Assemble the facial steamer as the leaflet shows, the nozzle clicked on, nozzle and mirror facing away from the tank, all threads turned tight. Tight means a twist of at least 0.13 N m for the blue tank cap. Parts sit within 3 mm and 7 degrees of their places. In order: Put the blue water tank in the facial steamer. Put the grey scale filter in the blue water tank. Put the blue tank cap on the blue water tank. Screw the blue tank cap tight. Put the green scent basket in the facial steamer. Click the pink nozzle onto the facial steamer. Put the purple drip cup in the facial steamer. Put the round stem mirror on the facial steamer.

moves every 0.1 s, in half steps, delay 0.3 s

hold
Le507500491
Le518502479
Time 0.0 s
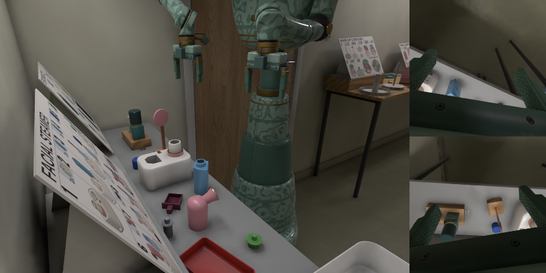C523 R478549511500600499574500433110e455460571 L542552460500600501574501433110e597504507

Le524502472
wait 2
R501498502
hold
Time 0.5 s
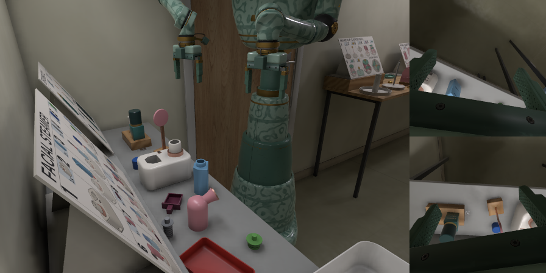C523 R478549511500600499574500433110e455460571 L542552460500600500574500433110e600504502

hold
hold
B501502498
B504506495
B509510490
B513515485
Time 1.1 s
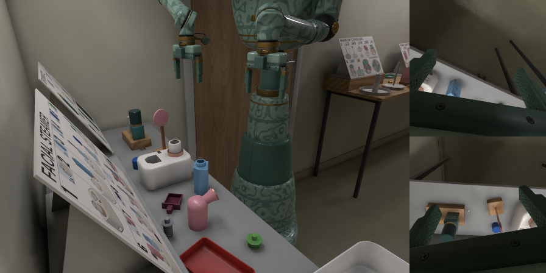C523 R478549511500600499574500433110e456460571 L542552460500600501574501433110e600504502

L501500496 B516520480
B519524476
B523528472
B526531469
B528534466
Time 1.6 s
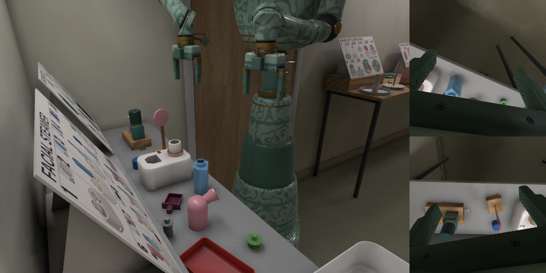C523 R477549506500600499570499429110e458460567 L538552451500600500570500429110e598504489

B529536465
B531537463
B532537462
B530537463
B530537464
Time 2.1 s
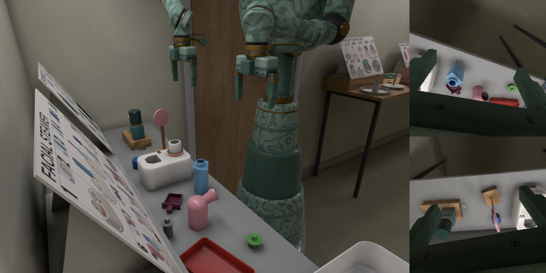C523 R474549495500600499561499421110e463460557 L528552433500600501561500421110e591504462

B529534466
B527532468
B524530470
B521527474
B518522478
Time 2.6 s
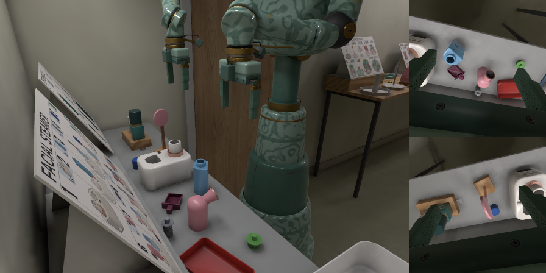C523 R469549484500600499550500413110e466460547 L514552415500600501549501413110e581504436

B515517483
B511513487
B506508492
hold
hold
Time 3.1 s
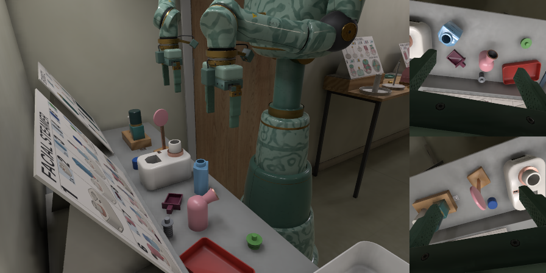C523 R465549477500600500542500409110e467460541 L504552404500600501542501409110e574504421

hold
hold
hold
hold
hold
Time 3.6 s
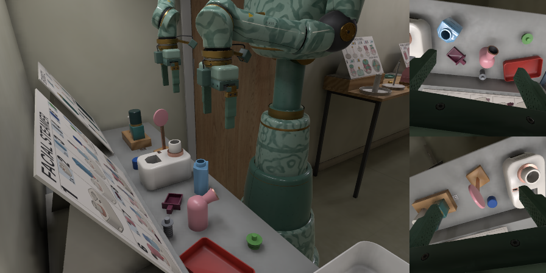C523 R465549477500600499541499409110e468460541 L503552404500600501541501409110e573504420

hold
hold
hold
R496490499500502500500 L498492505500504500500
R489476500500506500500 L494482513500510500490
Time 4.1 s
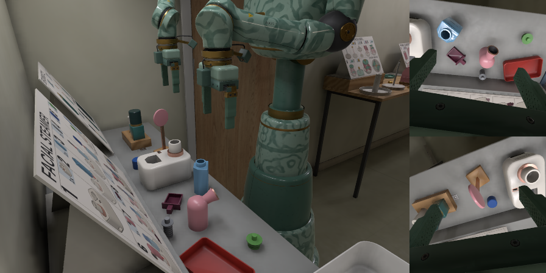C523 R465549477500600499541500409110e468460541 L503552404500600501541501409110e573504420

R479454501500512500500 L485464524500520500500
R469436503500518500500 L477450536500530500479
R458418502502524499500 L470436547500538500500e463490522
R457414498502524499500 L469430549500540500500e462490505
R472442499500516500500 L479452531500526500500e477492470
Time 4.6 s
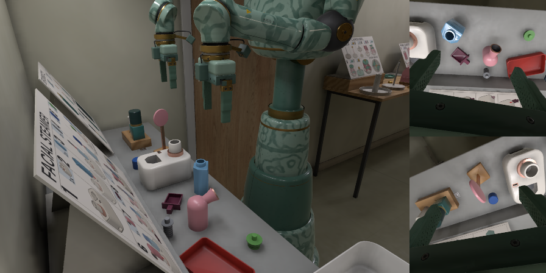C523 R461542477500600499535499406110e466455543 L501547407500600501531501405089e570504424

R491480499 L493482509500510500500e494494434
L500498500e501492415
Le501484408
Le498476405
Le492468407
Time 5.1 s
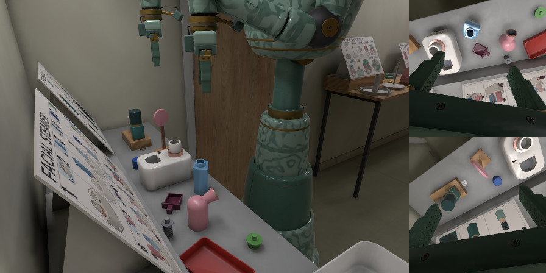C523 R454528477500600499522499402110e464448544 L495535416499600500508500400089e565502413

L502500499e489460410
Le485454416
L501500497e481450424
R490476501500506500500 L496488506502506499493e474454446
R470436500502516499500 L487466522502518499500e464466477
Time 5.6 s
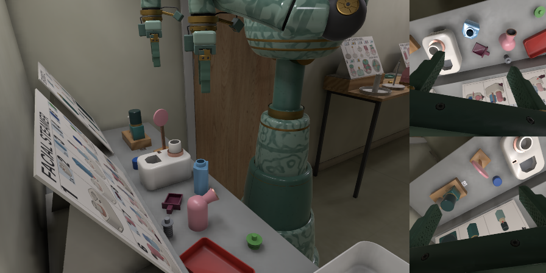C523 R454528477500600499522499402110e464448544 L496535416500600499508499400089e562493390

R458416500502522499500 L483458529502524499497
R460418500500522500500 L485466524500518500500
R470436500500518500500 L492482513500510500500
R481456500500512500500 L499492504
R489476500500506500500 L502498499
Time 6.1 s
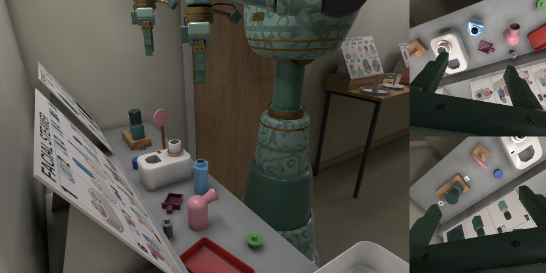C523 R448515477500600500510500401110e462440545 L493529420500600500495500400079e554484383

hold
hold
hold
R502502499 L500502500
R502508499e499508498 L500508500e494498489
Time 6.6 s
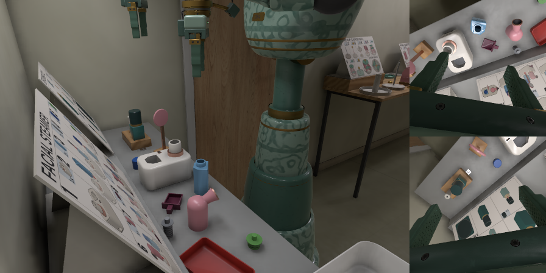C523 R444507477500600500502500400110e462437545 L492527421500600500492500400079e554484383

R500518500e499514498 L500518500e491500480
R501528502e497520499 L502528499e491508480
R501536502e499528498 L500536500e491518482
R500544500e499536496 L500544500e493524486
R500552500e498542494 L502552499e496528489
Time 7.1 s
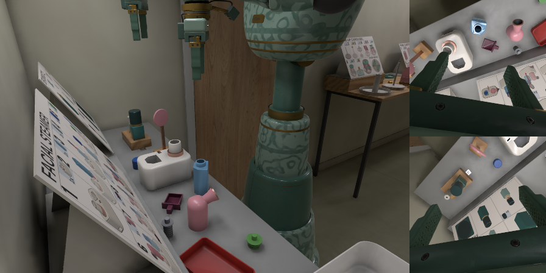C523 R444510477500600500503500400110e461440545 L492531421500600500492500400079e552485381

R501548502e499538496 L500546500e497528491
R503542501e497536499 L501540502e495530491
R502536499e497536499 L501536502e495530491
R500536500e497536499 L503536501e495532491
R500542500e497538499 L502542499e495534493
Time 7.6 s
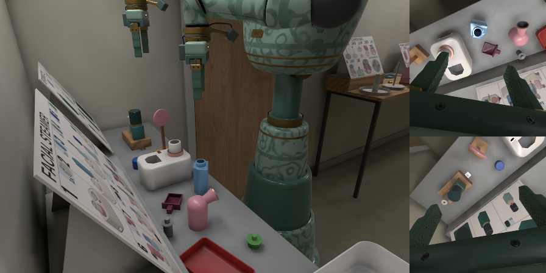C523 R444523477500600500503500400110e461450545 L492543421500600500492500400079e551492378

R501542502e497538499 L500542500e495534493
R502540499e497540499 L500540500e495532493
R502538499e497538499 L500540500e495532493
R502538499e497536499 L500538500e495532493
R501540502e497538499 L500538500e495534493
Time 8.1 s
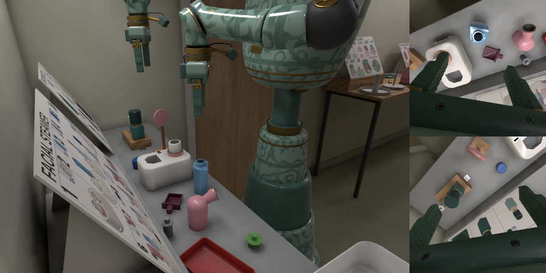C523 R444534477500600500503500400110e460460545 L492554421500600500492500400079e549501376

R501540502e496538499 L503538501e495534493
R501540502e496538499 L503540501e494534494
R500538500e496538499 L500540500e494532494
R500536500e496538499 L500538500e494532494
R500538500e495538498 L500538500e494532494
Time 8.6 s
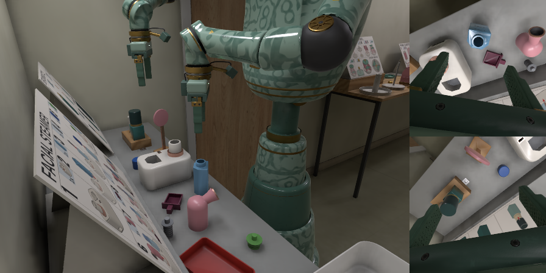C523 R444545477500600500503500400110e460470545 L492565421500600500492500400079e548510374

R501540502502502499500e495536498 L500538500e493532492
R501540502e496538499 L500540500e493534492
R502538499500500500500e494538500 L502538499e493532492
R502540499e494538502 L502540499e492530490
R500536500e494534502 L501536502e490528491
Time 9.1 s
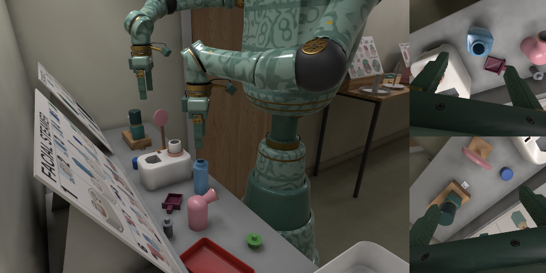C523 R444556477500600500502500400110e458481544 L492576421500600500492500400079e546519372

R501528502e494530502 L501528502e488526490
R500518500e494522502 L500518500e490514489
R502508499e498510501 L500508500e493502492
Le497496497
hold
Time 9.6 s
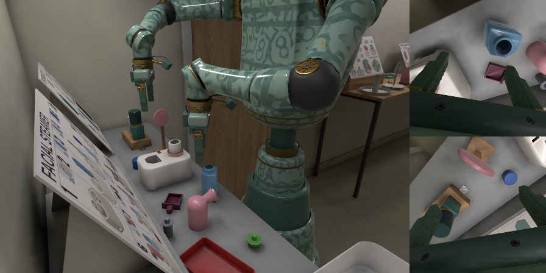C523 R444565477500600500502500400110e457489545 L492586421500600500492500400079e543526369

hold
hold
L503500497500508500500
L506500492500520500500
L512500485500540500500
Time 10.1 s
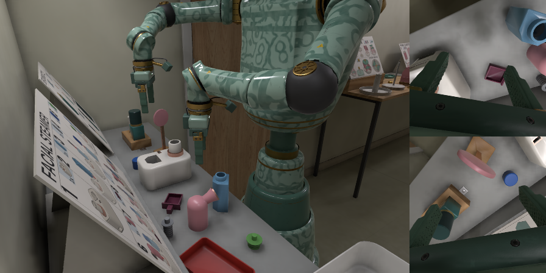C523 R444566477500600500502500400110e457489545 L492586421500600500492500400079e543526369

L516500479500556500496
L520500472500572500500
L522500467500582500500
L525500463500586500500
L525500463497588499496
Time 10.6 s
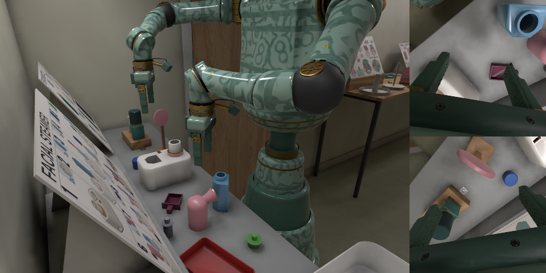C523 R444566477500600500502500400110e457489545 L495586417500600500459500409075e547525365

L524500466497586499500
L522500467500584500500
L521500469500576500500
L518500474500566500500
L514500485500546500500
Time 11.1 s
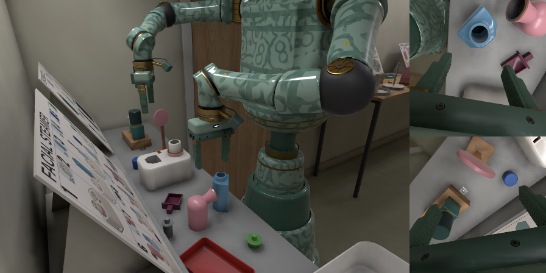C523 R444566477500600500502500400110e457489545 L501586407500600500406500467071e557523359

L509500490499528498500
L504500494499512498500
hold
hold
hold
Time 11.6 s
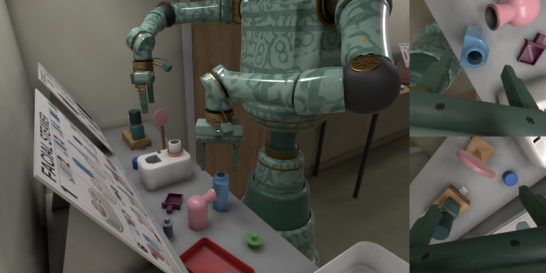C523 R444566477500600500502500400110e457489545 L505586402501600500401501512071e561522357

L503508501499500503500
L505520502499498503500
L506538500
L504552501500498500500
L503556501
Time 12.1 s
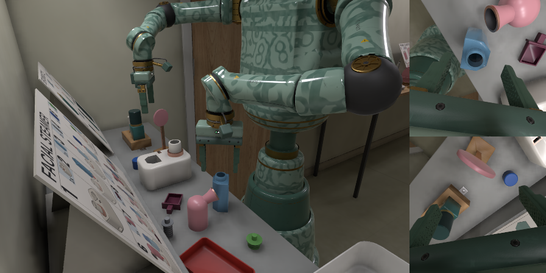C523 R444566477500600500502500400110e457489545 L505588402500600500401500512071e562523357

L503550501
L502534499
L502518499
hold
hold
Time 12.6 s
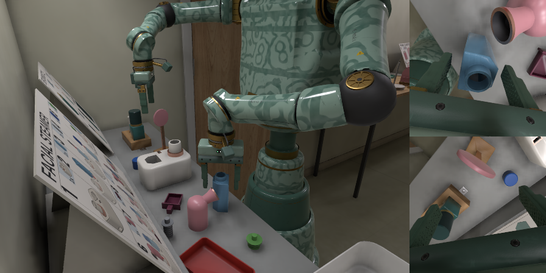C523 R444566477500600500502500400110e457489545 L506601402500600500401500511071e563529361

hold
L500500500500500500460
L500500500500500500460
L501500502500500500460
L501498502500500500490
L500498500500500500490
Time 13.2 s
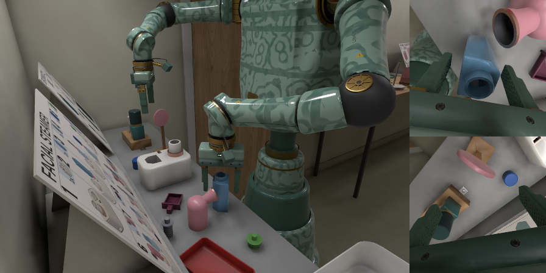C523 R444566477500600500502500400110e457489545 L506602402500600500401500511044e563529361

L500498500500500500490
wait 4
L500486500
L500468500500498500500
L500440500500492500500
L501416502500484500500
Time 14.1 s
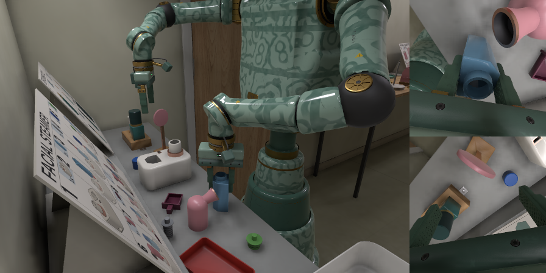C523 R444566477500600500502500400110e457489545 L506602402500600500401500511041e563529361

L494398506500480500500
L481394513500476500500
L457408528501474497500
L433434543501474497500e416476526
L413462554500474500500e404490547
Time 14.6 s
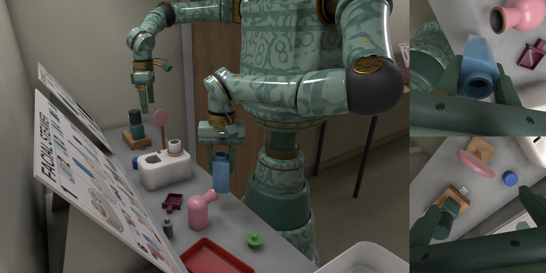C523 R444566477500600500502500400110e457489545 L504582403499600500400499499041e559519356

L403484560500476500500e405496560
L401494563501478502500e409498571
L401498563501478502500e415500577
L400500564501478502500
L403504562501478502500
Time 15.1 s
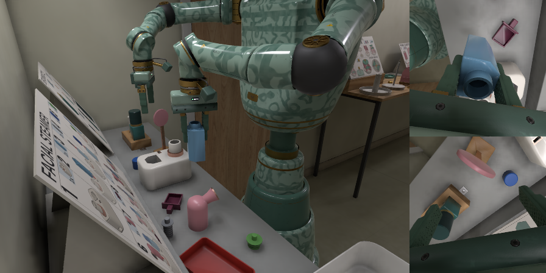C523 R444566477500600500502500400110e457489544 L484570416501600500403501475041e535515369

L412516557501478502500
L427528545499480504500
L454532527499484504500
L481528511499490504500
L496518501
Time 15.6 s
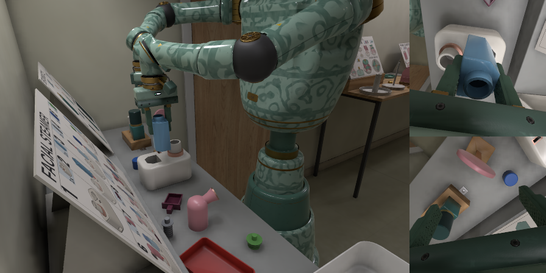C523 R444566477500600500502500400110e457489545 L459572432502600500410502456041e517515393

hold
L502500499500500500500
hold
L500502500
L499512498499500498500
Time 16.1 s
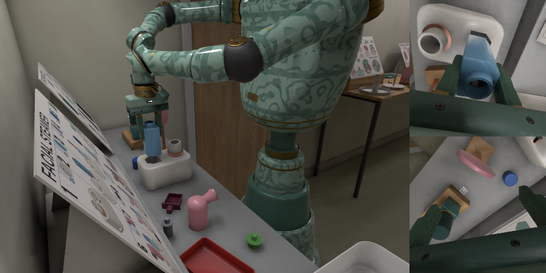C523 R444566477500600500502500400110e457489545 L455577435500600500413500450041e516516397

L497524499
L497528499497500499500
L499528498
L502530499
L501532502
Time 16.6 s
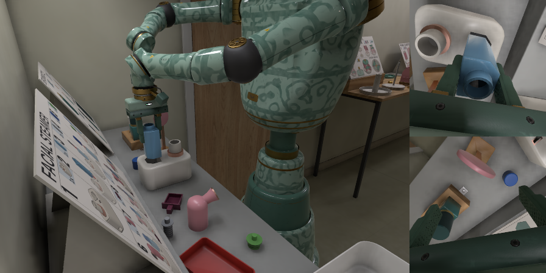C523 R444566477500600500502500400110e457490545 L454581434501600499413501450041e516518399

L501528502
L502524499
L502512499
hold
hold
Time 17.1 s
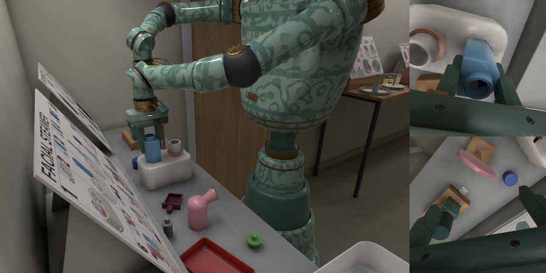C523 R444566477500600500502500400110e457489545 L454589434501600499413500450041e517521402

hold
L500504500500500500521
hold
hold
hold
L503494501
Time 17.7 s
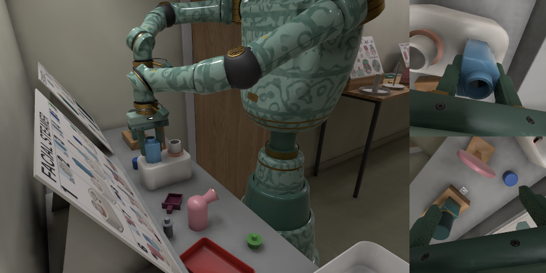C523 R444566477500600500502500400110e457490545 L454590434501600499413500450062e517522402

L503488501
L500474500
L500452500
L499438498500498500494
L502436499500496500500
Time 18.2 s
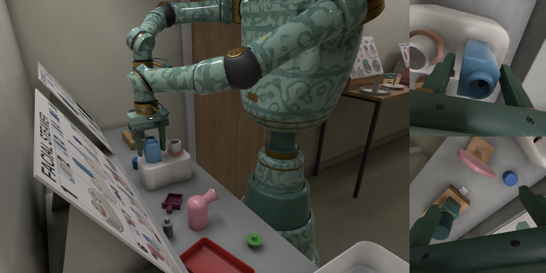C523 R444566477500600500502500400110e457490545 L454588435501600499413500450062e517521401

L504444492500488500486
L509456478499478498500
L517468453501464497493
L527476422502452499500
L535484401500446500500
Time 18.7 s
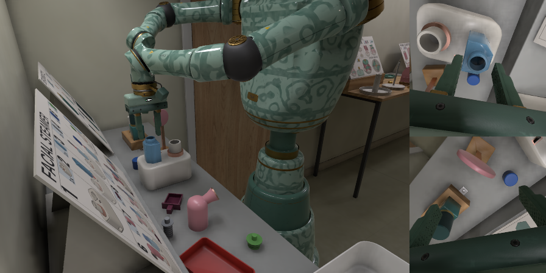C523 R444566477500600500502500400110e457490545 L454573433501600499417500445042e516514395

L537492391500444500500
L540498386502442499500
L541504388502440499500
L539516390500438500500
L538530393500434500500
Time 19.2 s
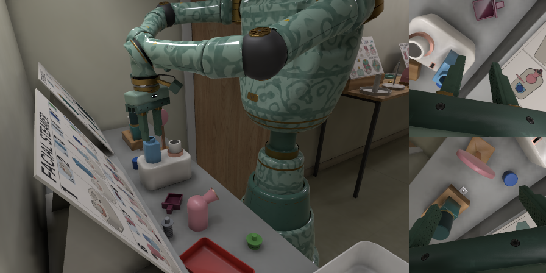C523 R444566477500600500502500400110e457490545 L462569409501600500451500413035e528511374

L535552402500430500500
L528574418500426500500
L520586442500432500500
L511584466498446501500
L505568485498462501500
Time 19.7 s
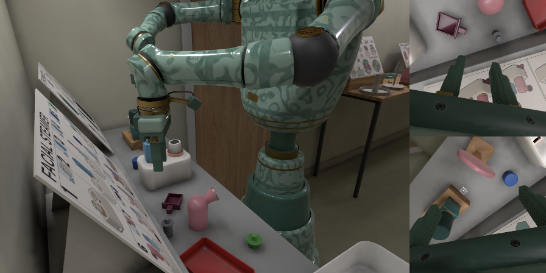C523 R444566477500600500502500400110e457490545 L471578381501600501511501401035e542514363

L502546495499476503500
L500524500499488503500
hold
hold
hold
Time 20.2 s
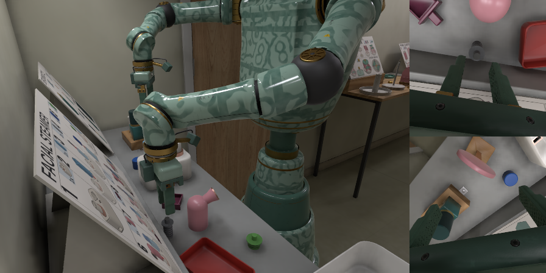C523 R444566477500600500502500400110e457490545 L473596374500600500549500413035e543521366

hold
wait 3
L501508502
L499518503
L498530501
L498536501
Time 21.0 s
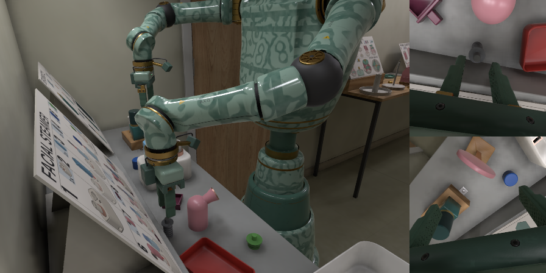C523 R444566477500600500502500400110e457489545 L473596374500600500549500413035e543521366

L500530500
L500516500
hold
hold
hold
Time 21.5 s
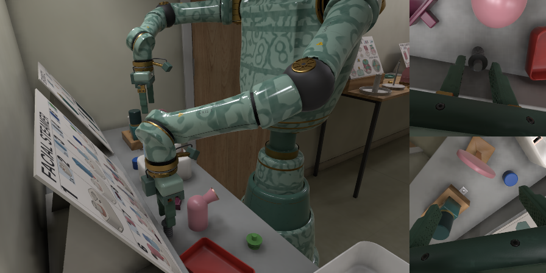C523 R444566477500600500502500400110e457490545 L473604374500600500549500413035e541525370

L500500500500500500465
hold
hold
L503498501
hold
hold
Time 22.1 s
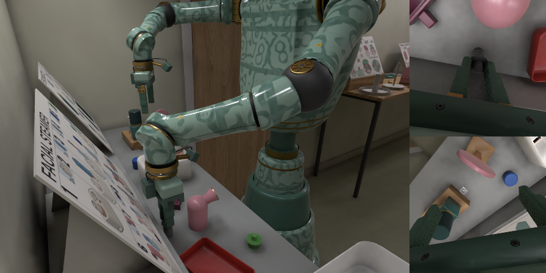C523 R444566477500600500502500400110e457490545 L473605375500600500549500413011e541525370

hold
L500486500
L500468500
L499440503500504500500
L498416507500508500500
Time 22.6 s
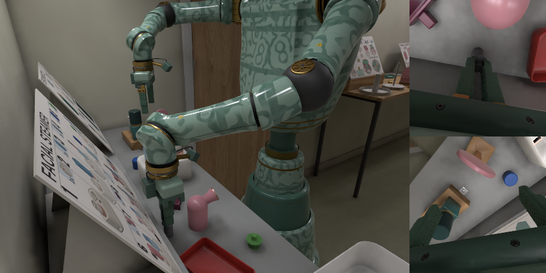C523 R444566477500600500502500400110e457490545 L473604375500600500549500413011e541525369

L495402521499512498500
L489396536501514497500
L483400553502514499500
L478412569502514499500
L473428586499516498500
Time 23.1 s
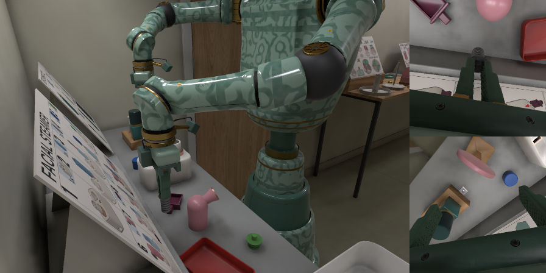C523 R444566477500600500502500400110e457490545 L472582379500600500542500409011e542515363

L469444598499516498500
L467460603500516500500
L467470605502514499500
L466480608502512499500
L466488608500512500500
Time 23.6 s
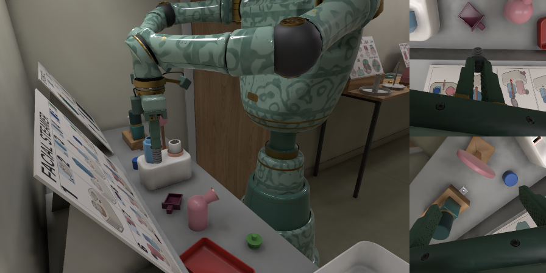C523 R444566477500600500502500400110e457490545 L464564402500600500529500404011e530507370

L468496601501512502500
L474498588501508502500
L482498562501506502500
L488498538
L495498517
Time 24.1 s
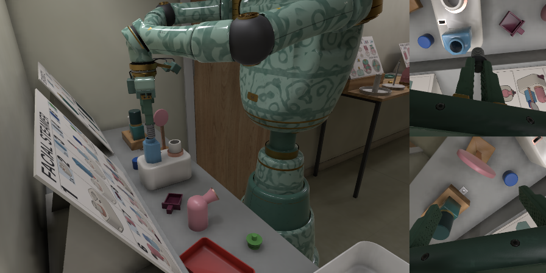C523 R444566477500600500502500400110e457489545 L456562429501600500519500402011e516505388

hold
hold
hold
hold
L498510501
L498520501497502499500
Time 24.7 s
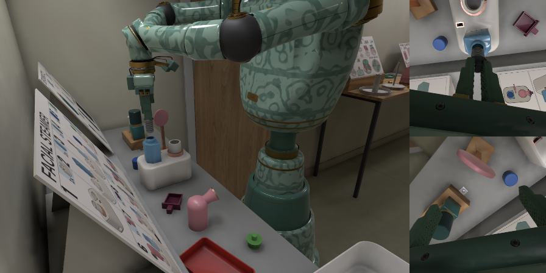C523 R444566477500600500502500400110e457490545 L454561434500600500517500402011e514505393

L498524501
L500524500
L500526500
L500528500
L503532501
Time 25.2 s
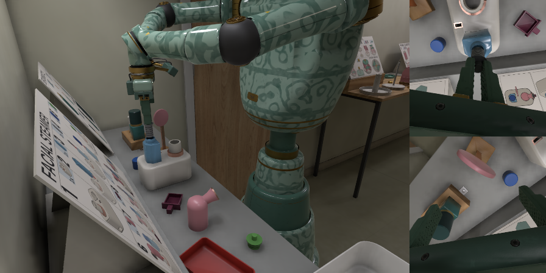C523 R444566477500600500502500400110e457490545 L454566434501600499517499401011e514508394

L502534499
L500530500
L500522500
hold
hold
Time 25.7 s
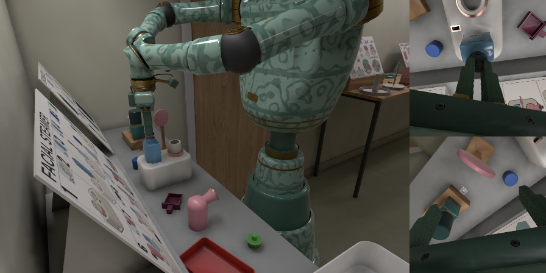C523 R444566477500600500502500400110e457490545 L454575434501600499517499401011e515513396

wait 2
L502502499500498500518
hold
L501500502500500500500
L501498502
hold
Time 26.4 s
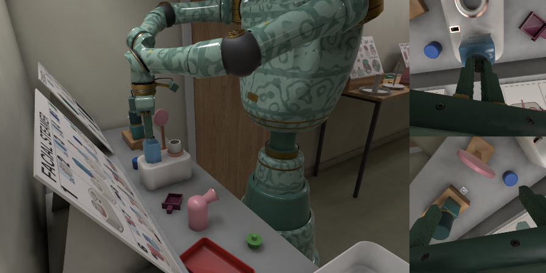C523 R444566477500600500502500400110e457490545 L454576434501600499517499402029e515513396

L502494499
L502486499
L505478502499500504500
R500500500500500500495 L512474504497502510508
R497510492500498500500 L531482508495504523500
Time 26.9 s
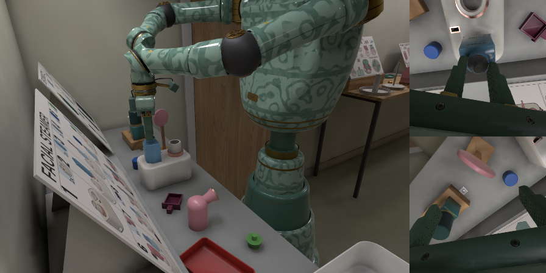C523 R444566477500600500502500400110e457490545 L454576434501600499517499401029e515513396

R492526484500496500482 L550492514494506536519
R487550471500492500500 L569502520492510550500
R481572458499490503467 L579506525492512562509
R473586448499488503500 L580516529493514570500
R472592444498486501466 L572522529494514572504e575572471
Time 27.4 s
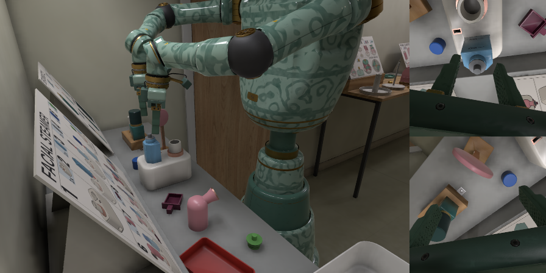C523 R442570474501600500504500400110e456493540 L462571436479598496514499401048e523515382

R472592444498486501500 L556530525496512567500e566564487
R473586448499488503495 L536536517499510558500e556554495
R477566459499490503500 L519534510500508540500e539540501
R486542473499494503500 L508526506499506526500e520524503
R493520487 L501516504
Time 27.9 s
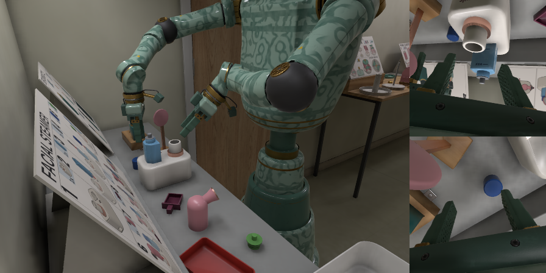C523 R435594461501600500516500401059e461509518 L480577443425566498503500400061e541531375

R497508497 L501506502499500504500
hold
hold
R507510502
R510522503
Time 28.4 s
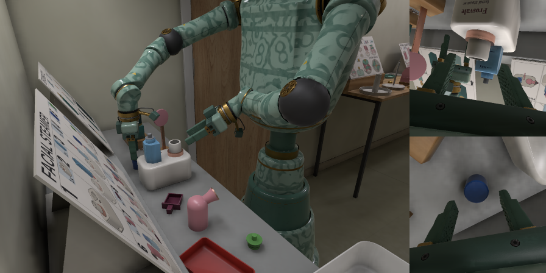C523 R432602456500600500519500402059e464514512 L481582444415553500500500400061e544534375

R510538503
R504546501
R502538499
R502522499
R500508500499498503500
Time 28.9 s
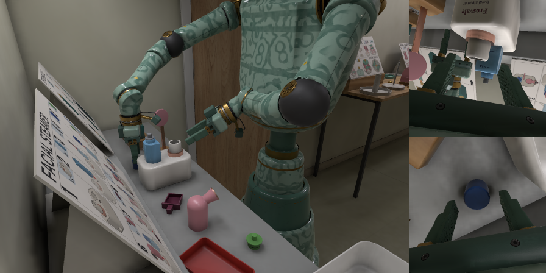C523 R434608456500600500519500402059e467519510 L481582444415553500500500400061e544534375

hold
R501500502500500500500
R500500500500500500460
R500498500500500500460
R500498500500500500460
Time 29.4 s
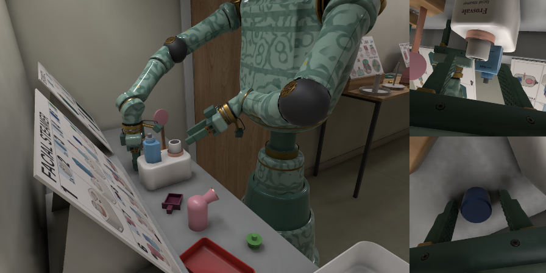C523 R434613456499600500520500402059e468521509 L481582444415553500500500400061e544534375

R503498501500500500490
R502500499500500500490
R500500500500500500490
hold
R501498502
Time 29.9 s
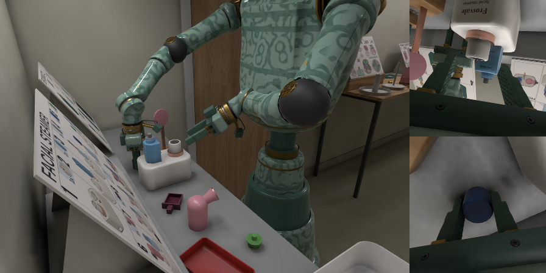C523 R434613456500600500520500402037e468521509 L481582444415553500500500400061e544534375

hold
hold
hold
R500484500
R500466500500498500500
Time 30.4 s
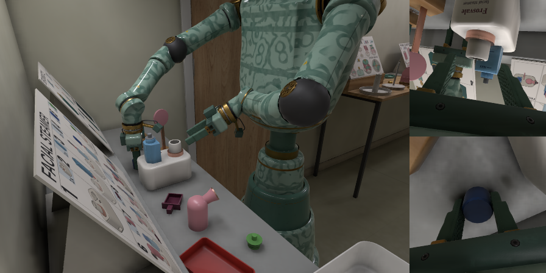C523 R434613456500600500520500402037e468521509 L481582444415553500500500400061e544534375

R501438502500494500500
R501412502500490500500
R501392502501486497500
R504384501501482497500
R511384490501482497500
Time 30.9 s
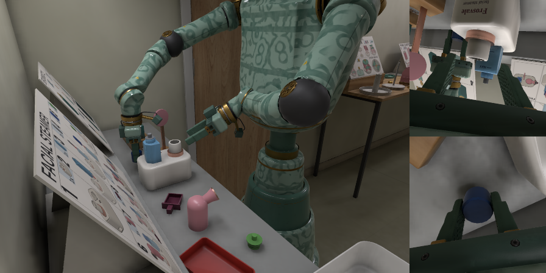C523 R434600456499600499524500403037e462512515 L481582444415553500500500400061e544534375

R521392476502482499500
R542418451502480499500
R557444429502478499500
R565472420502482499500
R562490425500486500500
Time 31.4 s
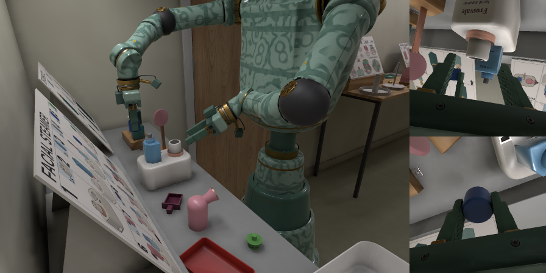C523 R439572450499600499540500409037e458494517 L481582444415553500500500400061e544534375

R547496443497490499500
R528498466497492499500
R514500485500496500500
hold
hold
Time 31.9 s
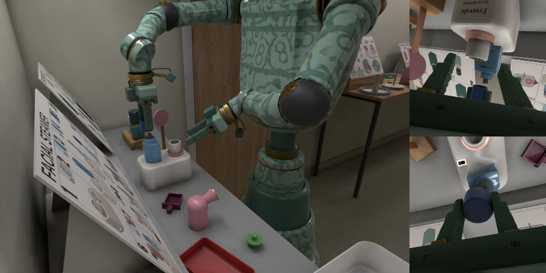C523 R452568433500600500552500414037e462492502 L481582444415553500500500400061e544534375

hold
R502510499497500499500 L492504501
R502522499496500499500 L480510499500502500497
R502526499 L468516499
R502524499 L461520499501502497494
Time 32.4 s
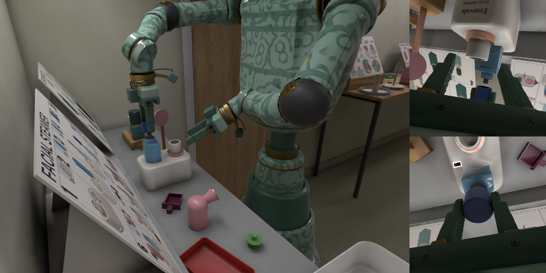C523 R453569433500600500552499415037e463493501 L481582444415553500500500400061e543534375

R502518499 L460522501e478490514
R502512499 L464522500500500500497e478492516
L470518500
R501502502 L479514501
L487506500
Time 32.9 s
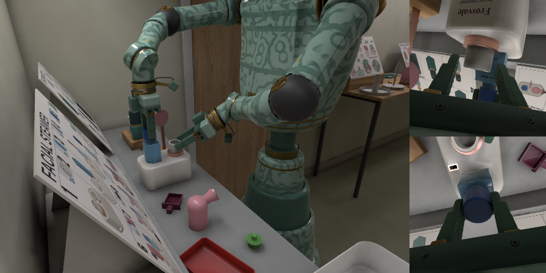C523 R453575432500600498552498414037e464496501 L471588444416554501499500400049e538532379

hold
hold
hold
R500502500500500500506 L502500499500500500497
R500506500500508500500
R502504499500546500500e501516504 L501500502500500500497
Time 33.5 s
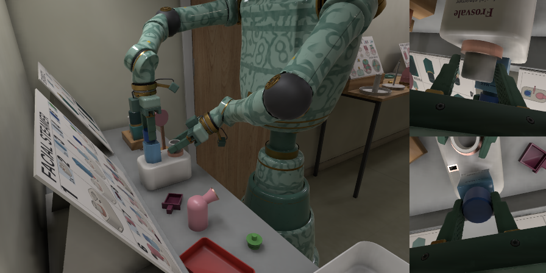C523 R453575433500600498552498414037e464497501 L468590444416554501499500400049e537532380

R502502499499586498500
R502500499497606499500 L500498500500500500497
R502500499497608499500
R501500497497610499500 L503498501500500500497
R501500497497610499500
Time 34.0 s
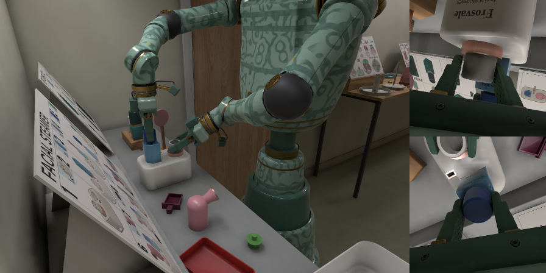C523 R453576433500600499511499401037e464500502 L468590444416554501499500400040e537532380

R501500497497610499506
R501500497498610501500
R501500497498610501500e503524508
R501500497498610501500
R502500499498608501500
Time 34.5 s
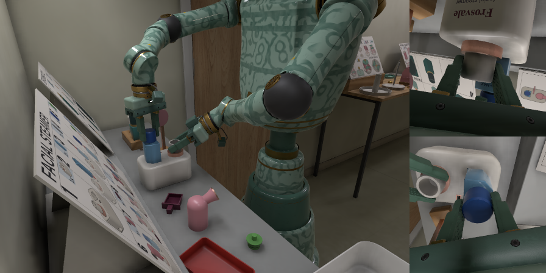C523 R453576433501600499420500440037e464503502 L468590444416554501499500400040e537532380

R502500499498610501500
R502500499498610501500
R502500499497610499500
R501500497497608499500
R501500497499610498500
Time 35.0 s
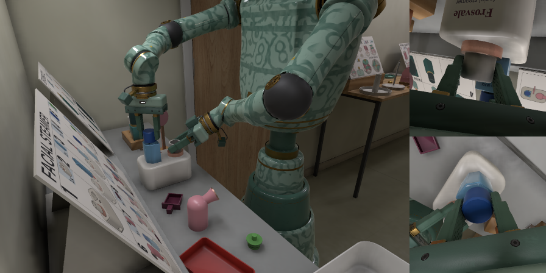C523 R453576433500600499407500538037e465508503 L468590444416554501499500400040e537532380

R503500497497610499500e510528503
R503500497497610499500e506522504
R504500499497610499500
R503500497497610499500e501502502
R503500497497608499500
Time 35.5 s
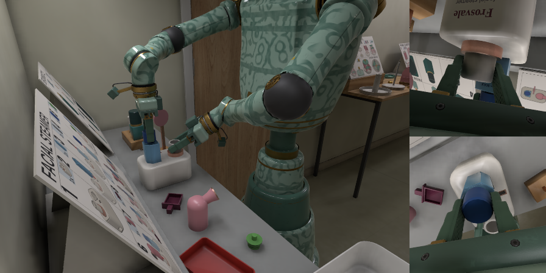C523 R453577433500600499485501599037e467513504 L468590444416554501499500400040e537532380

R501500497497610499500e501502502
R501500497497610499500e497498503
R502500499497608499500
R502500499497610499500e499502504
R502500499497602499510
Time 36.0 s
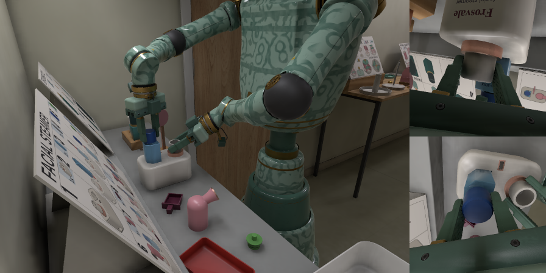C523 R453577433501600499577500563037e467514504 L468590444416554501499500400040e537532380

R502500499499562498500
R502500499500522500500
hold
R503498501500492500500
R501496502500456500500
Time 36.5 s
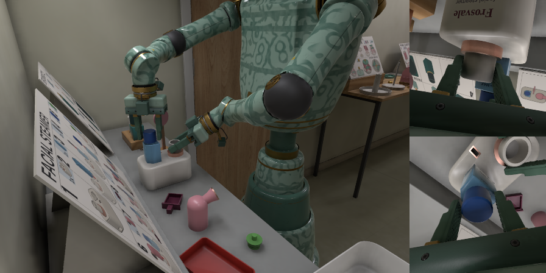C523 R453577432501600498599499489047e467515504 L468590444416554501499500400040e537532380

R500496500500416500500
R501498502500396500500
R501498502498394501500
R501498502500394500500
R501498502501396502500
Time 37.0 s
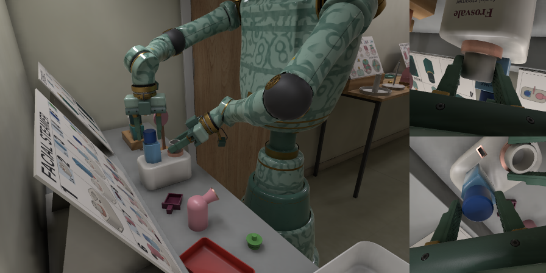C523 R453577432501600499595500530047e466512504 L468590444416554501499500400040e537532380

R503500501499396503500
R501498502498394501500
R501498502500394500500
R500498500501396502500
R500500500501394502500
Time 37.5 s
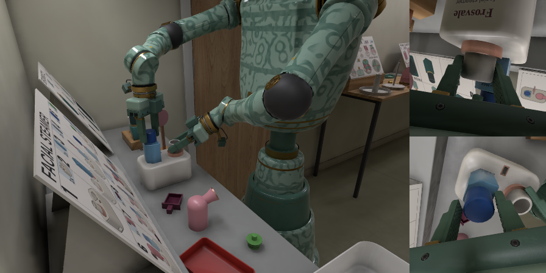C523 R453577432501600498526502597047e465507503 L468590444416554501499500400040e537532380

R501498502501394502500
R501498502500394500500
R503498501500394500500
R503500501500394500500
R500498500500394500500
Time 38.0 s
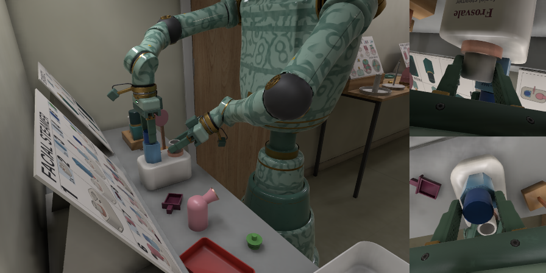C523 R453577432500600499433501574047e464502502 L468590444416554501499500400040e537532380

R501498502500396500500
R501498502498394501500
R501498502498394501500
R500498500500394500497
R502500499501394502500
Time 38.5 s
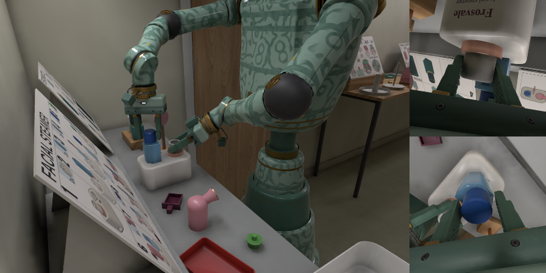C523 R453577432500600499401500484047e464498501 L468590444416554501499500400040e537532380

R500498500501394502497
R501498504500394500500
R501498502500402500497
R501500502500440500500
R502498499500478500497
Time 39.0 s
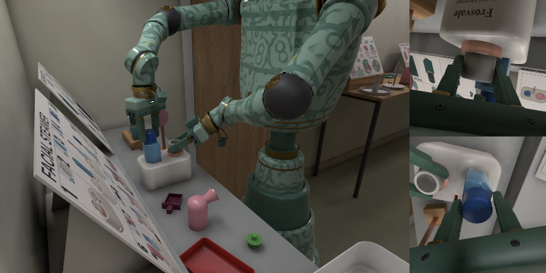C523 R453576432500600498460498408043e464495500 L468590444416554501499500400040e537532380

hold
R502500499500500500497
hold
hold
hold
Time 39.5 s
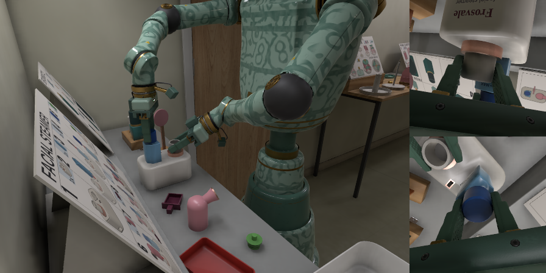C523 R453577432500600498497498400038e464494500 L468590444416554501499500400040e537532380

hold
R503500501500546500500e498510507
R503500501500592500500
R500500500500610500500
R500500500497610499500
R502500499497610499500
R502500499500610500500
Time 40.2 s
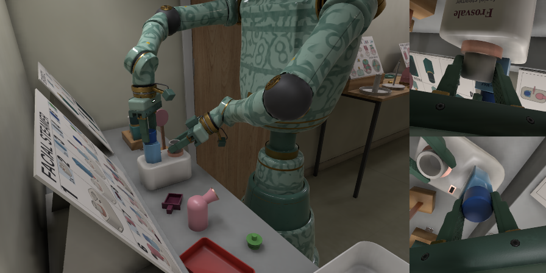C523 R453577433500600499455499411037e464496500 L468590444416554501499500400040e537533380

R502500499500610500500
R502500499498610501500
R502500499498610501500
R502500499499610498500
R501500497499610498500
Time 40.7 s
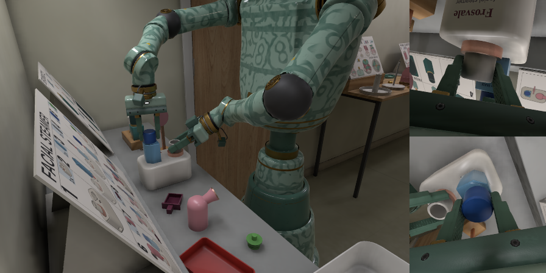C523 R453577433500600499400500493037e464499501 L468590444416554501499500400040e537533380

R502500499500610500500e503522503
R502500499498610501500
R502502499497610499500
R502500499497608499500
R501500497499610498500
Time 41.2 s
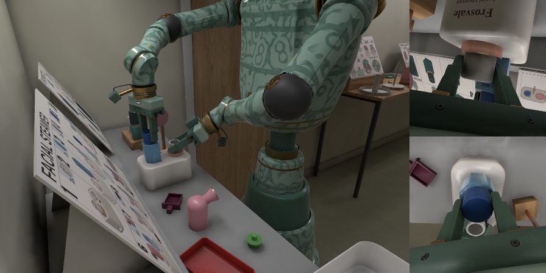C523 R453577433500600499444501583037e464504502 L468590444416554501499500400040e537532380

R501500497499610498500
R503500497497608499500
R502500499498610501500
R502500499498610501500
R501500497497610499500
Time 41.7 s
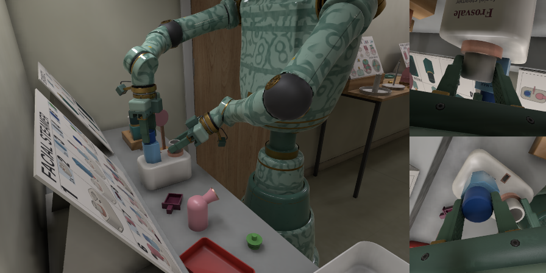C523 R453577433501600499542500591038e465508503 L468590444416554501499500400040e537532380

R501500497497604499500
R500498500499584498500
R500498500500558500497
R502500499500538500497
R503500501500524500500
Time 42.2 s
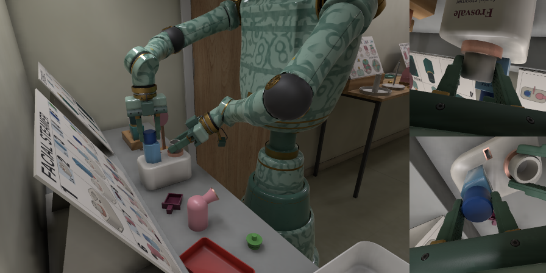C523 R453577432501600498599500515037e466513504 L468590444416554501499500400040e537532380

R501500502500514500500
hold
hold
hold
hold
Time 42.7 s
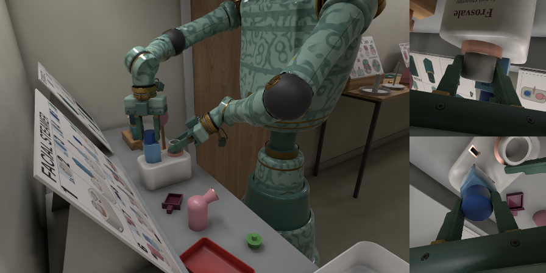C523 R453577432500600498599499490038e467514504 L468590444416554501499501400040e537532380

R503500501500502500516 L500498500500500500517
hold
hold
R500498500 L502500499
R500494500 L504498501
R500488500 L509496501
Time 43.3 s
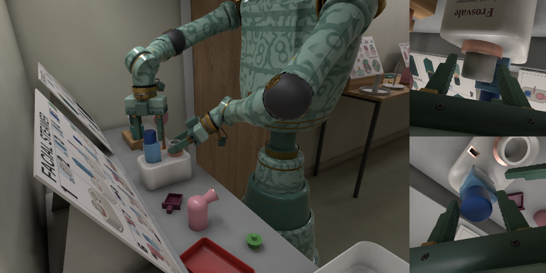C523 R453577433500600498599499489053e467514504 L468590444416554501499501400057e537532380

R500474500 L522486501
R501452502 L542472500e517498481
R499440509500496500500 L552468496
R497442522500488500500 L548474491499500498500
R488456551502480499500 L543484472499502490497
R477474585502474499500 L545494441500504481500e530456441
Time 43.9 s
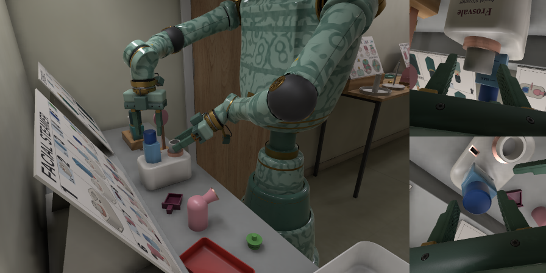C523 R453570433500600498599499489053e464509506 L474585444416554502499501400057e541532376

R469488609502472499500 L550502414499504475496e539432425
R467496620501472497500 L555506399499504468500e552418420
R468500624501470497500 L559508392498506465497e560410425
R470502623502470499500 L561506391498506465500e566408436
R468512620504470499500e509498603 L562506389497506463496e568410448
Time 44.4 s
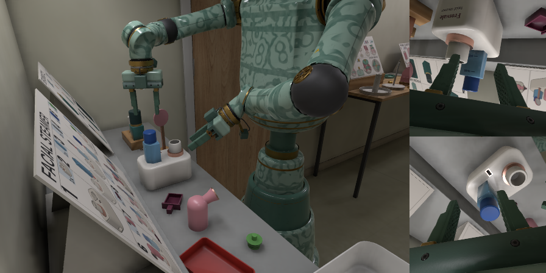C523 R447561452500600498599500511053e458503528 L487583429425566503496500400050e551520360

R469530615504468499500e517506594 L562508389497506463500e574422459
R475554592502468499500e519514572 L562512389497504463496e578442470
R485574560500470500500e517524541 L562514389497504461500e574458482
R493576534500476500500 L563520386496506459497e562470489
R498554513503484501500 L563530390496508459500e541488496
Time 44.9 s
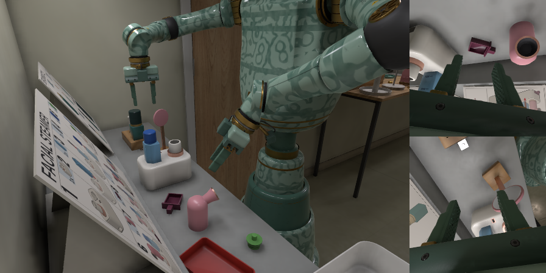C523 R439566484500600499592500538053e461504554 L503585400451587505490500400039e571499347

R497532503 L558542401493508458500e515500499
R500512500500498500500 L548552419494506460500e486514503
L533552444495504468500
L520542472496504478500
L507526491496502489497
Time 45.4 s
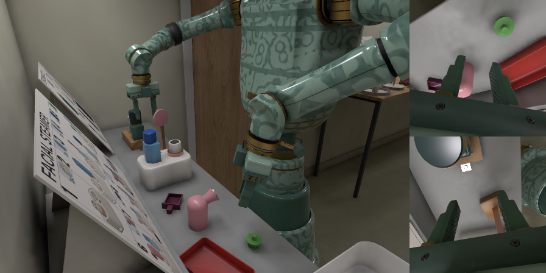C523 R437580490500600500585500553053e463509556 L519594372486599503484500401036e579496345

L503510497
hold
hold
hold
hold
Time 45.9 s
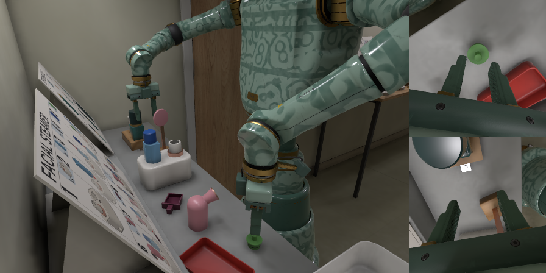C523 R437580490501600500585500553053e463509556 L523602366500600500482500402033e574499346

hold
L500508500
L501518502
L501530502
L500534500
L500526500
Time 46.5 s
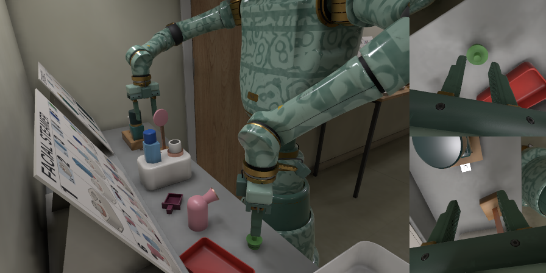C523 R438580490500600500585500553053e463509556 L523604366500600500482500402033e574500347

L500514500500500500500
L501506502
hold
hold
L502498499500500500467
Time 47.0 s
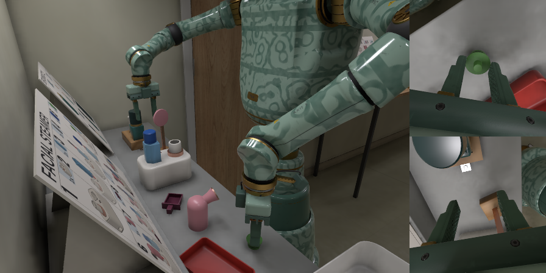C523 R437580490500600500585500553053e463509556 L523610366500600500482500402033e571503348

hold
L500500500
hold
hold
hold
L500484500
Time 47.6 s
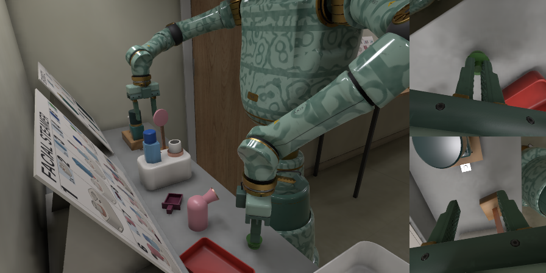C523 R437580490500600500585500553053e463509556 L523610366500600500482500402011e571503348

L500464500
L499436503500504500500
L497410510500508500500
L487394522500510500500
L477392536501510497500e502454495
L465402555501512497500e470458500
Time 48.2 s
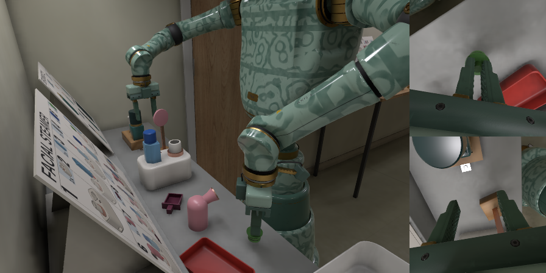C523 R437580490501600500585500553053e463509556 L523600366500600500480500402011e577497346

L453416572499512498500e444464505
L443434584499512498500e423470511
L437450592502512499500e404472522
L434468596502510499500e396478531
L431480599500510500500e393488540
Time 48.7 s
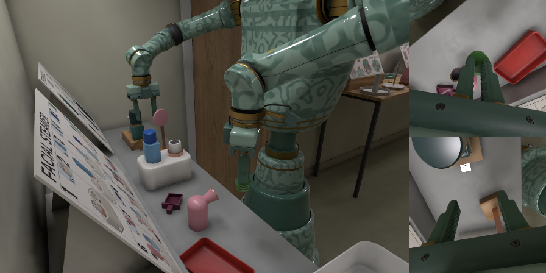C523 R438580490501600500585500553053e463509556 L514574380500600500470500405011e567487346

L433490603501510502500
L434496600501510502500
L433500603503510501500
L430502601501508502500
L430506601501508502500
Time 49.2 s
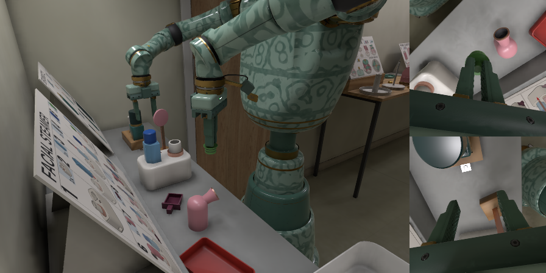C523 R437580490500600500585500553053e463509556 L496567406501600500461500408011e538484359

L433510598501510502500
L437518592501510502500
L445524579501508502500
L462526554501506502500
L480524526501504502500
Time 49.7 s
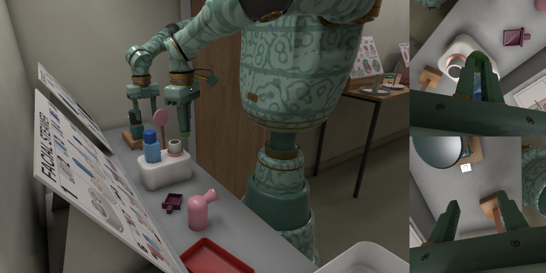C523 R437580490500600500585500553053e463509556 L478569434501600499453500412011e517488382

L494516506
L500506500501502502500
hold
hold
L500508500
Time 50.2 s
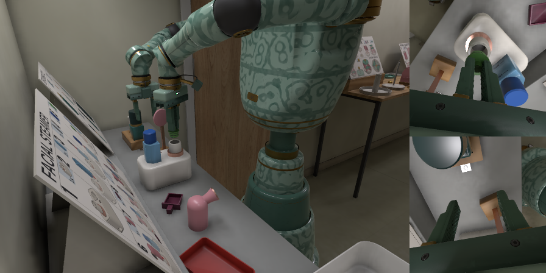C523 R437580490500600500585500553053e463509556 L471575444500600500450500414011e513493391

L501518497499500498500
L501522497
L501520497
L502522499
L502522499
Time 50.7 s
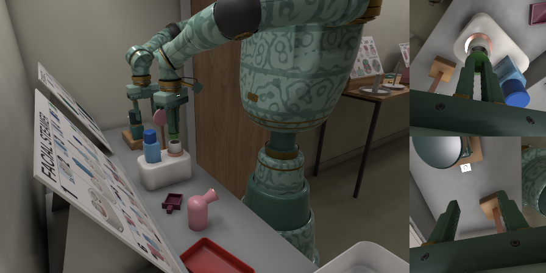C523 R437580490501600500585500553053e463509556 L471578444501600500449500414011e513495391

L502528499
L498524501
hold
L500502500
hold
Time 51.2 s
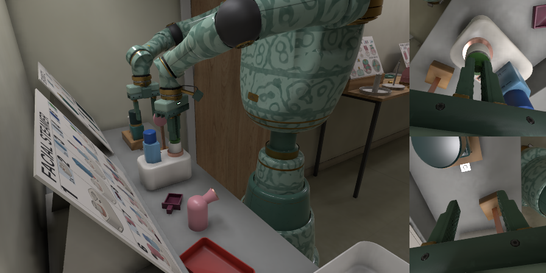C523 R437580490501600500585499553053e463509556 L471584443501600500449500414011e513499392

hold
L500502500500500500518
hold
hold
hold
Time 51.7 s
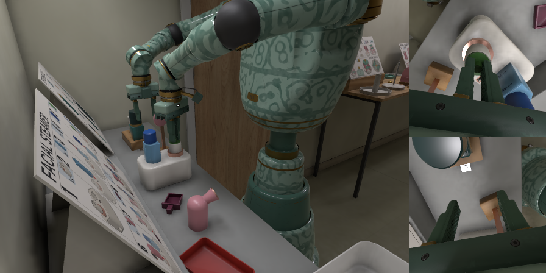C523 R438580490500600500585500553053e463509556 L471584443501600499449500414011e513499392

L500494500
L500488500
L503478501500502500510
L503466501500506500500
L504460492500518500522
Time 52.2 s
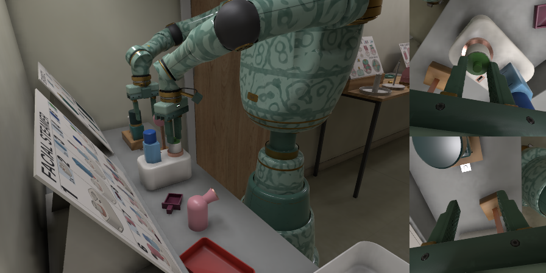C523 R437580490500600500585500553053e463509556 L471583443501600500449500414029e513499392

L506462476500536500500
L517468453500556500511
L527478427500574500500
L532484406500586500503
L536492394500590500500
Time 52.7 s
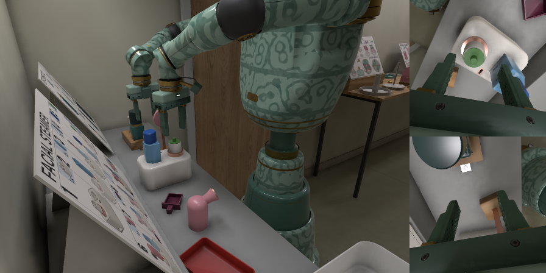C523 R437580491501600500585500553053e463509556 L473574438501600499428500430072e516494385

L539496390498592501500
L541502388498594501500
L537508391499594498500
L536516398499594498500e574510450
L532528410498592501500
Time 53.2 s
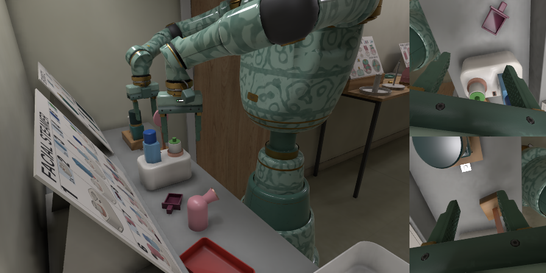C523 R437580490501600500585500553053e463509556 L482572410499600500400500508075e534496363

L527540420498594501500
L521548439497586499500
L516554460497572499500
L509548478500554500500
L505536490500536500500
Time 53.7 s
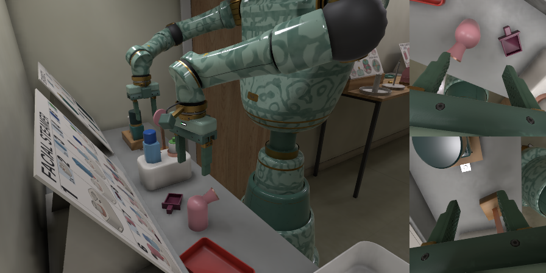C523 R438580490500600500585500553053e463509556 L490581387500600500441500581075e550502354

L501520497500520500500
hold
hold
hold
L500510500499498503500
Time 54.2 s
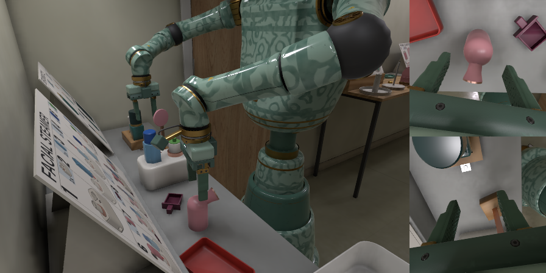C523 R437580490500600500585500553053e463509556 L491589384501600500468500595075e552507355

L498524501499496503500
L499542503
L500554500500498500500
L500558500
L500552500
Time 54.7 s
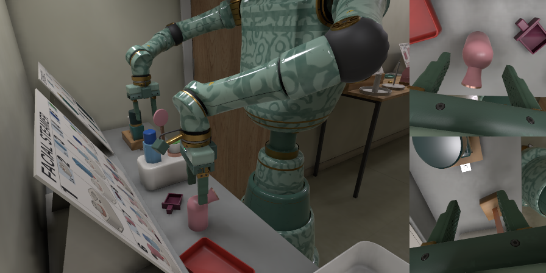C523 R437580490500600500585500553053e463509556 L490594384500600500466500594075e551510356

L503538501
L502522499
hold
hold
hold
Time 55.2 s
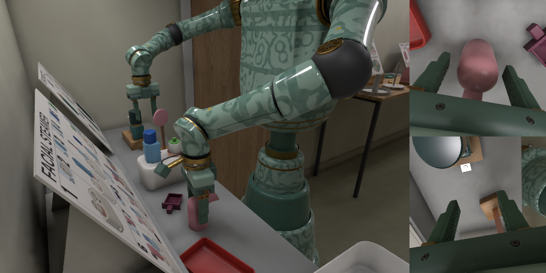C523 R437580490500600500585500553053e463509556 L490606384500600500466500594075e550517359

L500500500500500500460
L500500500500500500460
L501498502500500500460
L501498502500500500490
L502498499500500500490
L502500499500500500490
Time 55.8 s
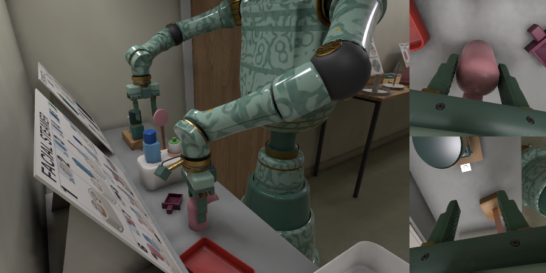C523 R437580490501600500585500553053e463509556 L490607384500600500466500594050e550517359

hold
hold
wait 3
L500482500
L501462502
L499434504500498500500
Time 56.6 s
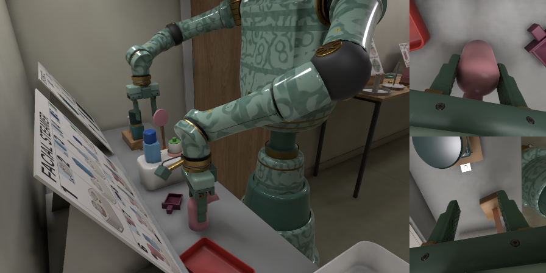C523 R437580490501600500585500553053e463509556 L490607384500600500466500594050e550517359

L498408505500496500500
L495390515500494500500e499438479
L493386528502492499500
L487390547501492497500
L481400564501494497500
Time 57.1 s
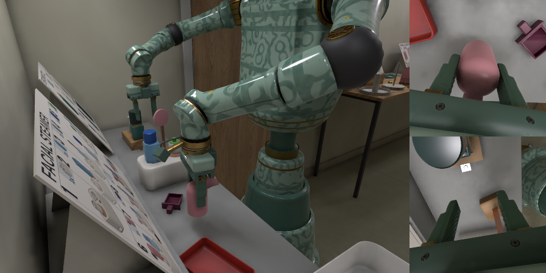C523 R437580490501600500585500553053e463509556 L490590385499600499464500593050e551506355

L473418584499494498500
L467442599499492498500
L463466611
L463486615502494499500
L463498617502494499500
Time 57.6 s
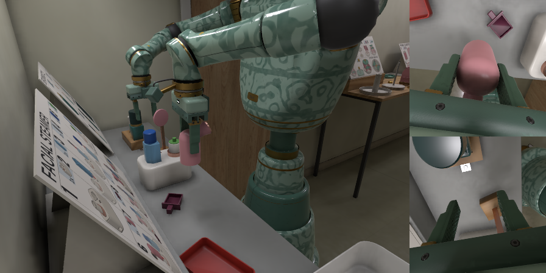C523 R438580490500600500585500553053e463509556 L485565401499600499458500591050e539494359

L464506613501494502500
L466516606501494502500
L470524594
L480528562503496501500
L490528531
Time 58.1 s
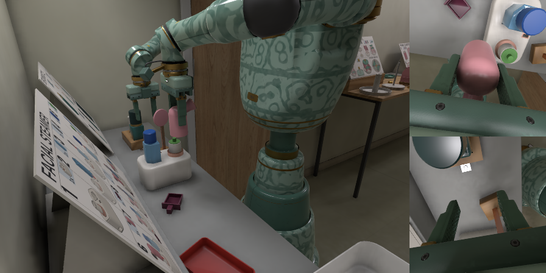C523 R437580490500600500585500553053e463509556 L475563432500600499453501588050e519494380

L497518510
hold
hold
hold
L500514500498500501500
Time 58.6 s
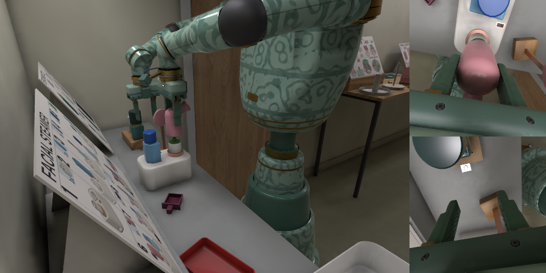C523 R437580490500600500585500553053e463509556 L471569444500600500450500587050e515498388

L499530498
L500534500e500514506
L500530500499500503500
L500524500
L502520499
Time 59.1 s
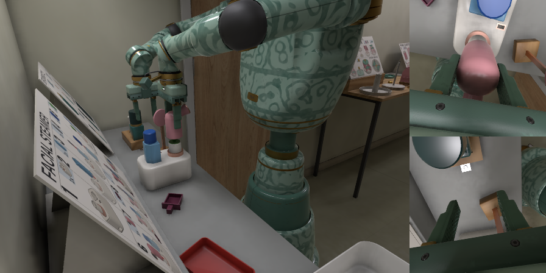C523 R437580490501600500585500553053e463509556 L471573444500600499450501587050e515501389

L502512499
hold
hold
hold
L501510502
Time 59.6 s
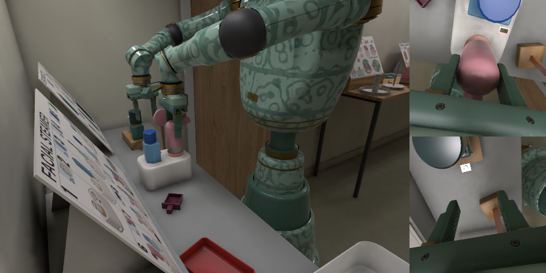C523 R437580490501600500585500553053e463509556 L471579443499600499451500587050e515503389

L500520500
L502524499
L502526499
L502524499
L500524500
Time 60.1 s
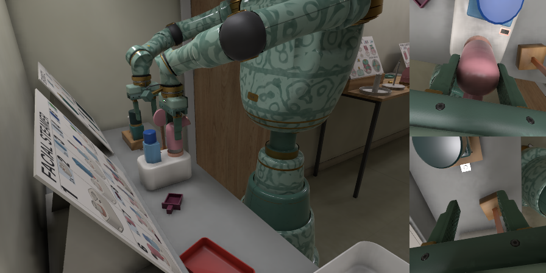C523 R438580490500600500585500553053e463509556 L471581444499600499451500587050e515505390

L500514500
L502504499
L502498499
L502496499
L502494499
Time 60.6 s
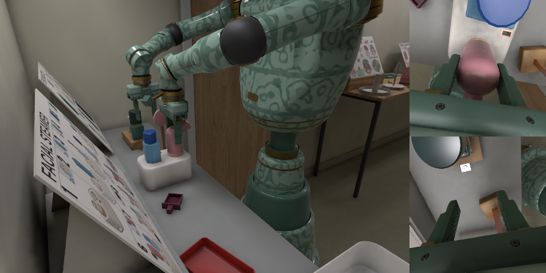C523 R438580490501600500585500553053e463509556 L471584444499600499451501587050e516507390

hold
hold
L501498502
L501502502500498500520
hold
R500500500
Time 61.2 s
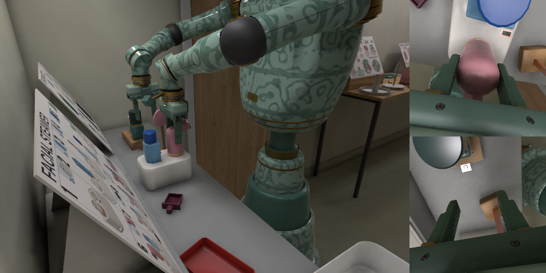C523 R437580490501600500585500553053e463509556 L471584443499600499451500587050e516507390

hold
hold
L502494499
L502486499
L500464500
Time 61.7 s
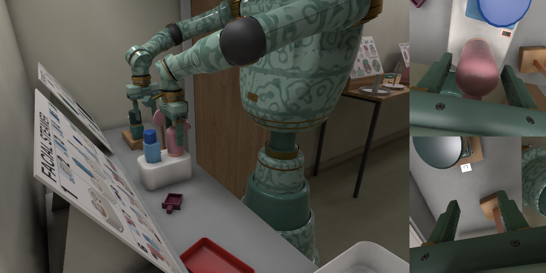C523 R437580490501600500585500553053e463509556 L471584444499600499450500587070e516507390

L500444500500500500495
L500434500
L501432497500498500475
L501440485499490498500
L502454465499482498491
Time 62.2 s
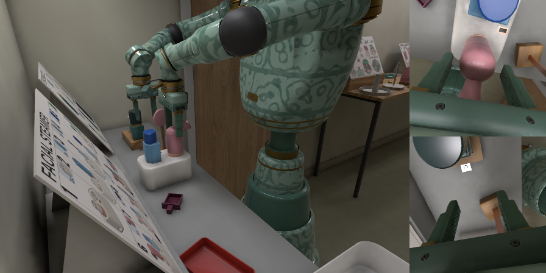C523 R437580490501600500585500553053e463509556 L471573444499600499450500587065e515500388

L502470435500476500500
L502480406502472499500
L503490390502470499500
L503502389499468498500
L502524393499464498500
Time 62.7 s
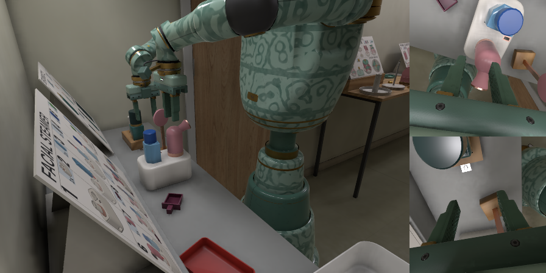C523 R437580490501600500585500553053e463509556 L471562430499600499436500576034e520492378

L501548402500462500500
L503576418500462500500
L501596438500460500500
L500608460500462500500e505552509
L501612474500466500500
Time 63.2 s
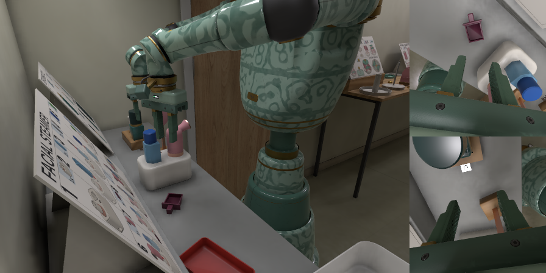C523 R437580490500600500585500553053e463509556 L471572403500600500414500551034e531497366

L501604485499470503500
L502592493499474503500
L500566500501482502500
L499540503501490502500
L499518503
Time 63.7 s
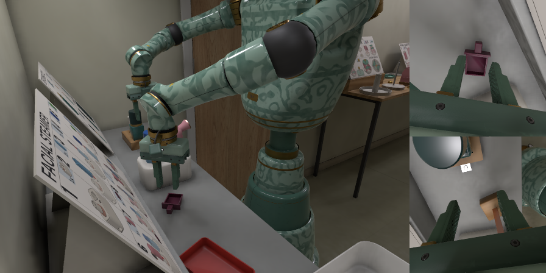C523 R437580490500600500585500553053e463509556 L471600395501600500402501522034e531512371

hold
L501498502498500501500
hold
L500498500500500500500
L500500500
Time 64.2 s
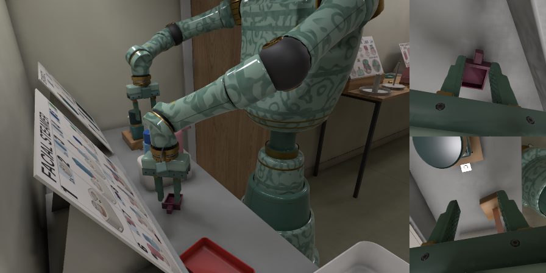C523 R437580490500600500585500553053e463508556 L471605396500600500402500518034e531515373

hold
hold
L501510502500498500500
L501522502500496500500
L500536500500496500500
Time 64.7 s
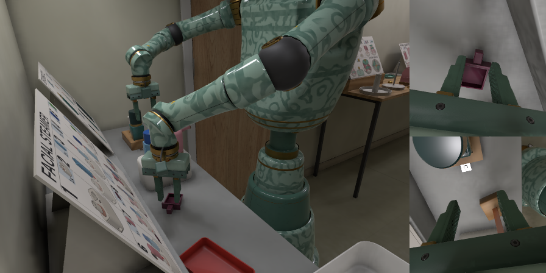C523 R437580490501600500585500553053e463509556 L471605396500600500402500518034e531515373

L500544500
L501536502
L501520502
L500508500
hold
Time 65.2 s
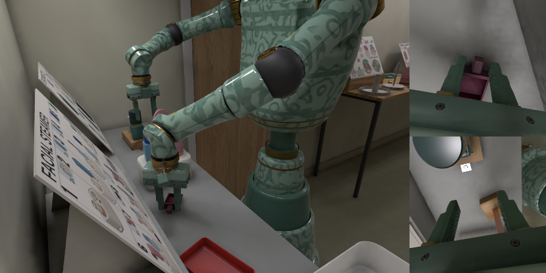C523 R437580490501600500585500553053e463509556 L471614396501600500401501515034e530521378

hold
L502498499500500500466
hold
L500500500
L500500500
hold
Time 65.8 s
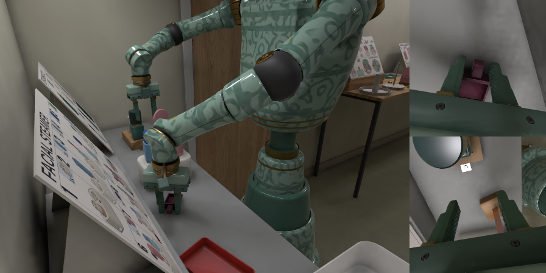C523 R437580490501600500585500553053e463509556 L471615396500600500401500515015e530522378

hold
L500490500498498501500
L500484500498496501500
L501484504500482500500
L505488509502464499500
L505490513502444499500e496488495
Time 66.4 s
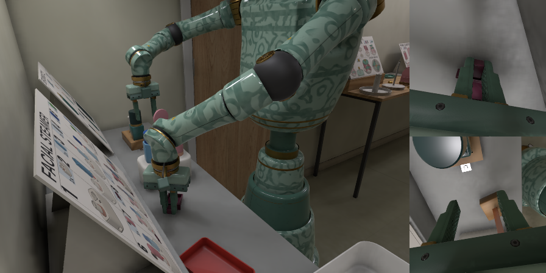C523 R437580490501600500585500553053e463509556 L471614396500600499401500514013e530521377

L505492515500424500500e494486496
L507494519500414500500e495490498
L507494521500410500500e497492499
L509494520502408499500e497494499
L509496520502408499500e497494499
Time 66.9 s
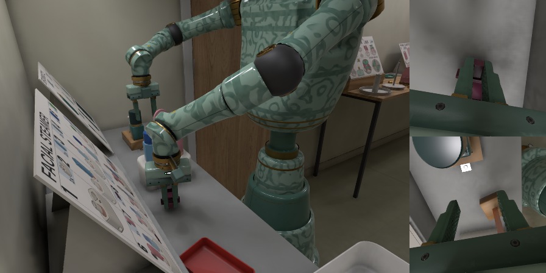C523 R437580490501600500585500553053e463509556 L472612399500600500406500465013e530518376

L508496516500414500500e497494499
L505496515500426500500e496494501
L504496511502446499500
L503498508502468499500
L501498504500484500500
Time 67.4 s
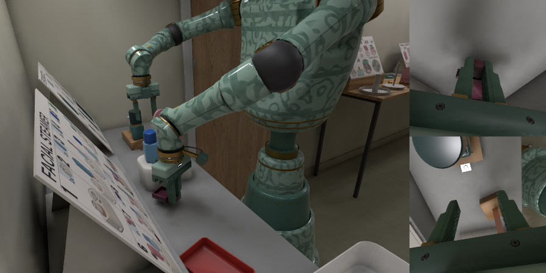C523 R437580490501600500585500553053e463509556 L474611404500600500462500407013e529516376

hold
hold
hold
L502510499
L500520500
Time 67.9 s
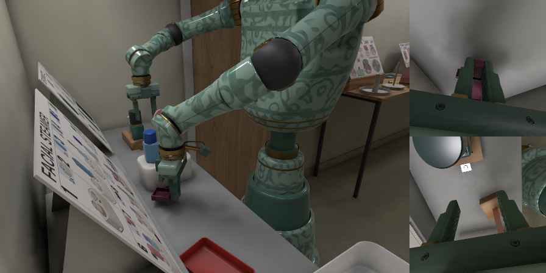C523 R437580490501600500585500553053e463509556 L475610405501600500483500401013e529516376

L501522502499500503500
L500520500
L502514499
hold
L500500500
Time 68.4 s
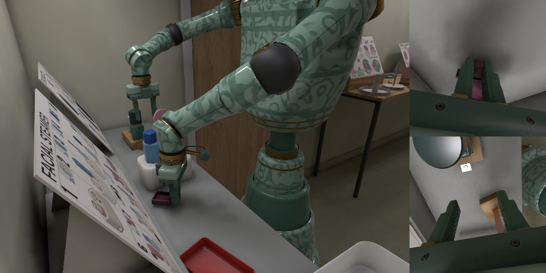C523 R437580490501600500585500553053e463509556 L475615405500600500483500401013e529519378

hold
L500500500500500500516
hold
hold
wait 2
L501496502
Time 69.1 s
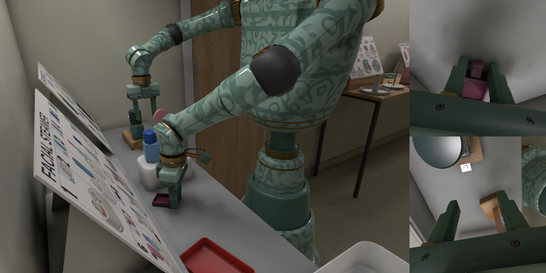C523 R437580490501600500585500553053e463509556 L474615405500600500483500401029e529520378

L501490502
L500482500
L501476497501500504500
L502476499503500514500
L502476499504500524504
L502472499506500534500
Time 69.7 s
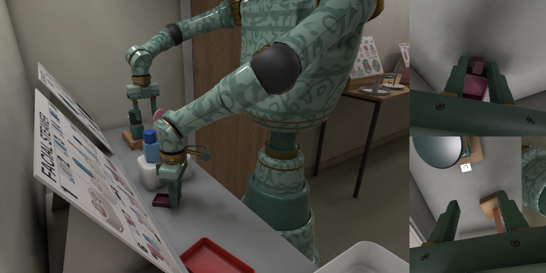C523 R437580490501600500585500553053e463509556 L474612405499600500483500401029e529517376

L502470499505500538500
L503478501505500532500
L503486501506500521500
hold
L501498502501500502500
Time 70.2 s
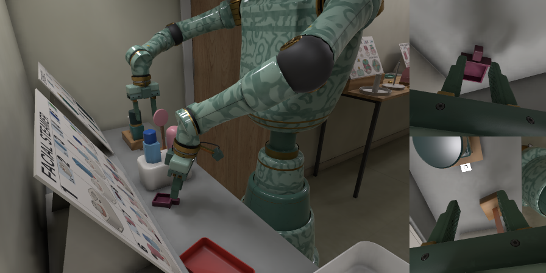C523 R437580490501600500585500553053e463509556 L475605405471595505483500401033e540515364

hold
hold
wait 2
L502500499
hold
L502500499
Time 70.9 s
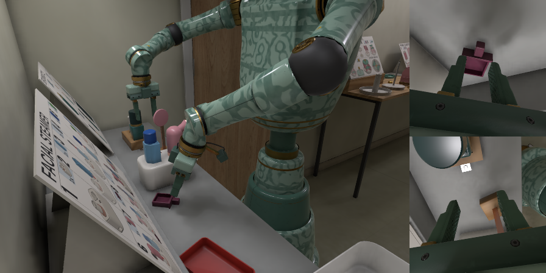C523 R437580490501600500585500553053e463509556 L475605405467594506483500401033e542515363

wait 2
L500510500
L501522502e494510508
L501536502499500503500e494518513
L498544501
L500536500
L500520500
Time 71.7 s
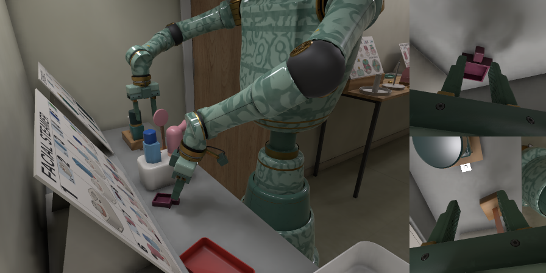C523 R437580490501600500585500553053e463509556 L475609405466594506483500401033e542518365

hold
hold
L500502500500500500467
hold
hold
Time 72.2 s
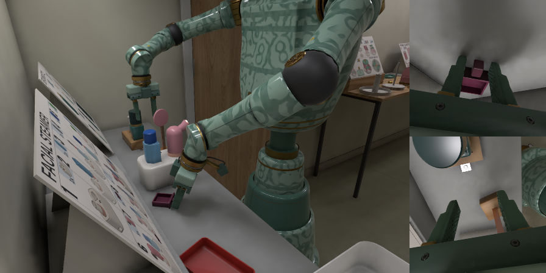C523 R437580490500600500585500553053e463509556 L475615405466594506483500401033e541521367

hold
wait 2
L501486497
L501468497500496500500
L501438502500488500500
L507414508500482500500
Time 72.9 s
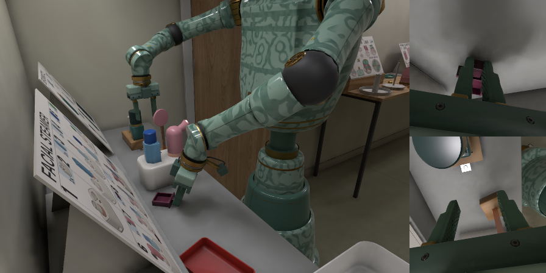C523 R437580490501600500585500553053e463509556 L475614405466594506483500401013e542520366

L520400525500474500500e501454478
L532402542499468498500
L548420562501466497500
L562444578502468499500
L570472588500470500500
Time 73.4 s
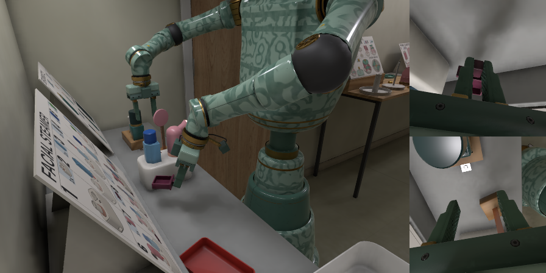C523 R437580490501600500585500553053e463509556 L478594408465594500499500400013e543511361

L572492593499472498500e453524547
L574510595499472498500e449536561
L570526588500470500500e457550569
L557546571500472500500
L542560553502474499500
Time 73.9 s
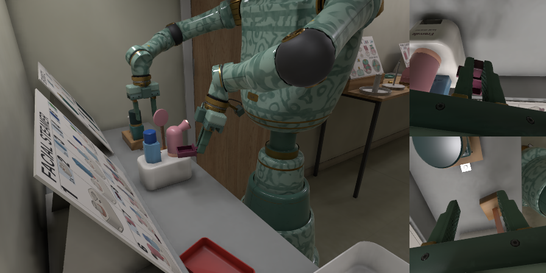C523 R437580490501600500585499553053e463509556 L495585430467594490528500404013e534515370

L525554529502480499500
L510538509500490500500
L503518501500496500500
hold
hold
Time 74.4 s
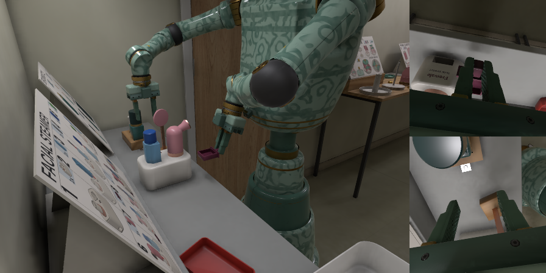C523 R437580490500600500585500553053e463509556 L507597444470594483549500413013e531528383

hold
hold
L494508508
L488518519
L479532535
L470544547
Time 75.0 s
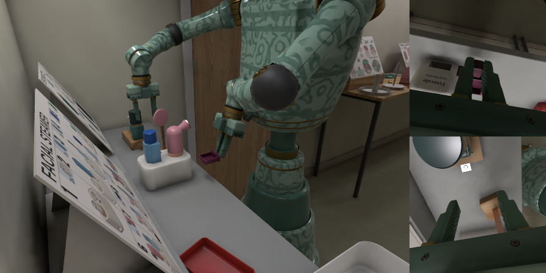C523 R437580490500600500585500553053e463509556 L506599444470594483550500413013e531529384

L465546551e485522560
L468542548e486518556
L473528531
L478514510
L482504498
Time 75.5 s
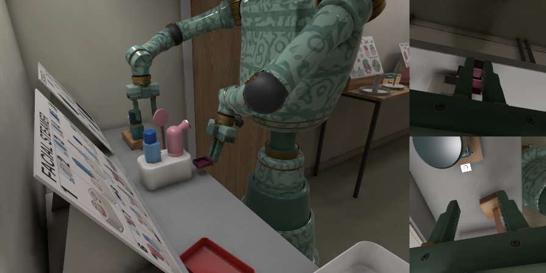C523 R437580490500600500585500553053e463509556 L499609455471594482550499413013e528535398

L487500494
L487498492
L487500492
hold
hold
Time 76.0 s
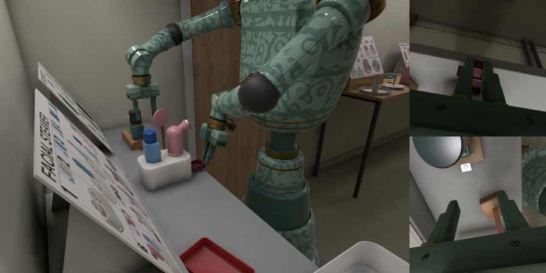C523 R437580490500600500585500553053e463509556 L494612457470594483549500413013e527535400

hold
L489498493
L478498487
L470500481
L467500480
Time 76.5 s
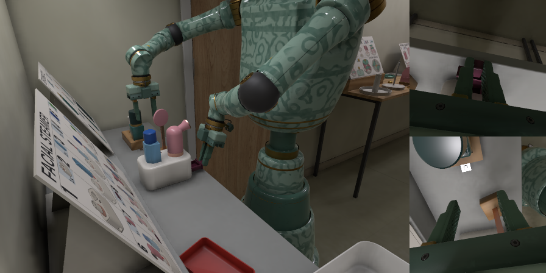C523 R437580490500600500585500553053e463509556 L492612456470594483550500413013e527534399

L471500483
L478500487e493488498
L488500491
hold
hold
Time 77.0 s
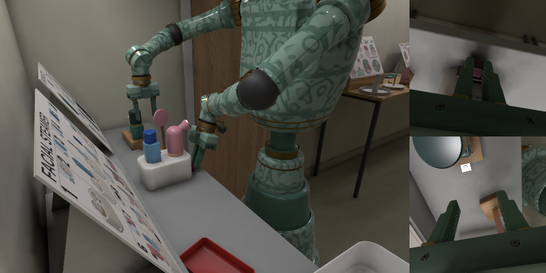C523 R437580490500600500585500553053e463509556 L484612451470594483550500413013e525532398

L500500500500500500516
hold
hold
hold
R500494500500496500500 L503496503
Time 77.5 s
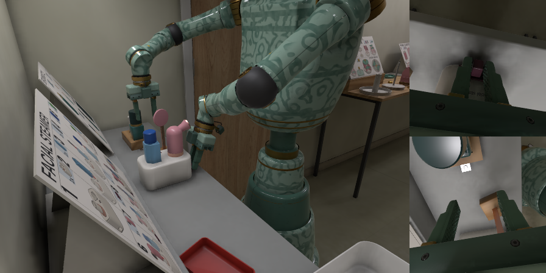C523 R437580490501600500585500553053e463509556 L483612450470594483549500413029e525532398

R500488500500490500500 L508492504
R502474499500478500493 L515482507
R504460499500462500500 L526470514
R506444498500444500492 L538462506
R507432495500430500500 L548458485
R513428489500420500493 L547460471500502500500
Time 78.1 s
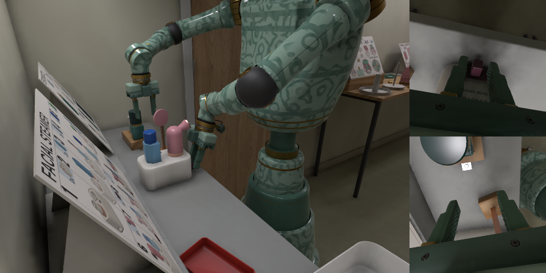C523 R437576490500600500578500563046e462505557 L486610452470594483549500413029e525531397

R521432482499416498500 L540466464501504497500
R530446477501416497500 L532466452503510490500
R541462466502416499500 L524460436507522483500e524448419
R550482457500416500500 L524454419509530478500e536432404
R555500453499416498500 L525446404510536473500
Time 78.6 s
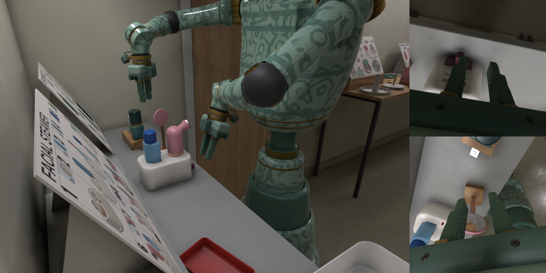C523 R441559487500600500518500598031e460493556 L497599446471595485547501412029e529526384

R549516459499424498497 L525444404509538471500
R533528473499436498500 L521448416507534472500
R519530487500452500500 L517460434505526477500
R507522495500468500500 L510474456501516485500
R502512499500484500500 L506486475499508492500
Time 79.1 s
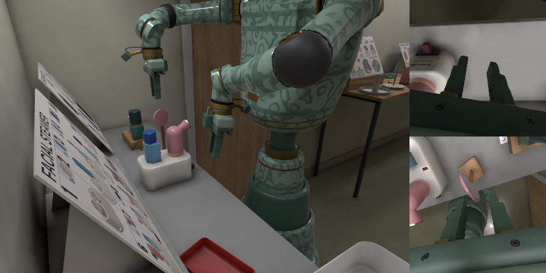C523 R454558476500600500446500584028e457491547 L503586423490599498519500402029e541508361

R503506501499494498500 L503494490501504496500
hold
R500498500
hold
hold
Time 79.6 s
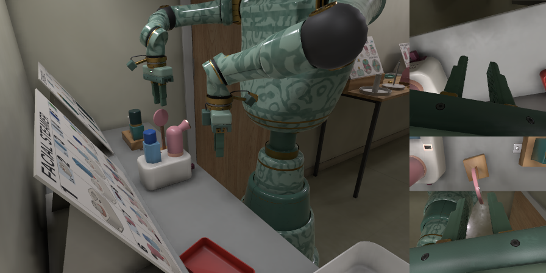C523 R455563475501600501429500571028e457493545 L505581415500600501508501400029e544504358

R498512501499498503500
R496526501499496503500
R496544501498496501500
R500554500
R502542499
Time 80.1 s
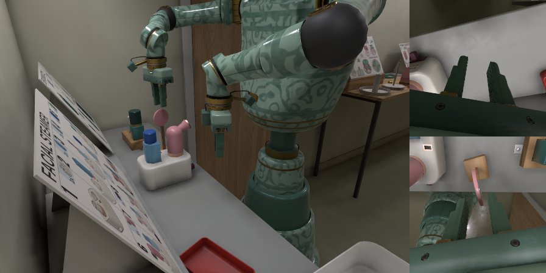C523 R455565475499600500429500570028e457494545 L505581415500600501508501400029e544504358

R500526500
L502498499
hold
R502498499500500500494
hold
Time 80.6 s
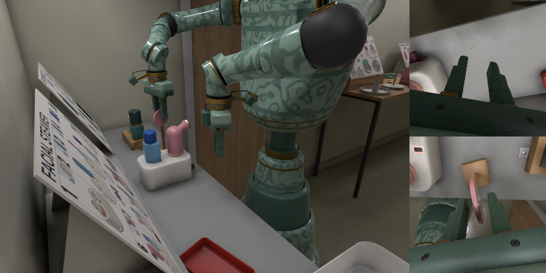C523 R454575475500600500428500569028e458499544 L505581415500600501508501400029e544504358

R500500500500500500494
hold
R501500502500500500494
hold
R502498499500500500497
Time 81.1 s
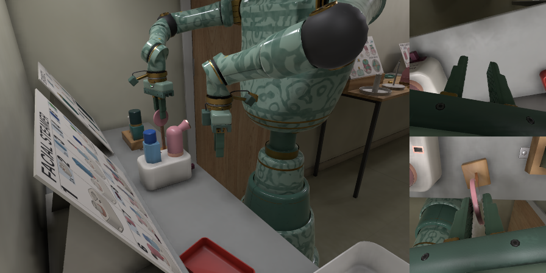C523 R454575475500600500428500569016e458499544 L505581415500600501508501400029e544504358

hold
R500498500500500500497
hold
hold
R500500500501500502504
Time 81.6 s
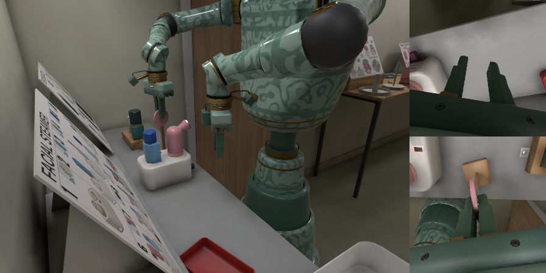C523 R454575475500600500428500569005e458499544 L505581415500600501508501400029e544504358

hold
hold
hold
hold
hold
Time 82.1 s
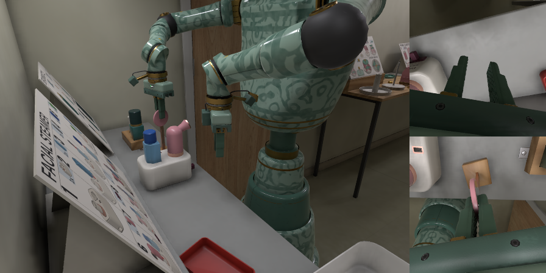C523 R454575475499600500428500569005e458499544 L505581415500600501508501400029e544504358

R501484502
R501468502
R502458499
R502456499500504500500
R500456500500522500500
R501460497500540500500
R501460491500560500500
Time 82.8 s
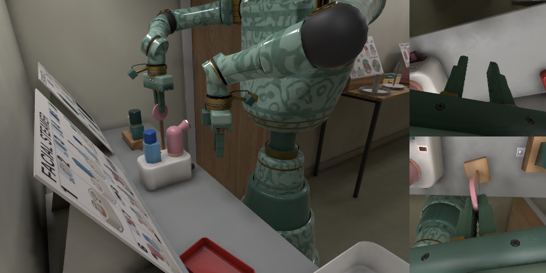C523 R454567475499600500429500570005e457495545 L505581415500600501508501400029e544504358

R503458480502578499500
R504462469502588499500
R505470460501588502500
R507478453501588502500
R507482449500592500500
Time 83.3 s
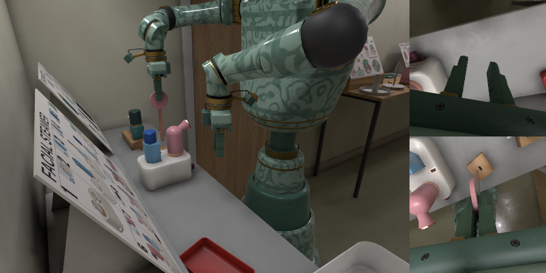C523 R455556471500600500482500598005e457493542 L505581415500600501508501400029e544504358

R507486442498592501500
R508490440499588503500
R508494446501578502500
R507496453498566501500
R504498464498546501500
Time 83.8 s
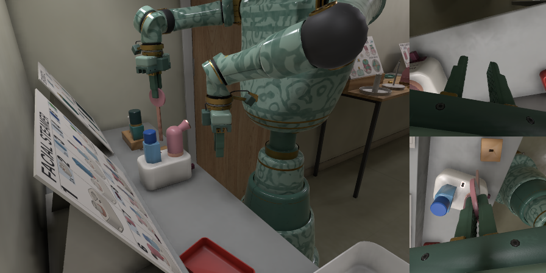C523 R456551456500600500561500579005e457497528 L505581415500600501508501400029e544504358

R503498480498528501500
R501498491500514500500
R501498497500504500500
hold
hold
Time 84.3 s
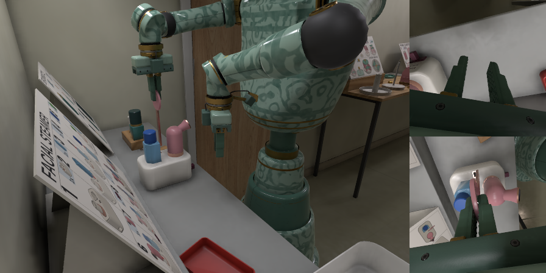C523 R457551448501600500587499550005e458499520 L505581415500600501508501400029e544504358

hold
hold
hold
R503498501
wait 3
R499504496
R497510491498502501500
R496512489
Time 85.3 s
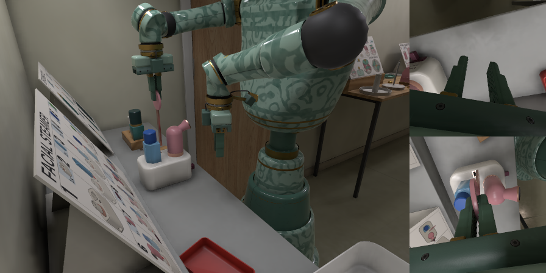C523 R457551448501600500587500550005e458499520 L505581415500600501508501400029e544504358

R495512491
R496512495
R499514498
R500516500
R502516499
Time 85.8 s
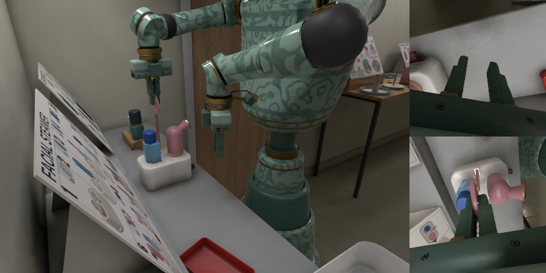C523 R456554446500600499587500549005e459501518 L505581415500600501508501400029e544504358

hold
R501502502
hold
hold
R503510501501500502500
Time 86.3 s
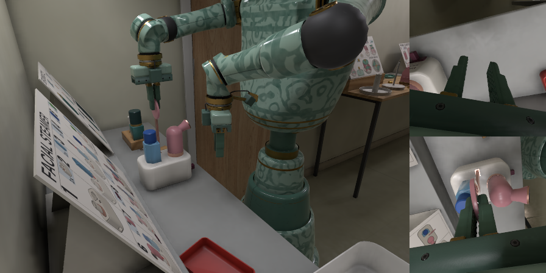C523 R456557446500600499587500549005e459503518 L505581415500600501508501400029e544504358

R503520501
R503524501
R503522503
R503512503
R503502501500500500500
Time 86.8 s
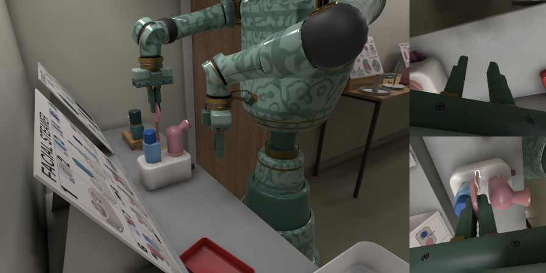C523 R456561446500600499587501549005e460505519 L505581415500600501508501400029e544504358

hold
hold
R501500502500500500510
R501500502500500500507
hold
hold
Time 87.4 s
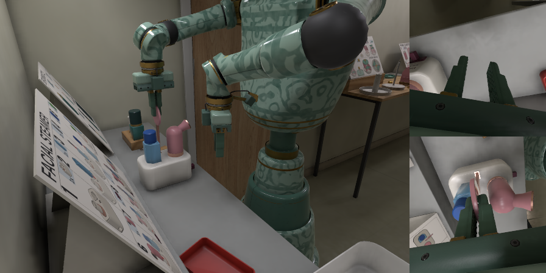C523 R457563446499600499587502549015e460506519 L505581415500600501508501400029e544504358

R502496499500500500514
R502490499
R500474500
R500454500
R501444502
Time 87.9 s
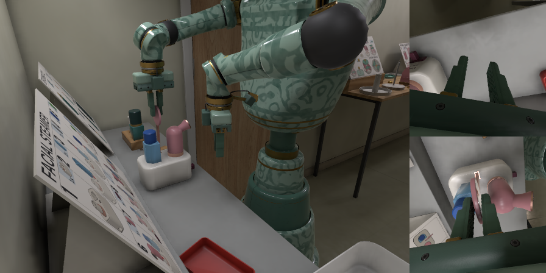C523 R457562446499600499587502549012e460506519 L505581415500600501508501400029e544504358

R499442504
R497454520499500498507
R494470549501500497500
R490484578502500499510
R483490602502500499500
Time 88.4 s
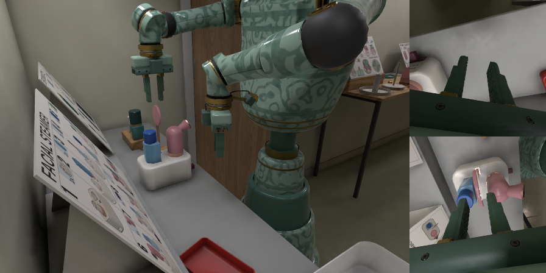C523 R456549448499600498587502549033e458498521 L505581415500600501508501400029e544504358

R482492610502500499509
R483492606503500497500
R487494588503500497503
R491496558
R494498532
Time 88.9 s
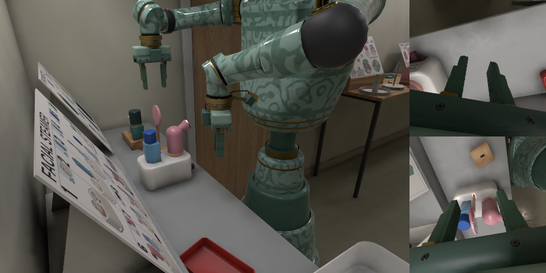C523 R452545473500600499587501549052e457495546 L505581415500600501508501400029e544504358

hold
hold
hold
hold
hold
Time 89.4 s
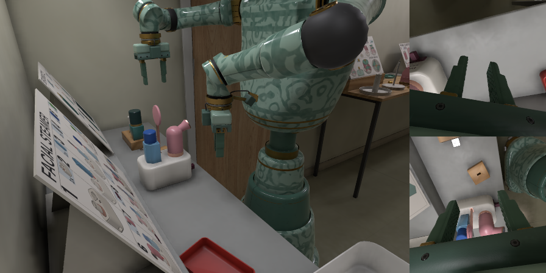C523 R451545481500600500587500549055e459494553 L505581415500600501508501400029e544504358

hold
hold
hold
hold
hold
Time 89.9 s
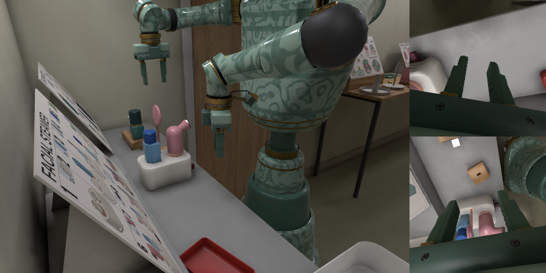C523 R451545481500600500587500549055e459494553 L505581415500600501508501400029e544504358

hold
hold
hold
hold
hold
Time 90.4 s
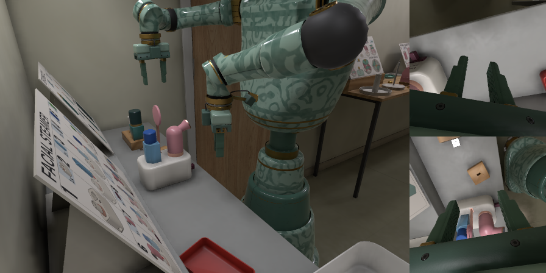C523 R451545481500600500587500549055e459494553 L505581415500600501508501400029e544504358

done
